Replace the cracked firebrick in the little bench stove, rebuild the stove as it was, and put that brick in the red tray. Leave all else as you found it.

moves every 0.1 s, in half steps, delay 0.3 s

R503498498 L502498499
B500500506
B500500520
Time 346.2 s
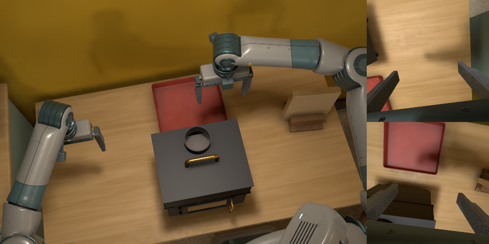C567 R522817402500600500598500519128e606760392 L415825360500600500402500481128e401770277

B500500535
B500500540
B500500533
B500500517
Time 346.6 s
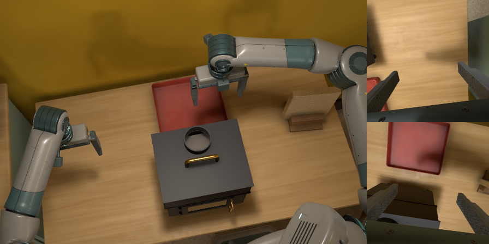C567 R514817399500600500597500524128e599760394 L410825352500600500403500476128e400770268

L507494501
hold
hold
hold
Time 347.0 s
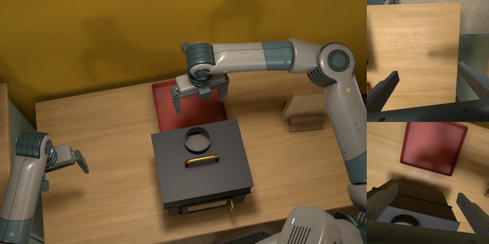C567 R506817395500600500595500530128e591760396 L405825342500600500405500470128e400770258

R501498497 L501498497 E499500
E483499
E455498
E422496
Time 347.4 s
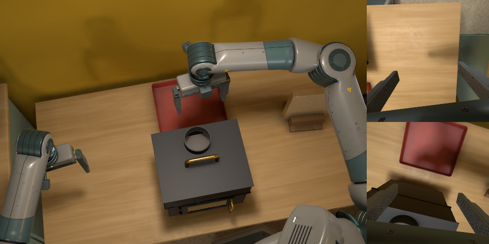C567 R506817395500600500595500530128e590760396 L405824342500600500405500470128e400770257

E399494
E394494
E411495
E443497
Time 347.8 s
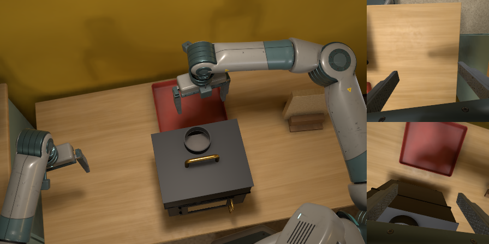C567 R506817396500600500595500530128e591760396 L405824342500600500405500470128e401770258

hold
hold
hold
hold
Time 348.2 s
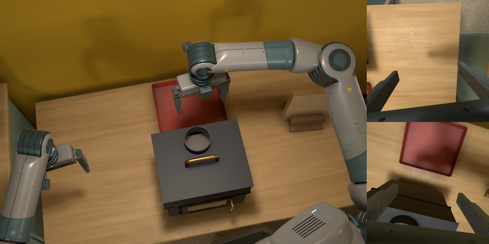C567 R506817396500600500595500530128e591760396 L405824342500600500405500470128e401770258

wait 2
R519494495 L516492500498506499460
R539492493500502500500 L531488502498512496460
R570484488500504500500 L556478507497524494460
R598480483500506500500 L576472510494534490460
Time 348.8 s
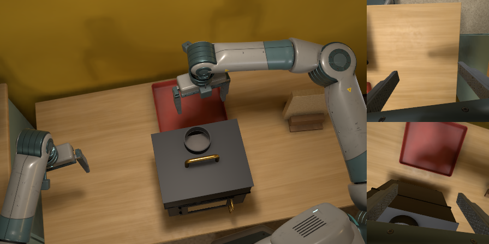C567 R507817395500600500595500530128e591760396 L405824342500600500404500470128e401770258

R619476479500506500500 L589466511493540489460
R630476477500508500500 L596466510492544486460e511462548
R635480475500508500500 L598464511492544486479e513458552
R635484475498508499500 L598464511492544486500e516458556
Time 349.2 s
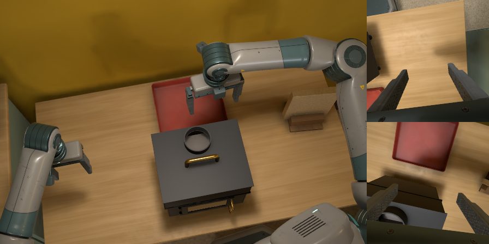C567 R521814393500600501596500528128e605759399 L416821343505600496401504487055e401766263

R638490475498508499500 L601464510492544486500e518460560
R637498476 L601464511492544486500e519464562
R633508476498506499500 L601462511493544484500e522462564
R623514477498506499500 L598462511491546483500e525462568
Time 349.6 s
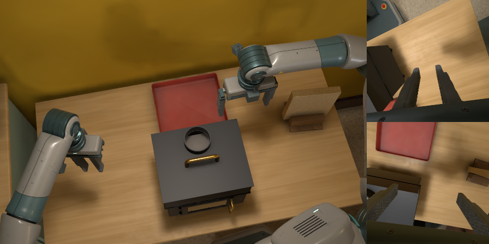C567 R543811389499600501597500523128e627757399 L433815345511599489402512513034e404759271

R600516480498506499500 L596464510490546485500
R574512485 L596464510490544485500
R543508490 L596464510492544486500
L596464510492544486500e537468575
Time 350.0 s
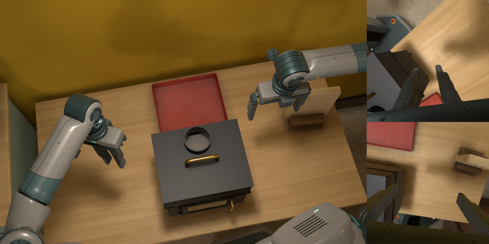C567 R564813386499600501598501520128e647760396 L449809348515597481410521538034e408753282

R506500497 L594466509493544484500e540470574
L590466509493544484500e542472574
L582472507492544486500
L573476506492544486500
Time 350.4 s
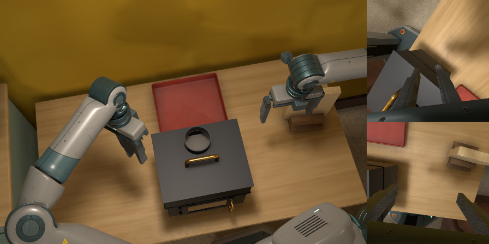C567 R569814385499600500598500519128e652761395 L465803350516595472425530559034e414747294

L569482506492542486500
L570486507492540486500
L587490510492538486500e550490576
L604494513494540487500e563488586
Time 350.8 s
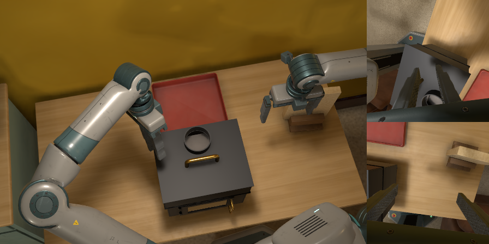C567 R569814385500600500598500519128e652761395 L478799351515592463445539574034e420744305

L610502514494540487500e568494589
L602508511494540487500e567504588
L578512509494532490500e553510571
L555508505495524492500e541510552
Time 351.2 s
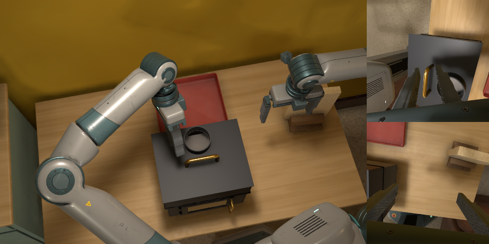C567 R569814385500600500598500519128e652761395 L494798353512589456467546583034e430742319

L532506500
L514502499499506497500
hold
L501498498
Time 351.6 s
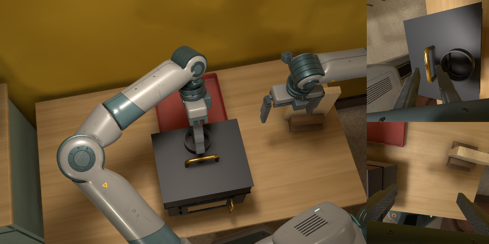C567 R569815385500600500598500519128e652761395 L505800355509587451483550585034e438743329

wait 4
R502498497 L500498496
Re498494499
hold
R499496497 L499498497
hold
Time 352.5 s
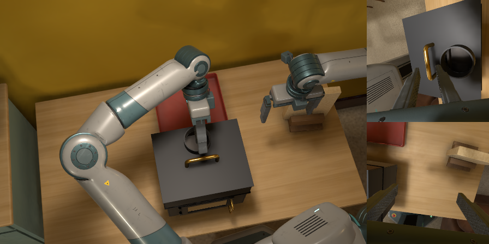C567 R569814385500600500598500519128e652761395 L506800355509587451484550585034e438743329

L499498497
hold
L500506493
L502518485
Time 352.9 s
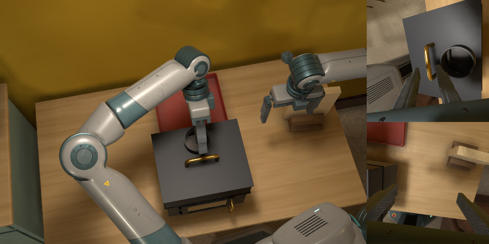C567 R569814385500600500598500519128e652761395 L506800355509587451484550585034e438743329

L503536476
L503552467
L503558463e479524497
L504556465e481522496
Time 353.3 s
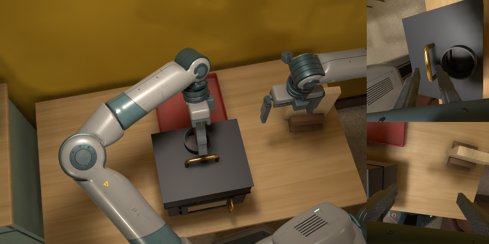C567 R569814385500600500598500519128e652761395 L506802353509587451484550585034e437744329

L506544471501498498500e486518496
L505530480e491516499
L503516488e495510501
hold
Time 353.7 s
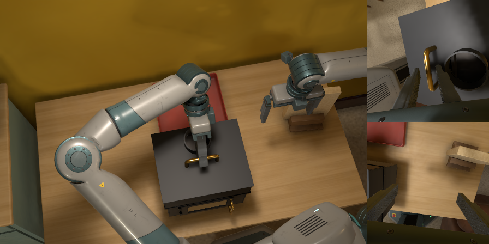C567 R569814385500600500598500519128e652761395 L507812347509587451484550585034e434748328

hold
L499500497
L499500497500500500466
hold
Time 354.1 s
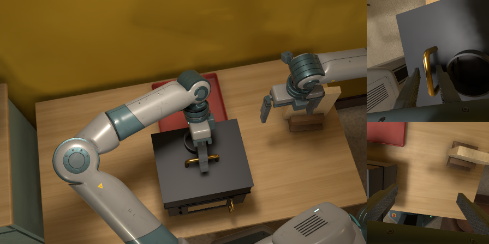C567 R569814385500600500598500519128e652761395 L507814346510587451483550585034e433749328

L501498498
hold
hold
hold
hold
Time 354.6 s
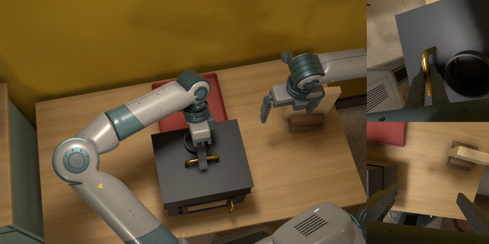C567 R569814385500600500598500519128e652761395 L507815346510587451483550585012e433749328

hold
L501488503
L500478507
L498466520
L495452527
L495432527
L498420520e517470498
L499400513e519460491
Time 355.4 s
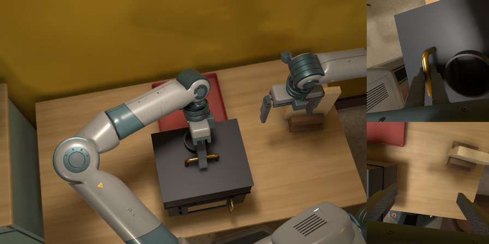C567 R569814385500600500598500519128e652761395 L507812348510587451483550585012e434748328

L494390506e518456485
L467394501e502464473
L434412494e481478461
L399442490e457502451
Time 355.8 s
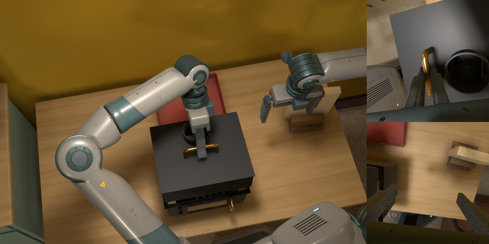C567 R569814385500600500598500519128e652761395 L506800352510587451483550585012e437742327

L378470486e444520446
L369488486e438528443
L367494485e451508434
L368494483e466480424
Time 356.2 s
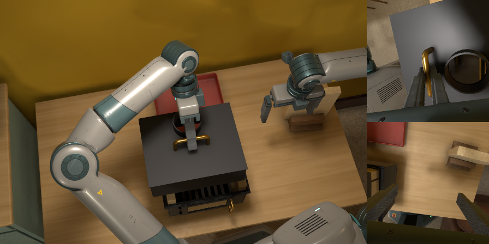C567 R569814385500600500598500519128e652761395 L494788351510587451484550585012e431741319

L370492484e481460422
L370492484e492454428
L367494485e499454434
L367496485e504460446
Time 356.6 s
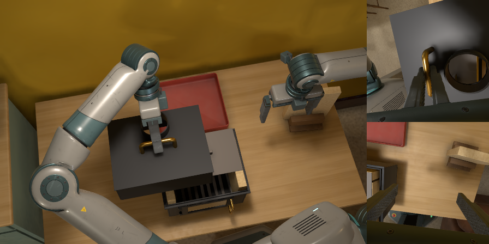C567 R569814385500600500598500519128e652761395 L471788349510587451484550585012e423740306

L367500485e504470458
L374516486e494494471
L383534487e482516483
L402564489e472536493
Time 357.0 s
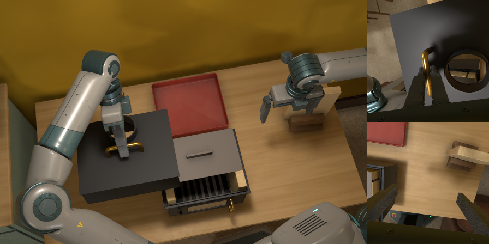C567 R569814385500600500598500519128e652761395 L449789346511587451484550585012e422734295

L424588490e469548501
R504500498 L455606494e472552509
L478616498e469566514
L493620500e468574516
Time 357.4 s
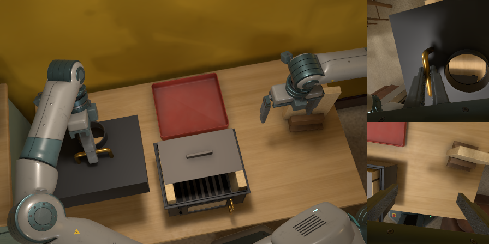C567 R568814385500600500598500519128e652760395 L429798344510587452484549585012e417739291

L500622500e472572520
L503622499e474576520
L503620499e476578521
L503612499e482570522
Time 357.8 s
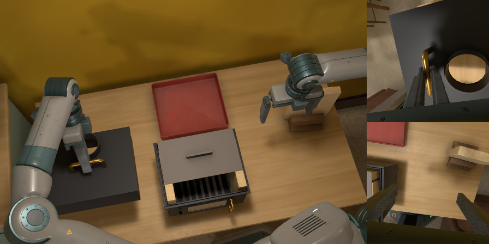C567 R569814385500600500598500519128e652761395 L424820344509587451483550585012e411751292

L503600499e485566521
L504580500500500500500e489562519
L505560499e493550517
L505544499e496534514
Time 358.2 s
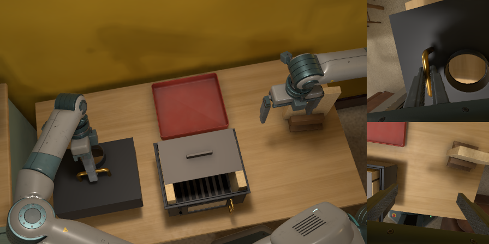C567 R568814385500600500598500519128e652761395 L424842344510587451483550585012e408763295

L504532498e499522513
L504524493e499514509
L505518487e498514503
L507516481e496514495
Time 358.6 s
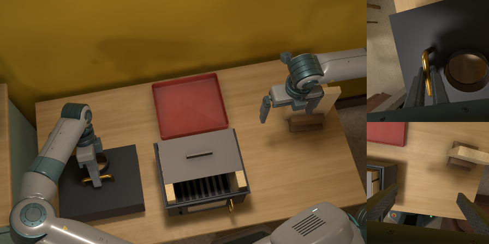C567 R569814385500600500598500519128e652761395 L424855344509587451484550585012e406770296

L508512479e493520491
L508512479
L507508481
L504502486
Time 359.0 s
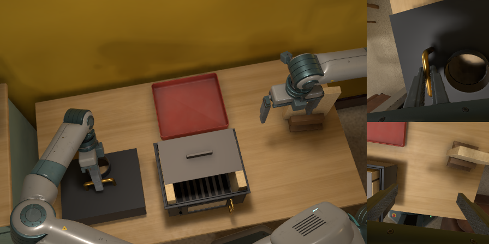C567 R569814385500600500598500519128e652761395 L425860342509587451483549585012e405773294

hold
hold
hold
L502488501
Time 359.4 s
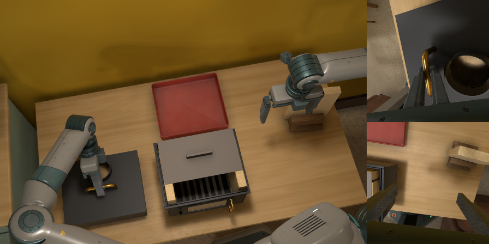C567 R569814385500600500598500519128e652761395 L425863339509587451484550585012e404775292

hold
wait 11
L503496499500500500522
hold
hold
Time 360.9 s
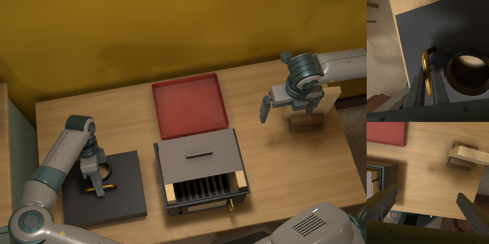C567 R569814385500600500598500519128e652761395 L425863339510587451484550585012e404775292

hold
hold
hold
L502498497
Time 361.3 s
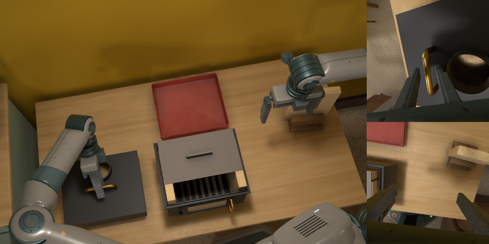C567 R569814385500600500598500519128e652761395 L426862339510587451484550585034e404775293

hold
hold
hold
hold
hold
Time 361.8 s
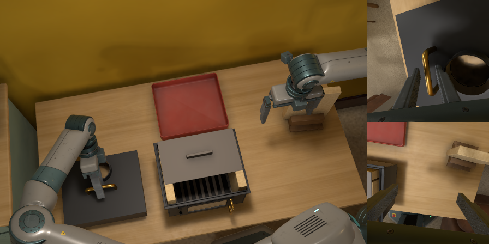C567 R569814385500600500598500519128e652761395 L425862339510587451484550585034e404775292

hold
L504496500
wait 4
L500486504
L500472512
L505444526
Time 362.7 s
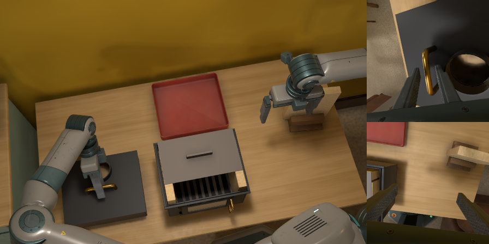C567 R569814385500600500598500519128e652761395 L426862339510587451484550585034e404775293

L516420535502500501500
L541404533508500502500e515452514
L565400527516500505500e513446501
L584400519519500504500e513444494
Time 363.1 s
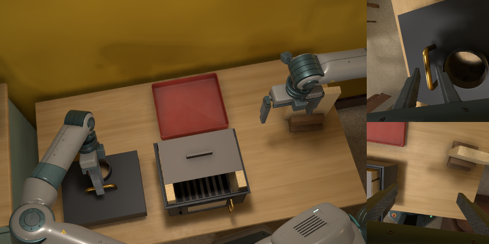C567 R569814385500600500598500519128e652761395 L426855343510587451484550585034e405772295

L591402514521500503500e513448494
L594402514520500502500e517446498
L593402515520500502500e520444502
L596404515520500502500e524442507
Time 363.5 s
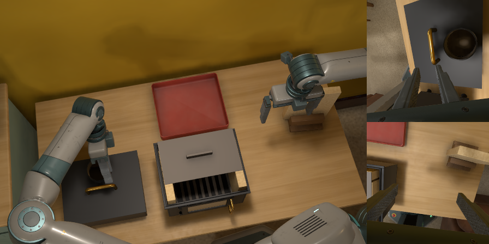C567 R569814384500600500598500519128e652761395 L439838347507592460483540590034e407763293

L598408516520500502500e528442512
L605418515521500503500e531444518
L613430518521500503500e538442527
L622446518521500503500e543442537
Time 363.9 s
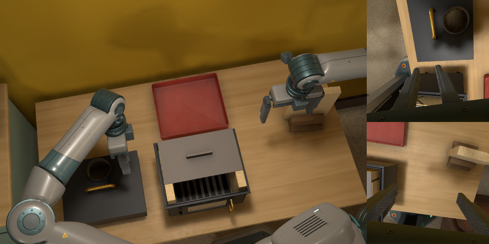C567 R569814385500600500598500519128e652761395 L454822350505596472482529594034e411753293

L628462520520500502500e550442546
L632478520520500502500e555446553
L633490518520500502500e561450559
L629496518520500502500e565454559
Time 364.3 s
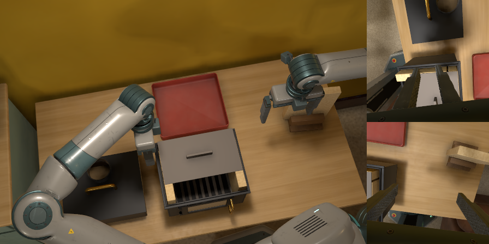C567 R569814385500600500598500519128e652761395 L474812353502599484482516597034e418743299

L620500517518500501500e566456557
L598500516514500499500
L571500509510500499500
L541500505
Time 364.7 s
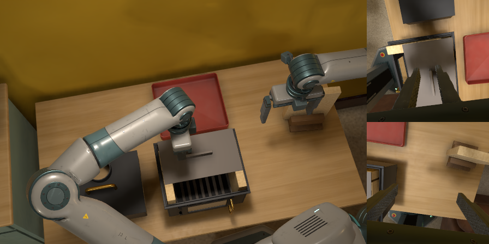C567 R569814385500600500598500519128e652761395 L496811356500600495481505598034e429733308

hold
L505498499503500499500
hold
hold
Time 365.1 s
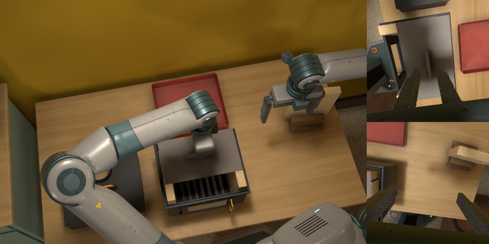C567 R569814385500600500598500519128e652761395 L505811358500600499481501598034e435730313

hold
hold
L498500499
hold
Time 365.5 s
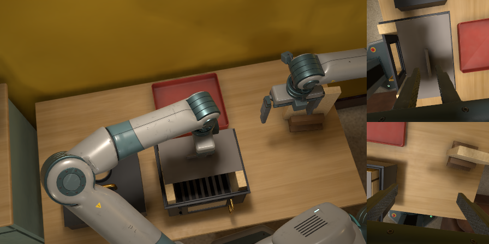C567 R569814385500600500598500519128e652761395 L505811358500600500481500598034e435730312

L498500499
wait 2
L499514497
L498530499
L498550499
L497560501e497524521
L498560499e497524521
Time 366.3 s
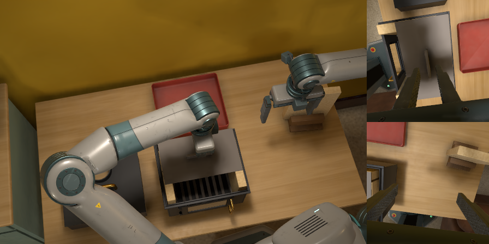C567 R569814385500600500598500519128e652761395 L505813358500600500481500598034e434731313

L499552497e498522520
L501536498e498518515
L499524497500500500500e500512512
L501512498
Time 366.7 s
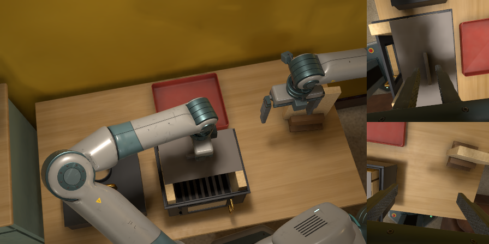C567 R569814385500600500598500519128e652761395 L504823358500600500481500598034e434735316

L501504498
hold
L501498498500500500466
hold
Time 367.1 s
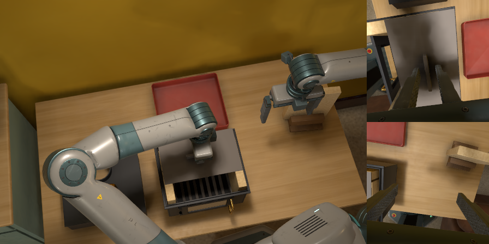C567 R569814385500600500598500519128e652761395 L504827358500600500481500598034e434736318

hold
hold
hold
hold
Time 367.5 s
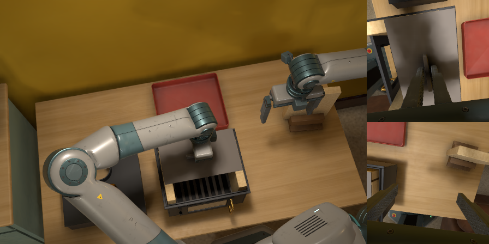C567 R569814385500600500598500519128e652761395 L504827358500600500481500598007e434736318

L498482499
R499498497500500500460 L498462499
R486498492500500500460 L494430499
R469498482500500500460 L482410494
R440498467500500500467 L444418485e465490438
R414500456 L404446478e439514418
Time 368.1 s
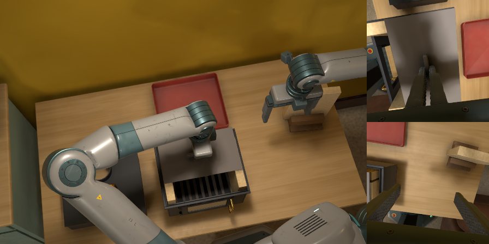C567 R568814385500600500598500519088e651761395 L504823359500600500481500598008e433735316

R393500449 L374474474e422536408
R382502444 L363488473e421550405
R379500441 L363492473e426556405
R380502439502500501500 L363494473e434558408
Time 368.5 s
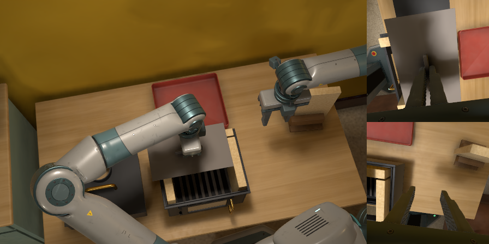C567 R556814379500600500598500519055e637758398 L491813356500600500482500598008e425736303

R380500439 L366494472e442560410
R381502442 L366494472e449560414
R381502442 L366494472e455560418
R381502442 L365494474e462558422
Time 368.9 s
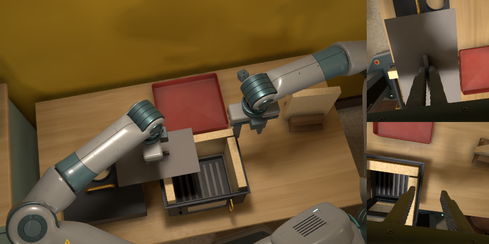C567 R535815369501600500598499519055e614753398 L467812352500600500482500598008e412746287

R382500440 L365494474e468556428
R382500440 L365494474e476550435
R382500440 L369492474e481546442
R383502443 L378492475e486538452
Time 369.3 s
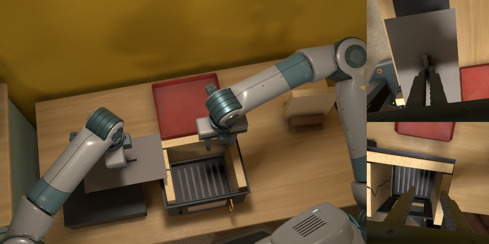C567 R514815359501600500598499519055e591751393 L444813348501600500482500598008e405756272

R386500445 L400492481
R394500447 L428492485
R416500457 L460492493
R439500469
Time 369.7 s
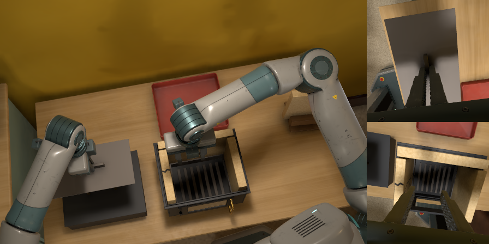C567 R493816350501600500598499519055e571751384 L422813343501600500482500598008e402763263

R468498483
hold
hold
R501498498
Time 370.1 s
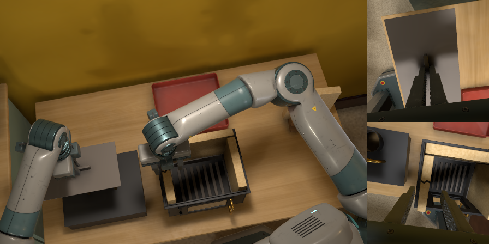C567 R481816344501600500598499519055e559752377 L416813343500600500481500598008e402765261

hold
hold
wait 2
R505496499 L506490497
hold
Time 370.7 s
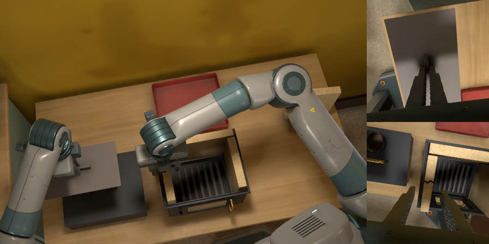C567 R480816344500600500598500519055e559752376 L417813343500600500481500598008e402765261

hold
R505498499
hold
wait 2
R504510498
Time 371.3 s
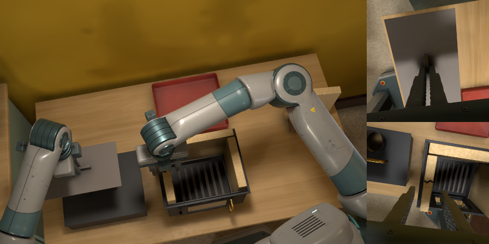C567 R480816344500600500598500519055e559752377 L417813343500600500481500598008e402765261

R504526498
R503548499
R503562499
R503566499
R503562499
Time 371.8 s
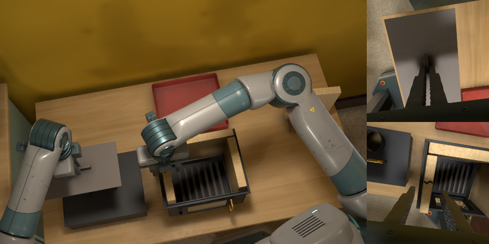C567 R481820344500600500598500519055e559754378 L417813343500600500481500598008e402765261

R504554498e493530508
R503546499e492526505
R503532499e494520503
R503520499e495514501
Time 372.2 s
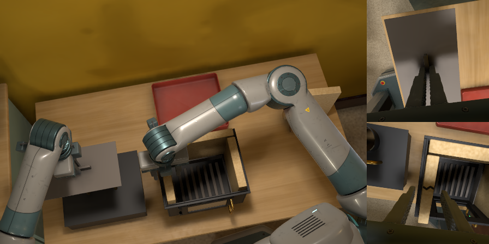C567 R480831344500600500598500519055e558760379 L417813343500600500481500598008e402765261

R504510498e497508501
Re498504499
hold
R503496499498500499460
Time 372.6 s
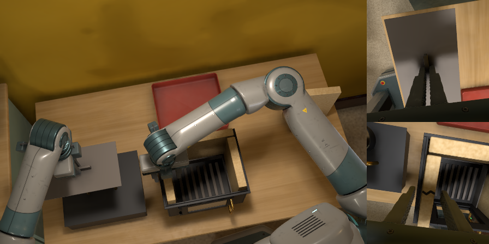C567 R480836344500600500598500519055e557762380 L417813343500600500481500598008e402765261

R503496499498500499460
R503498499500500500460
R504498498500500500475
hold
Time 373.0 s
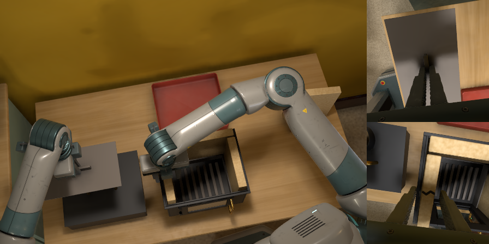C567 R480836344500600500598500519025e557762380 L417813343500600500481500598008e402765261

hold
R504482498
R504462498
R501428498
R502402497
R504376498
R504364498
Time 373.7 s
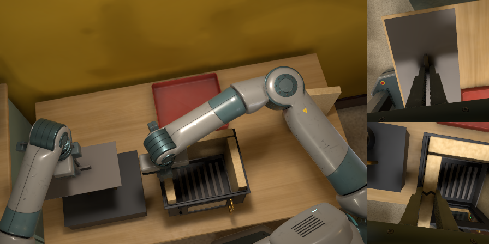C567 R481833344501600500598499519025e558760379 L417813343500600500481500598008e402765261

R503358499501500503500
R503360499
R504360498
R505364503e507422453
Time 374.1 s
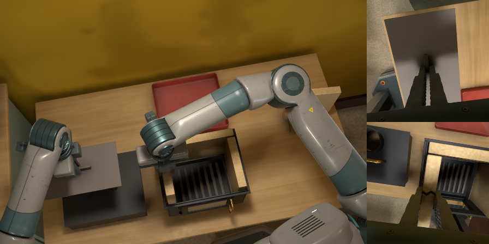C567 R480813344501600499598499519025e559750375 L417813343500600500481500598008e402765261

R513384533e523426465
R523410567501500505500e539448493
R532438600500500512500e557482529
R535458618498500520500e571506553
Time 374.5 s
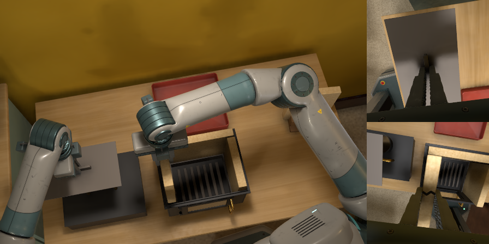C567 R481790344501600499598500519025e561737369 L417813343500600500481500598008e402765261

R535470625496500523500e577520562
R537476626496500523500e577526562
R535482625496500523500e574532560 L504490498
R535486625495500525500e573536557
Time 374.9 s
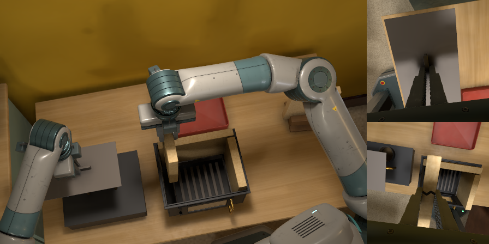C567 R485781361493600499598507519025e574736376 L417813343500600500481500598008e402765261

R535496625495500525500
R536508624495502525500
R532532614496502526500
R529558601495500527500
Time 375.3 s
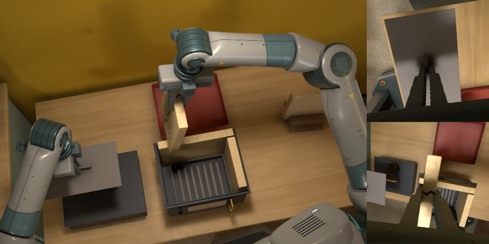C567 R490778383479598495596522519025e587741386 L417813343500600500481500598008e402765261

R522584580495500527500e569608559
R516600563495500527500e565618555
R513612549494500526500e563620546
R512616542494500526500e561618538
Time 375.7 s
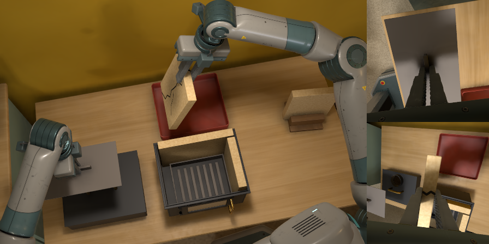C567 R495785402464593493591536518025e600754396 L417813343500600500481500598008e402765261

R512618539495500525500e562618529
R512618539495500525500e557618522
R512618539495500525500e549616515
R512618539495500525500e548614510
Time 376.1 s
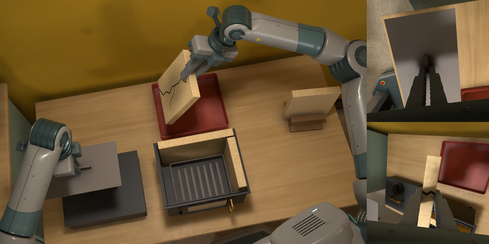C567 R497805412450586491585551516025e612774403 L417813343500600500481500598008e402765261

R511612537496500523500
R512602535496500523500
R510580527496500519500
R508558518496500514500
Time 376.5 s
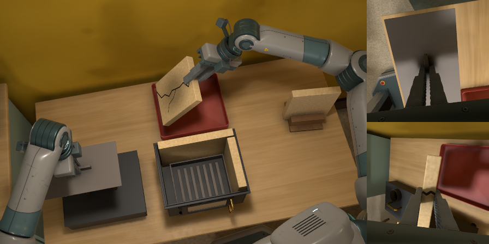C567 R498827419439578488577563515025e621794405 L417813343500600500481500598008e402765261

R506530510
hold
hold
hold
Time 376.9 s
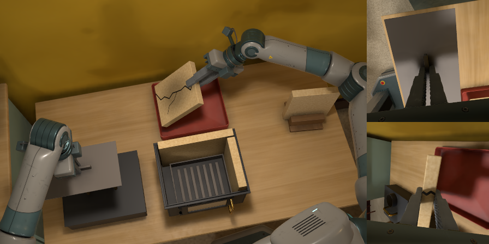C567 R499841424432572487570570513025e625805405 L417812343500600500481500598008e402765261

R504494498500500504500
hold
R504500498
R504510498500500504500
R505526499
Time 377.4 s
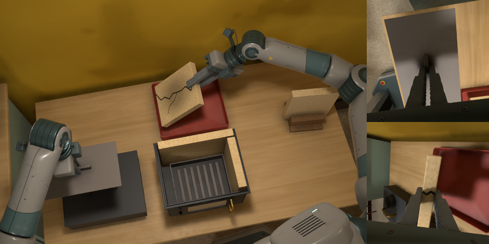C567 R499842424431571487570570513025e625806404 L417813343500600500481500598008e402765261

R504542500500502504500
R506550501
R504546500
R505536499
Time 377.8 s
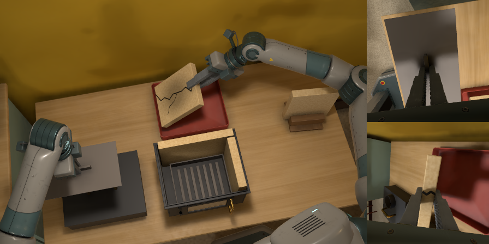C567 R499845424431571487569571513025e626809404 L417813343500600500481500598008e402765261

R504524498
R504516498
hold
hold
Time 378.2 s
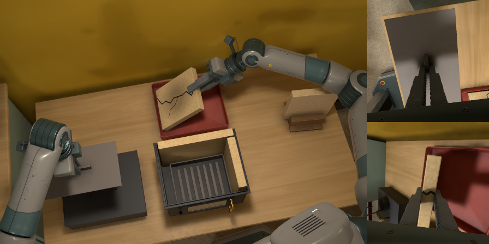C567 R499854425430570487569571513025e626814403 L417813343500600500481500598008e402765261

hold
hold
hold
hold
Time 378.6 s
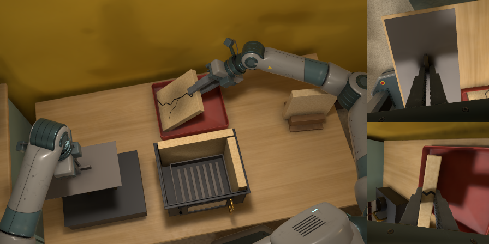C567 R499856425430570487569571513025e627814403 L417813343500600500481500598008e402765261

R502492497
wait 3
R503510499501500498520
R503528499502500492540
R505550499503500488540
R505566499503500483540
R507572500504502481533
R509570501504502481500
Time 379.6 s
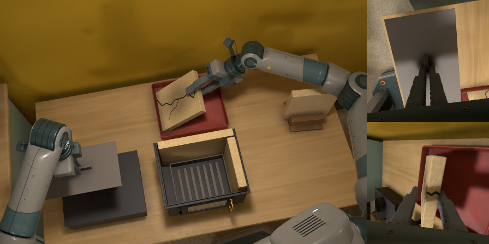C567 R500858425432572488571569513067e625815403 L417812343500600500481500598008e402765261

R514562499505500480500
R521552501504500477500
R530536504505500475500
R538518506506500474500e478466506
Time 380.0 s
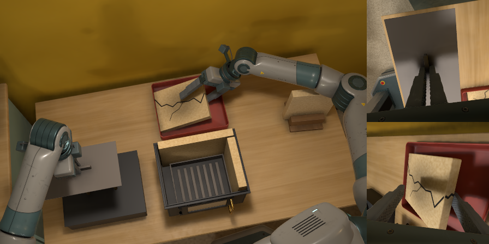C567 R500871425440579489578561514100e621816403 L417813343500600500481500598008e402765261

R541496505506500471500
R539476504506502466500
R538452502506502462500
R539434500506502462500
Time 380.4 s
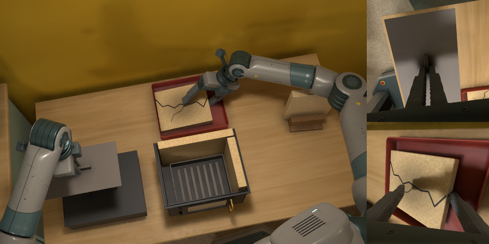C567 R505877426452588492586548516100e618812404 L417812343500600500481500598008e402765261

R546432497504512470500
R554438495500526481460
R565442492495538488460
R575440491495542492464
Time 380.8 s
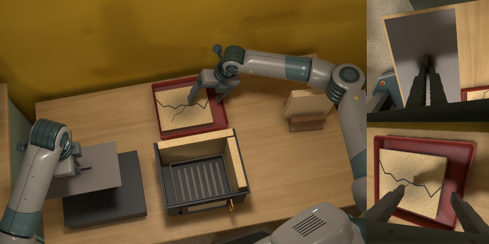C567 R511869426471596495594529516100e612799405 L417813343500600500481500598008e402765261

R581438489495544492500
R583436489494546494500
R585436490494546494500
R585436490494546494500
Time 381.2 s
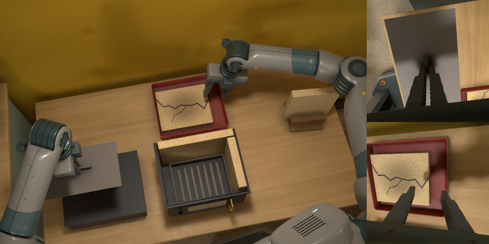C567 R522860425478598499597522495056e621792405 L417812343500600500481500598008e402765261

R585436490495546492500
R584436487494546494500
R584436487494544494500
R586436488494544494500e556456484
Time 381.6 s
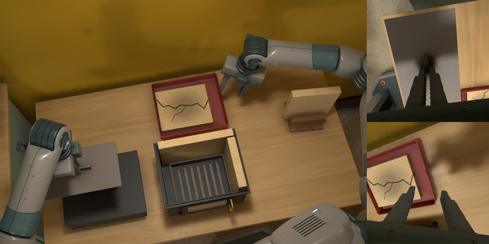C567 R536849424481598502593518468056e633784404 L417813343500600500481500598008e402765261

R583436489495546492500
R583440489495546492500
R579446488494546494500
R575454491494544494500
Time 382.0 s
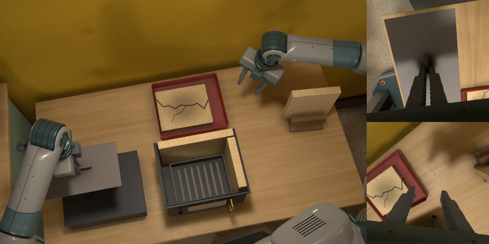C567 R550838422486599504582514444056e644777401 L417812343500600500481500598008e402765261

R576460489494544494500
R579464488494542494500
R591468487494542494500
R604472485495544492500e570484467
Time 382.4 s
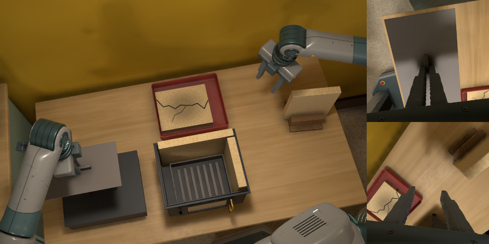C567 R563830420490599504564510424056e653772398 L417813343500600500481500598008e402765261

R612480483495544492500e575488463
R612488483495544492500e573494462
R607494484494544494500
R597498485494542494500
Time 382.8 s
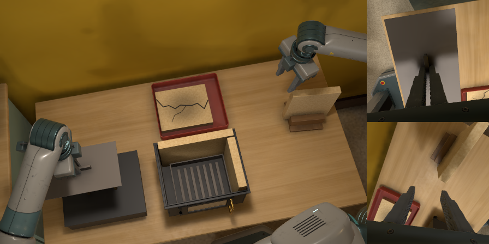C567 R578825418494600503542505410056e665769392 L417813343500600500481500598008e402765261

R579500488496534495500
R559500491498524496500
R536498494499514497500
hold
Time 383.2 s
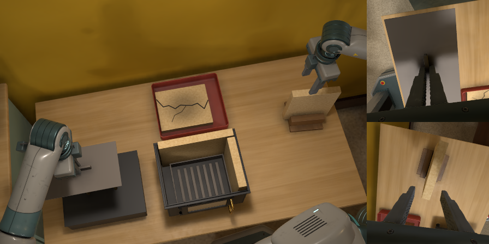C567 R595824416498600501518501402056e677770386 L417812343500600500481500598008e402765261

hold
hold
hold
hold
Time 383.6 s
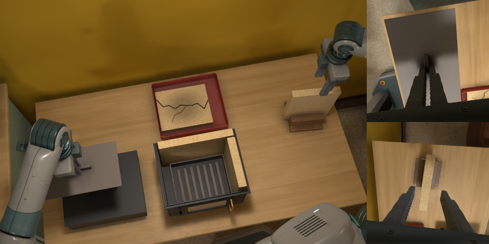C567 R601824415500600501510501400056e680771384 L417813343500600500481500598008e402765261

R503500499
R503502499
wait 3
R503512499
R502526501500502500500
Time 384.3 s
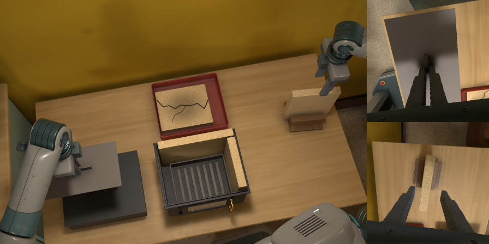C567 R601824415500600500510500401056e680771384 L417813343500600500481500598008e402765261

R503548502
R502562504
R503568502e502526504
R502564501
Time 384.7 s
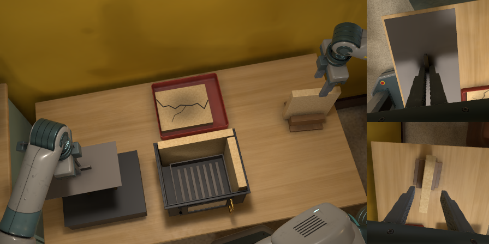C567 R601828416500600500509500400056e680773384 L417812343500600500481500598008e402765261

R503556499500500500500
R501546498
R504534498
R502522497
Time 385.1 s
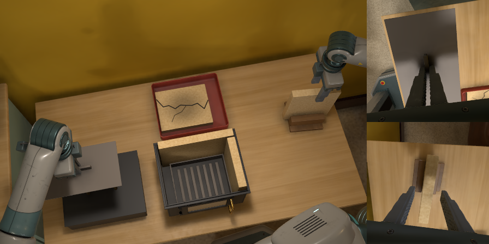C567 R601839416500600500509500400056e680777385 L417812343500600500481500598008e402765261

hold
hold
R503500499
R503500499500500500460
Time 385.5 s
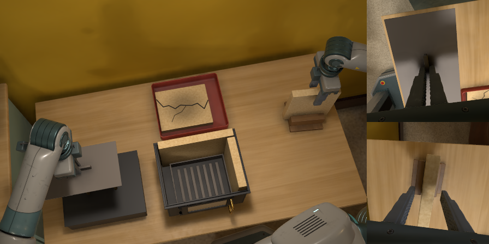C567 R601844416500600500509500400056e681779385 L417812343500600500481500598008e402765261

R503500499500500500460
R503498499500500500462
hold
hold
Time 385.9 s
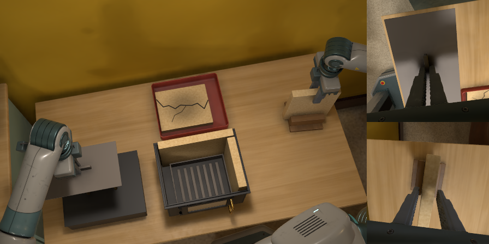C567 R601844416500600500509500400025e681779385 L417812343500600500481500598008e402765261

hold
R502482497
R502462497
R501426498
R499400497
R487384490502494501500e480448502
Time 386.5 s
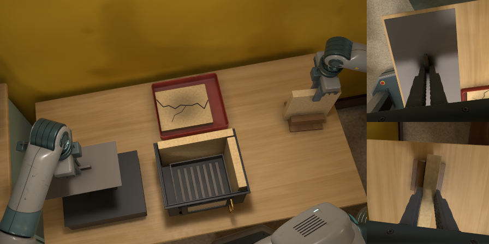C567 R601843416501600500509500400025e680779385 L417813343500600500481500598008e402765261

R473386479502484501500e471444506
R452390467502474501500e458442512
R438394459500466500500e442442519
R429394451500462500500e432440520
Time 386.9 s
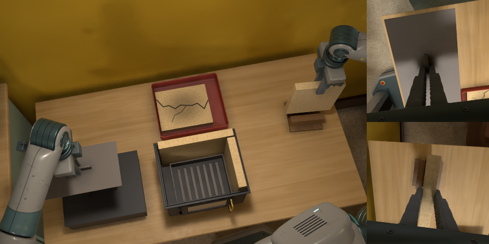C567 R599826415500600500512500401025e678771385 L417812343500600500481500598008e402765261

R424394448500460500500e429438518
R422394447502458501500e425432514
R422394447502458501500e425416502
R420398446501458503500e423414497
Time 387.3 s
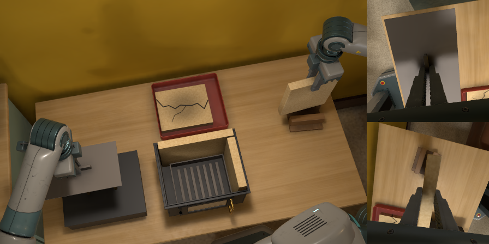C567 R588808408501600500533500406025e668761388 L417813343500600500481500598008e402765261

R419402445499458502500e419408487
R412414441500458500500e413414486
R407426438502458501500e405426488
R398444433502456501500e398446496
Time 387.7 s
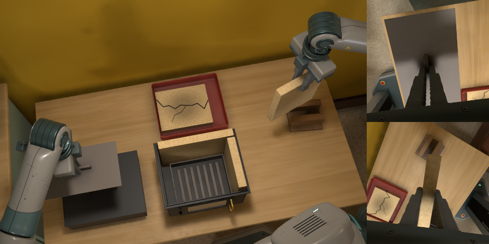C567 R574791399500600500556500417025e655746388 L417812343500600500481500598008e402765261

R393460430502456501500e392462502
R390478426500456500500e386474505
R389488425500458500500e382480503
R387494424500458500500e380486499
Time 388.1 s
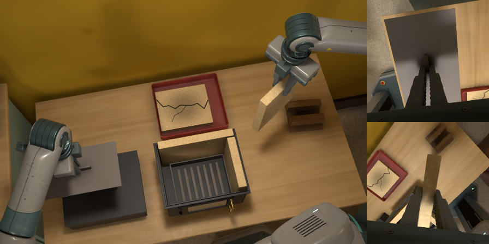C567 R556781388500600500575500434025e638735386 L417813343500600500481500598008e402765261

R387496424501458503500e377488492
R387496424501458503500e374492489
R387496424500458500500e373494483
R387496424500458500500e373496476
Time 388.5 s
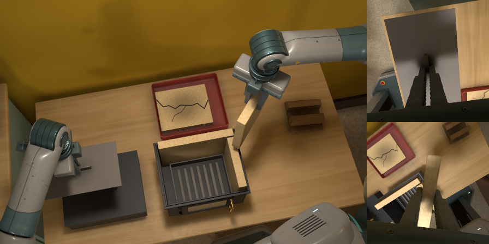C567 R536780376501600500589500455025e618732386 L417813343500600500481500598008e402765261

R390496426500458500500e376500471
R398498433501458503500e386506470
R407498438501458503500e394510470
R407502438499462502500e393512465
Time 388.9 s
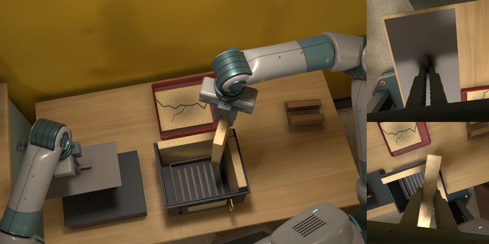C567 R516780363501600500598499478025e597731383 L417813343500600500481500598008e402765261

R401506432500466500500e387512455
R399510431500470500500e387516447
R404512434502470501500e394518447
R424510448502476501500e418514454
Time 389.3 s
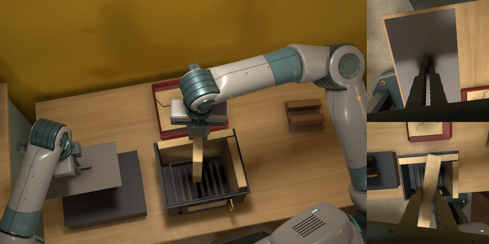C567 R499781353500600500600500501025e579732377 L417812343500600500481500598008e402765261

R448506462501482503500e444502460
R474500480501490503500e471496474
R492496490e485498486
R500494496500498500500e492500493
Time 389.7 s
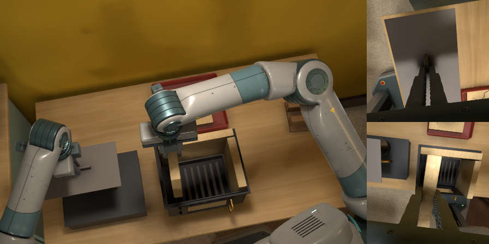C567 R484784344500600500599499517025e564734368 L417813343500600500481500598008e402765261

Re493502496
hold
hold
hold
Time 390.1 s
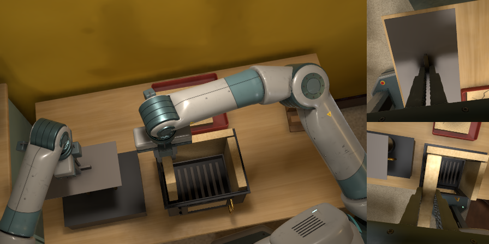C567 R482784343500600500598500519025e563733367 L417812343500600500481500598008e402765262

R505494499
R507494500
hold
R506494497
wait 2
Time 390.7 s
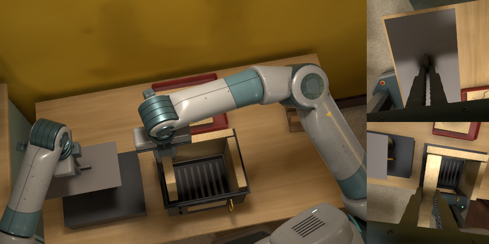C567 R483784343500600500598500519025e563733367 L417813343500600500481500598008e402765261

R504494498
hold
R503502499
R504514500
R503528502
R502538504
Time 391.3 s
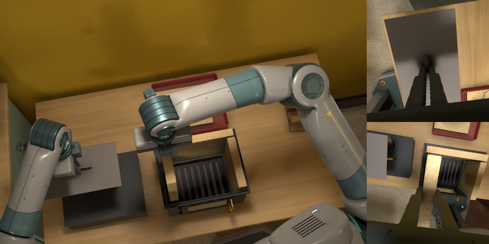C567 R483784343500600500598500519025e563733367 L417813343500600500481500598008e402765261

R501540505
R501538505
R501538505
R502538504
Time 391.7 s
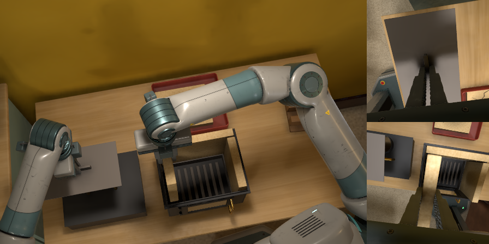C567 R483791343500600500598500519025e563736370 L417813343500600500481500598008e402765261

R502540501
R501544498499500502500
R500556496e494530515
R500572496501500503500e494534518
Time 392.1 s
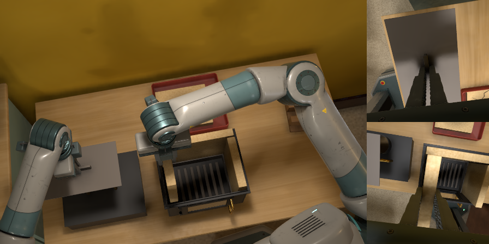C567 R482798345500600500598500519025e563740372 L417813343500600500481500598008e402765261

R500584496501500503500e493542519
R500588496500500504500e492546521
R499580497e491548520
R501566498e491540516
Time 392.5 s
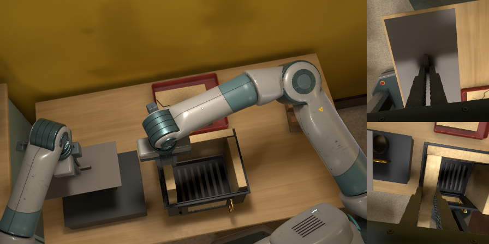C567 R482811344498600500598502519025e562746375 L417813343500600500481500598008e402765261

R502552497e491532511
R502544497e491526507
R502540497e491526507
R502538497500500500500e487524502
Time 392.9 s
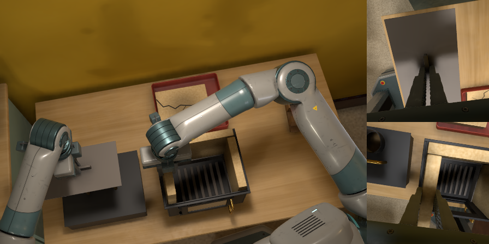C567 R481824344497600500598503519025e561752378 L417812343500600500481500598008e402765261

R501536498499500497500e484526500
R500530496e481522496
R501524498500500496500e482518494
R501516498501500498500e487510495
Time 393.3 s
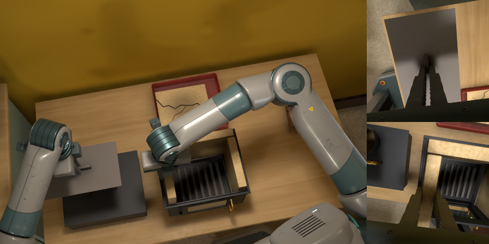C567 R481832344498600500598502519025e560756379 L417813343500600500481500598008e402765261

R504510498e490508497
hold
R504498498
hold
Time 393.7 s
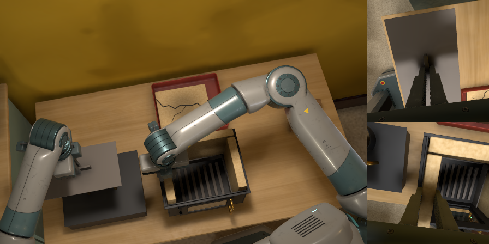C567 R480836344500600500598500519025e558758379 L417813343500600500481500598008e402765261

hold
hold
R503500499500500500525
hold
R504500498
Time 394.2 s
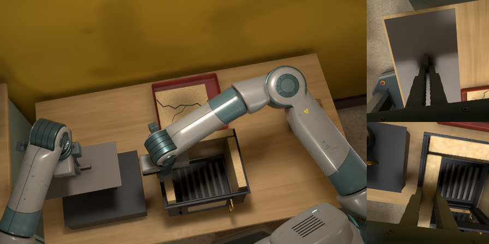C567 R480836344500600500598500519025e558758379 L417813343500600500481500598008e402765261

hold
hold
hold
R503480499
R503458499 L505490499
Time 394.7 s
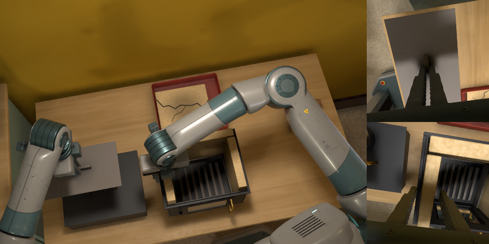C567 R480836344500600500598500519050e558758379 L417813343500600500481500598008e402765262

R505424499 L519490500
R514400499 L537490503
R543398507 L567492509
R576412512 L594492514e510468534
R609442520 L615492517e513462545
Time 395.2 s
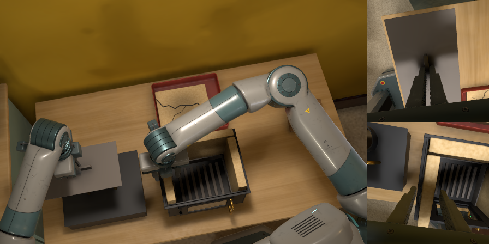C567 R481829344500600500598500519050e559753378 L418812343500600500481500598008e402764262

R627468524 L628492520e518454552
R636486525 L632492520e522452562
R639492524 L632492520e528448567
R642494523 L632492517e534446573
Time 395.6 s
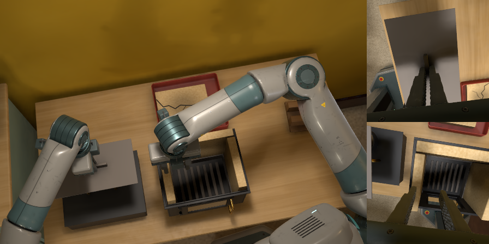C567 R493815346499600500598501519050e574746383 L434813345500600500481500598008e404758269

R644494524 L632494517e538446578
R644496524 L633494518e544444584
R643496526 L635494519e552444589
R641496525e636508517 L634494521e558444590
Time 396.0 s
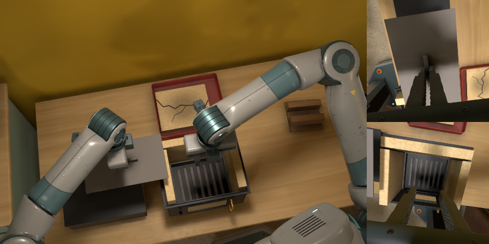C567 R516814351499600500598501519050e595745391 L456813349500600500481500598008e409749281

R641496525e640512511 L632494520e566446592
R641496525e644516504 L632492520e572448594
R642496523e647524498 L630494519e578452592
R637496523e647528491 L618502516e573462585
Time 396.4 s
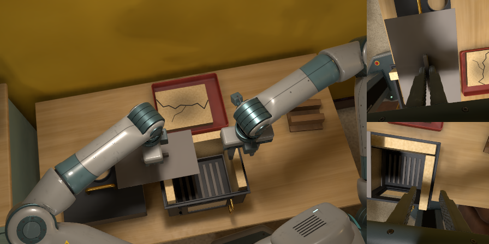C567 R540813355499600500598501519050e619746394 L478813353500600500481500598008e419740296

R628496522e639530484 L599510514e564474573
R604496517 L565522508e543490553
R576498512 L535528504e523504537
R544498505 L512522500e508508521
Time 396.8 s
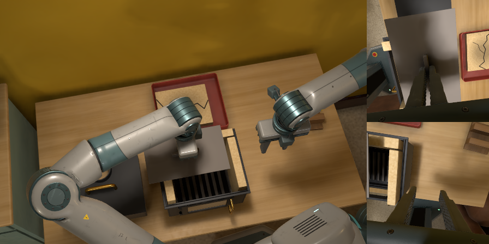C567 R563813360499600500598501519050e644749393 L499814356499600500481500598008e431732310

Le501508510
hold
hold
L501492498
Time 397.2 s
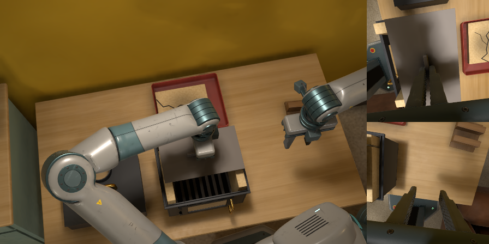C567 R576812362499600500598501519050e655752390 L505819357500600500481500598008e434733315

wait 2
R499498497
R497498498 L498494496
hold
R497500498
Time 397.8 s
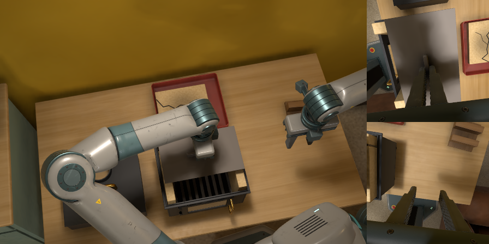C567 R576812362500600500598500519050e655752390 L505819357500600500481500598008e434733315

hold
hold
hold
L500504500
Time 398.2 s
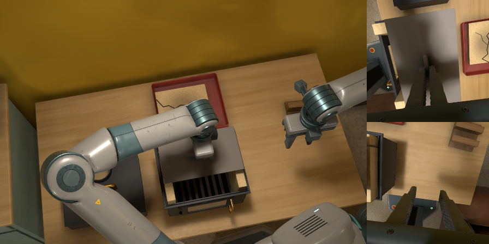C567 R575813362500600500598500519050e655752391 L505819357500600500481500598008e434733314

L501514503
L500522504
L500522504
L501520503e504510514
L501516503e505508512
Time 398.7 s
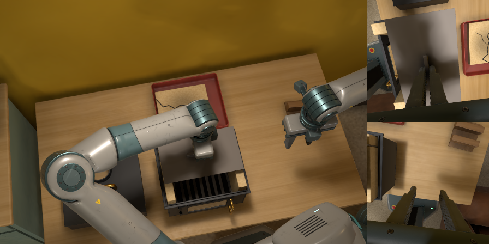C567 R575813362500600500598500519050e655752391 L505821357500600500481500598008e433734316

L499512502e504506509
L500508500e502506508
Le501504505
L501498498
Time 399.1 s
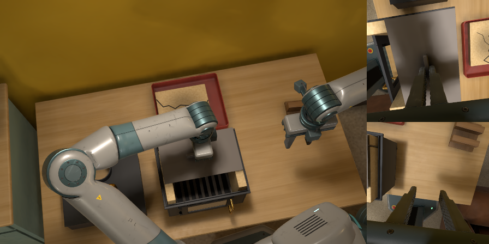C567 R575813362500600500598500519050e655752391 L504826358500600500481500598008e434736318

hold
hold
L501494498
hold
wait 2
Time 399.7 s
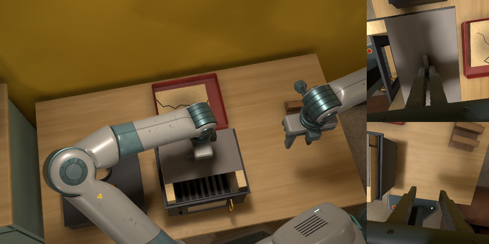C567 R575813362500600500598500519050e655752391 L504827358500600500481500598008e433736318

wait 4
L501498498500500500526
hold
hold
hold
L499500497
hold
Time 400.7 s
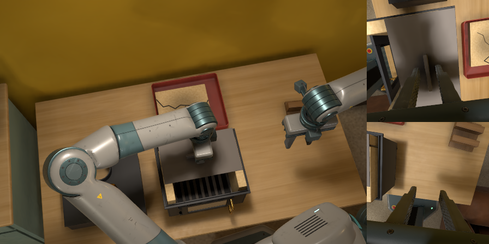C567 R575813362500600500598500519050e655752391 L505827358500600500481500598034e434736318

hold
L501486498
L499470497
L489444496
L472428493497500501500
L439440490491500499500e464502451
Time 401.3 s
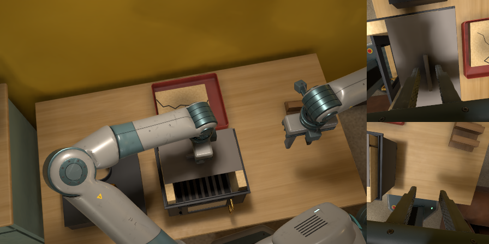C567 R575813362500600500598500519050e655752391 L504825359500600500481500598034e433736317

L407462485485500498500e448522446
L386484481480500495500e437540445
L376494478480500495500e439548446
L373504479479500497500e443550450
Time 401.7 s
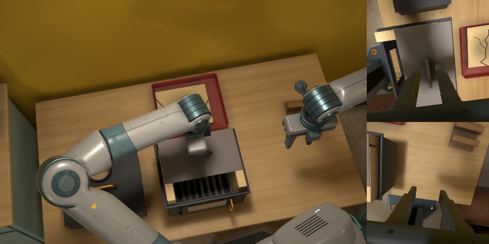C567 R575813362500600500598500519050e655752391 L496815357500600496481504598034e428735309

L376510478480500498500e451552457
L378522479478500498500e458552466
L382536479478502498500e462552473
L387550480478502498500e467554481
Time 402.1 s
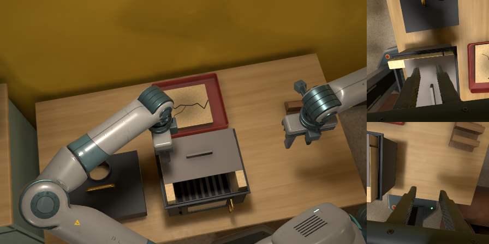C567 R575813362500600500598500519050e655752391 L475815354504599484482516597034e418744300

L393562481478500498500e472554488
L397572481479500499500e477554496
L401576483480500498500e480554502
L403578483480500498500e484550507
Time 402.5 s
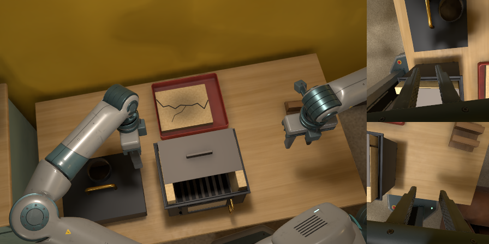C567 R575813362500600500598500519050e655752391 L455823351506596471483529594034e411753295

L405578484480500498500
L410574484482502499500
L417568484482502499500
L435554487487502499500
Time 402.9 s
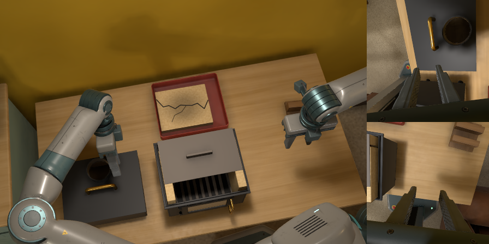C567 R575813362500600500598500519050e655752391 L438836349509591460483541590034e408762295

L454538491490500501500
L475520495
R504498498
hold
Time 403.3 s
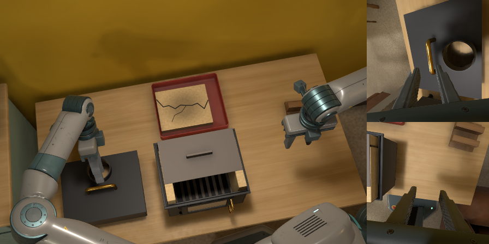C567 R575813362500600500598500519050e655752391 L426847347510587451485550586034e407769297

hold
hold
hold
hold
hold
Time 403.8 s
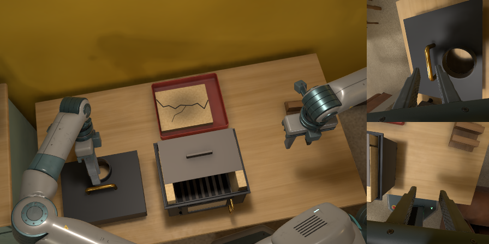C567 R575812362500600500598500519050e655752391 L424848346509587451484550585034e407769297

L503496499
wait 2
L504512493
L505528484e498506496
L507548472
L507558465
L507560465
L508552467
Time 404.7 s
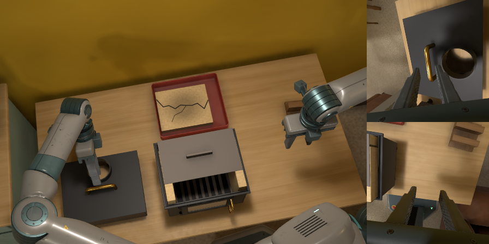C567 R575812362500600500598500519050e655752391 L425851345509587451484550585034e406770296

L507536476
L505522484
L502510492
hold
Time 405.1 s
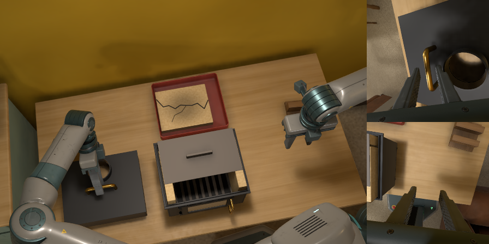C567 R575812362500600500598500519050e655752391 L426861339509587451484550585034e404775293

hold
L503498499500500500466
hold
hold
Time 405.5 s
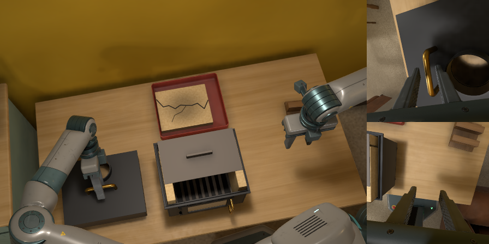C567 R575812362500600500598500519050e655752391 L426863338509587451484550585034e404776292

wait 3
L502488501
L500478507
L498466520
L497452528e513476526
L500440528
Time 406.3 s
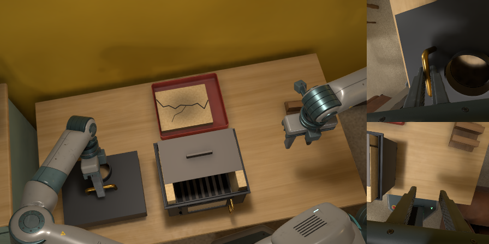C567 R575812362500600500598500519050e655752391 L426863338509587451484550585012e404776292

L500420523
L501400514
L500384507
L502372501e510452492
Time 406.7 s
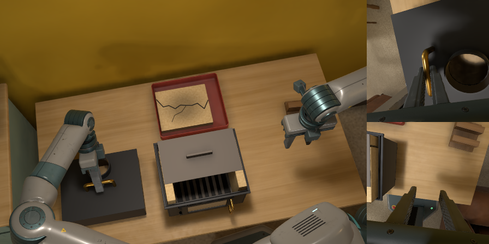C567 R575812362500600500598500519050e655752391 L425857342509587451484550585012e405772295

L504364500e511450493
L504358500500500500500e515444497
L503356502e517444498
L502356501e524434503
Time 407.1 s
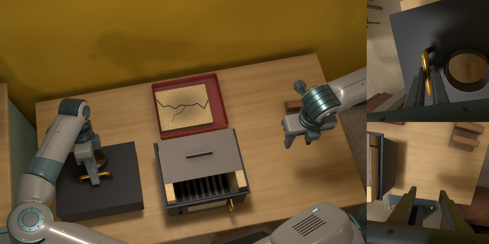C567 R575812362500600500598500519050e655752391 L424839344509587451484550585012e406765293

L504356500e536412502
L513358501e551390504
L528360503e565378508
L554372506e568388515
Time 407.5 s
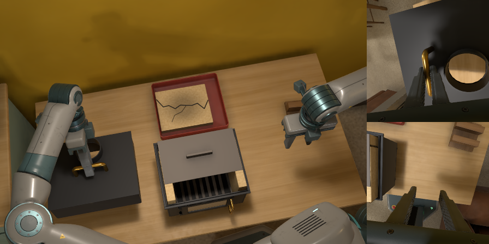C567 R575812362500600500598500519050e655752391 L424817344510587451484550585012e410754291

L580390510e566406518
L604418513e557428525
L620444513e553444529
L629466513e547460535
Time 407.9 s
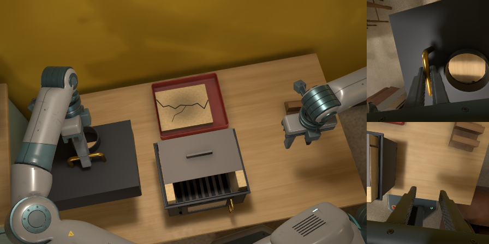C567 R575812362500600500598500519050e655752391 L430796344510587451484550585012e420736292

L634478514e535480544
L635486515e534486548
L635488515e541482552
L635488515e553474552
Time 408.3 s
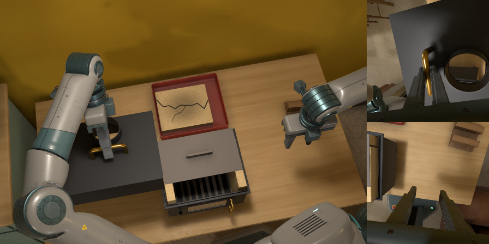C567 R575813362500600500598500519050e655752391 L450788347509587451484549585012e427728296

L635488515e556474554
L635488515e550490562
L634490514e550494564
L628490515e556492563
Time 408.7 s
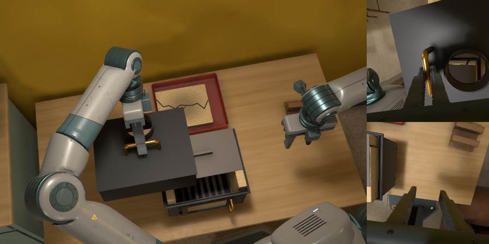C567 R575813362500600500598500519050e655752391 L472788349509587451484550585012e435724304

L617494513e560486556
L596508510e546498552
L572524508e521522552
L542534504e501534542
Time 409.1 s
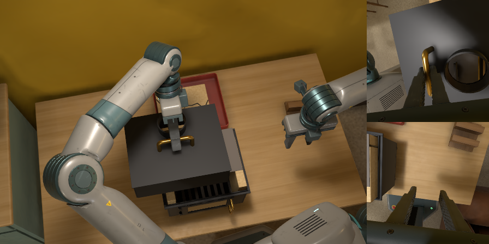C567 R575812362500600500598500519050e655752391 L494788351509587451484550585012e444722313

L520532502e494532529
L504518500e495520516
Le498510508
L500492500500498500500
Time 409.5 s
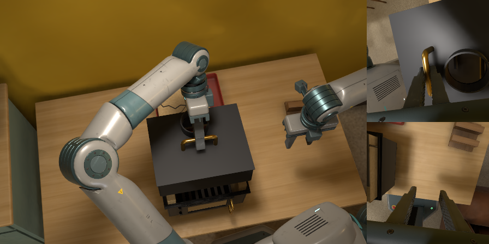C567 R575813362500600500598500519050e655752391 L506793353509587451484550585012e446725320

hold
hold
hold
hold
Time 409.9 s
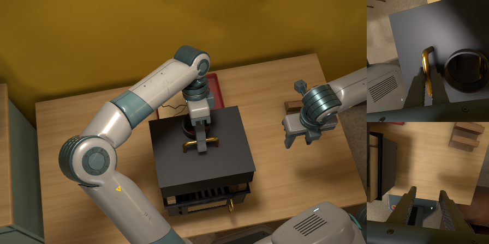C567 R575812362500600500598500519050e655752391 L506796353509587451484550585012e446726321

hold
L500490496
hold
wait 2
L499500497
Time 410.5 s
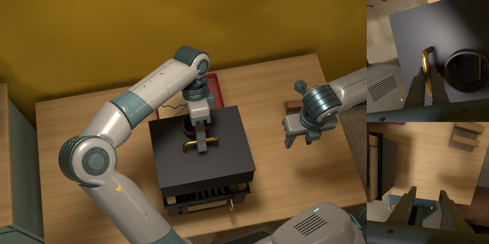C567 R575813362500600500598500519050e655752391 L506796353510587451483550585012e445726320

L500512496e498508508
L500526496e497512512
L502532497e496516514
L502534497e494520518
L502534497e489530519
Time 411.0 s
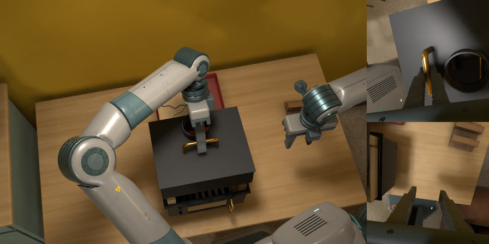C567 R575812362500600500598500519050e655752391 L506798352509587451483550585012e445727321

L500526496e484534519
L500520496
L501512494
L503510490498500499500
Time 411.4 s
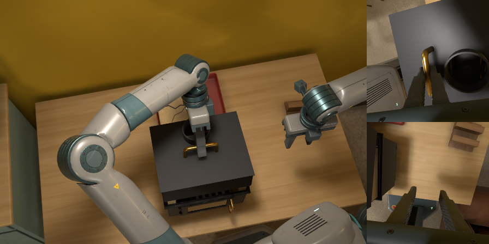C567 R575813362500600500598500519050e655752391 L506806352509587451483550585012e443731323

L504508486
L505508484
L504506481
L504506481
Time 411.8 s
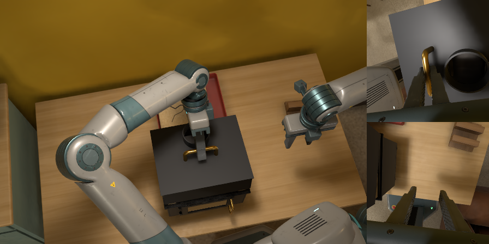C567 R575813362500600500598500519050e655752391 L506810351510587451483550585012e441734324

L504506481
L503506483
hold
L501496494
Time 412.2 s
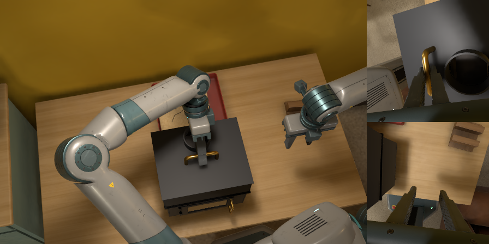C567 R575813362500600500598500519050e655752391 L507813348510587451483550585012e440735324

hold
hold
L500488500
hold
hold
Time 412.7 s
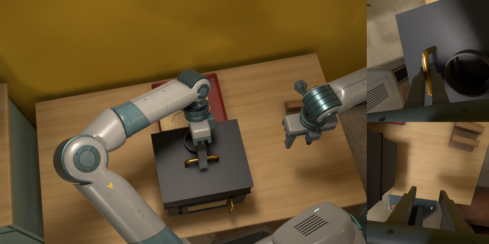C567 R575813362500600500598500519050e655752391 L507814347510587451483550585012e439735324

hold
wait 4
L502498497500500500522
hold
L499502497
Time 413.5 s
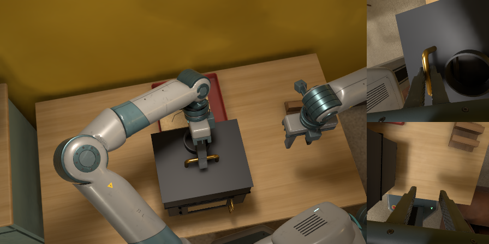C567 R575813362500600500598500519050e655752391 L507814347510586450484550585012e439735324

hold
L498500499
L500490504
L497476512502500501500
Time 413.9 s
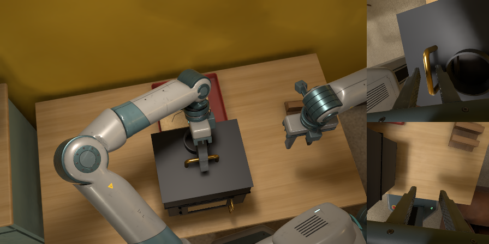C567 R575813362500600500598500519050e655752391 L507814346510586450484550585034e439736324

L492448525
L477428535e511482493
L448422532e496484479
L418430521e477492468
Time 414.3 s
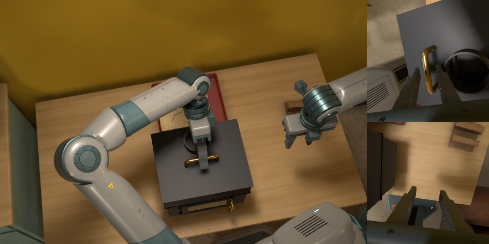C567 R575813362500600500598500519050e655752391 L507810349509587451484550585034e440735324

L399442510e463502460
L397454502e462508462
L415466499e469508470
L440474499e479506481
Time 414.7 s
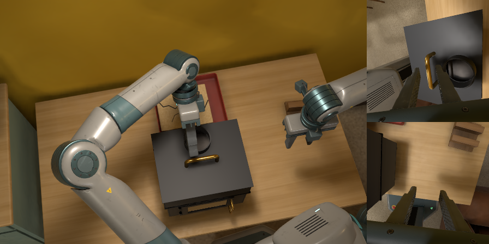C567 R575812362500600500598500519050e655752391 L495798354510587451483550585034e437733319

L468486500e491504492
hold
L497496498
hold
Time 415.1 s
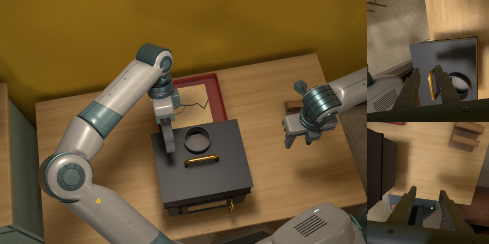C567 R575812362500600500598500519050e655752391 L483794354510587451484550585034e432734314

hold
hold
hold
hold
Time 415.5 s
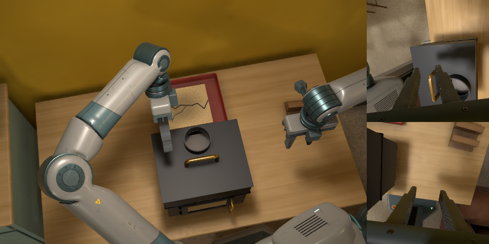C567 R575812362500600500598500519050e655752391 L483793354509587451483550585034e432734314

hold
hold
hold
hold
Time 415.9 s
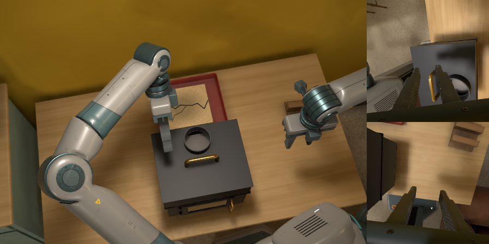C567 R575812362500600500598500519050e655752391 L483793354509587451483550585034e433734314

hold
hold
hold
hold
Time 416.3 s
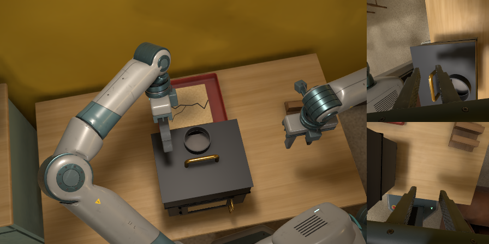C567 R575812362500600500598500519050e655752391 L483793354509587451483550585034e433734314

done
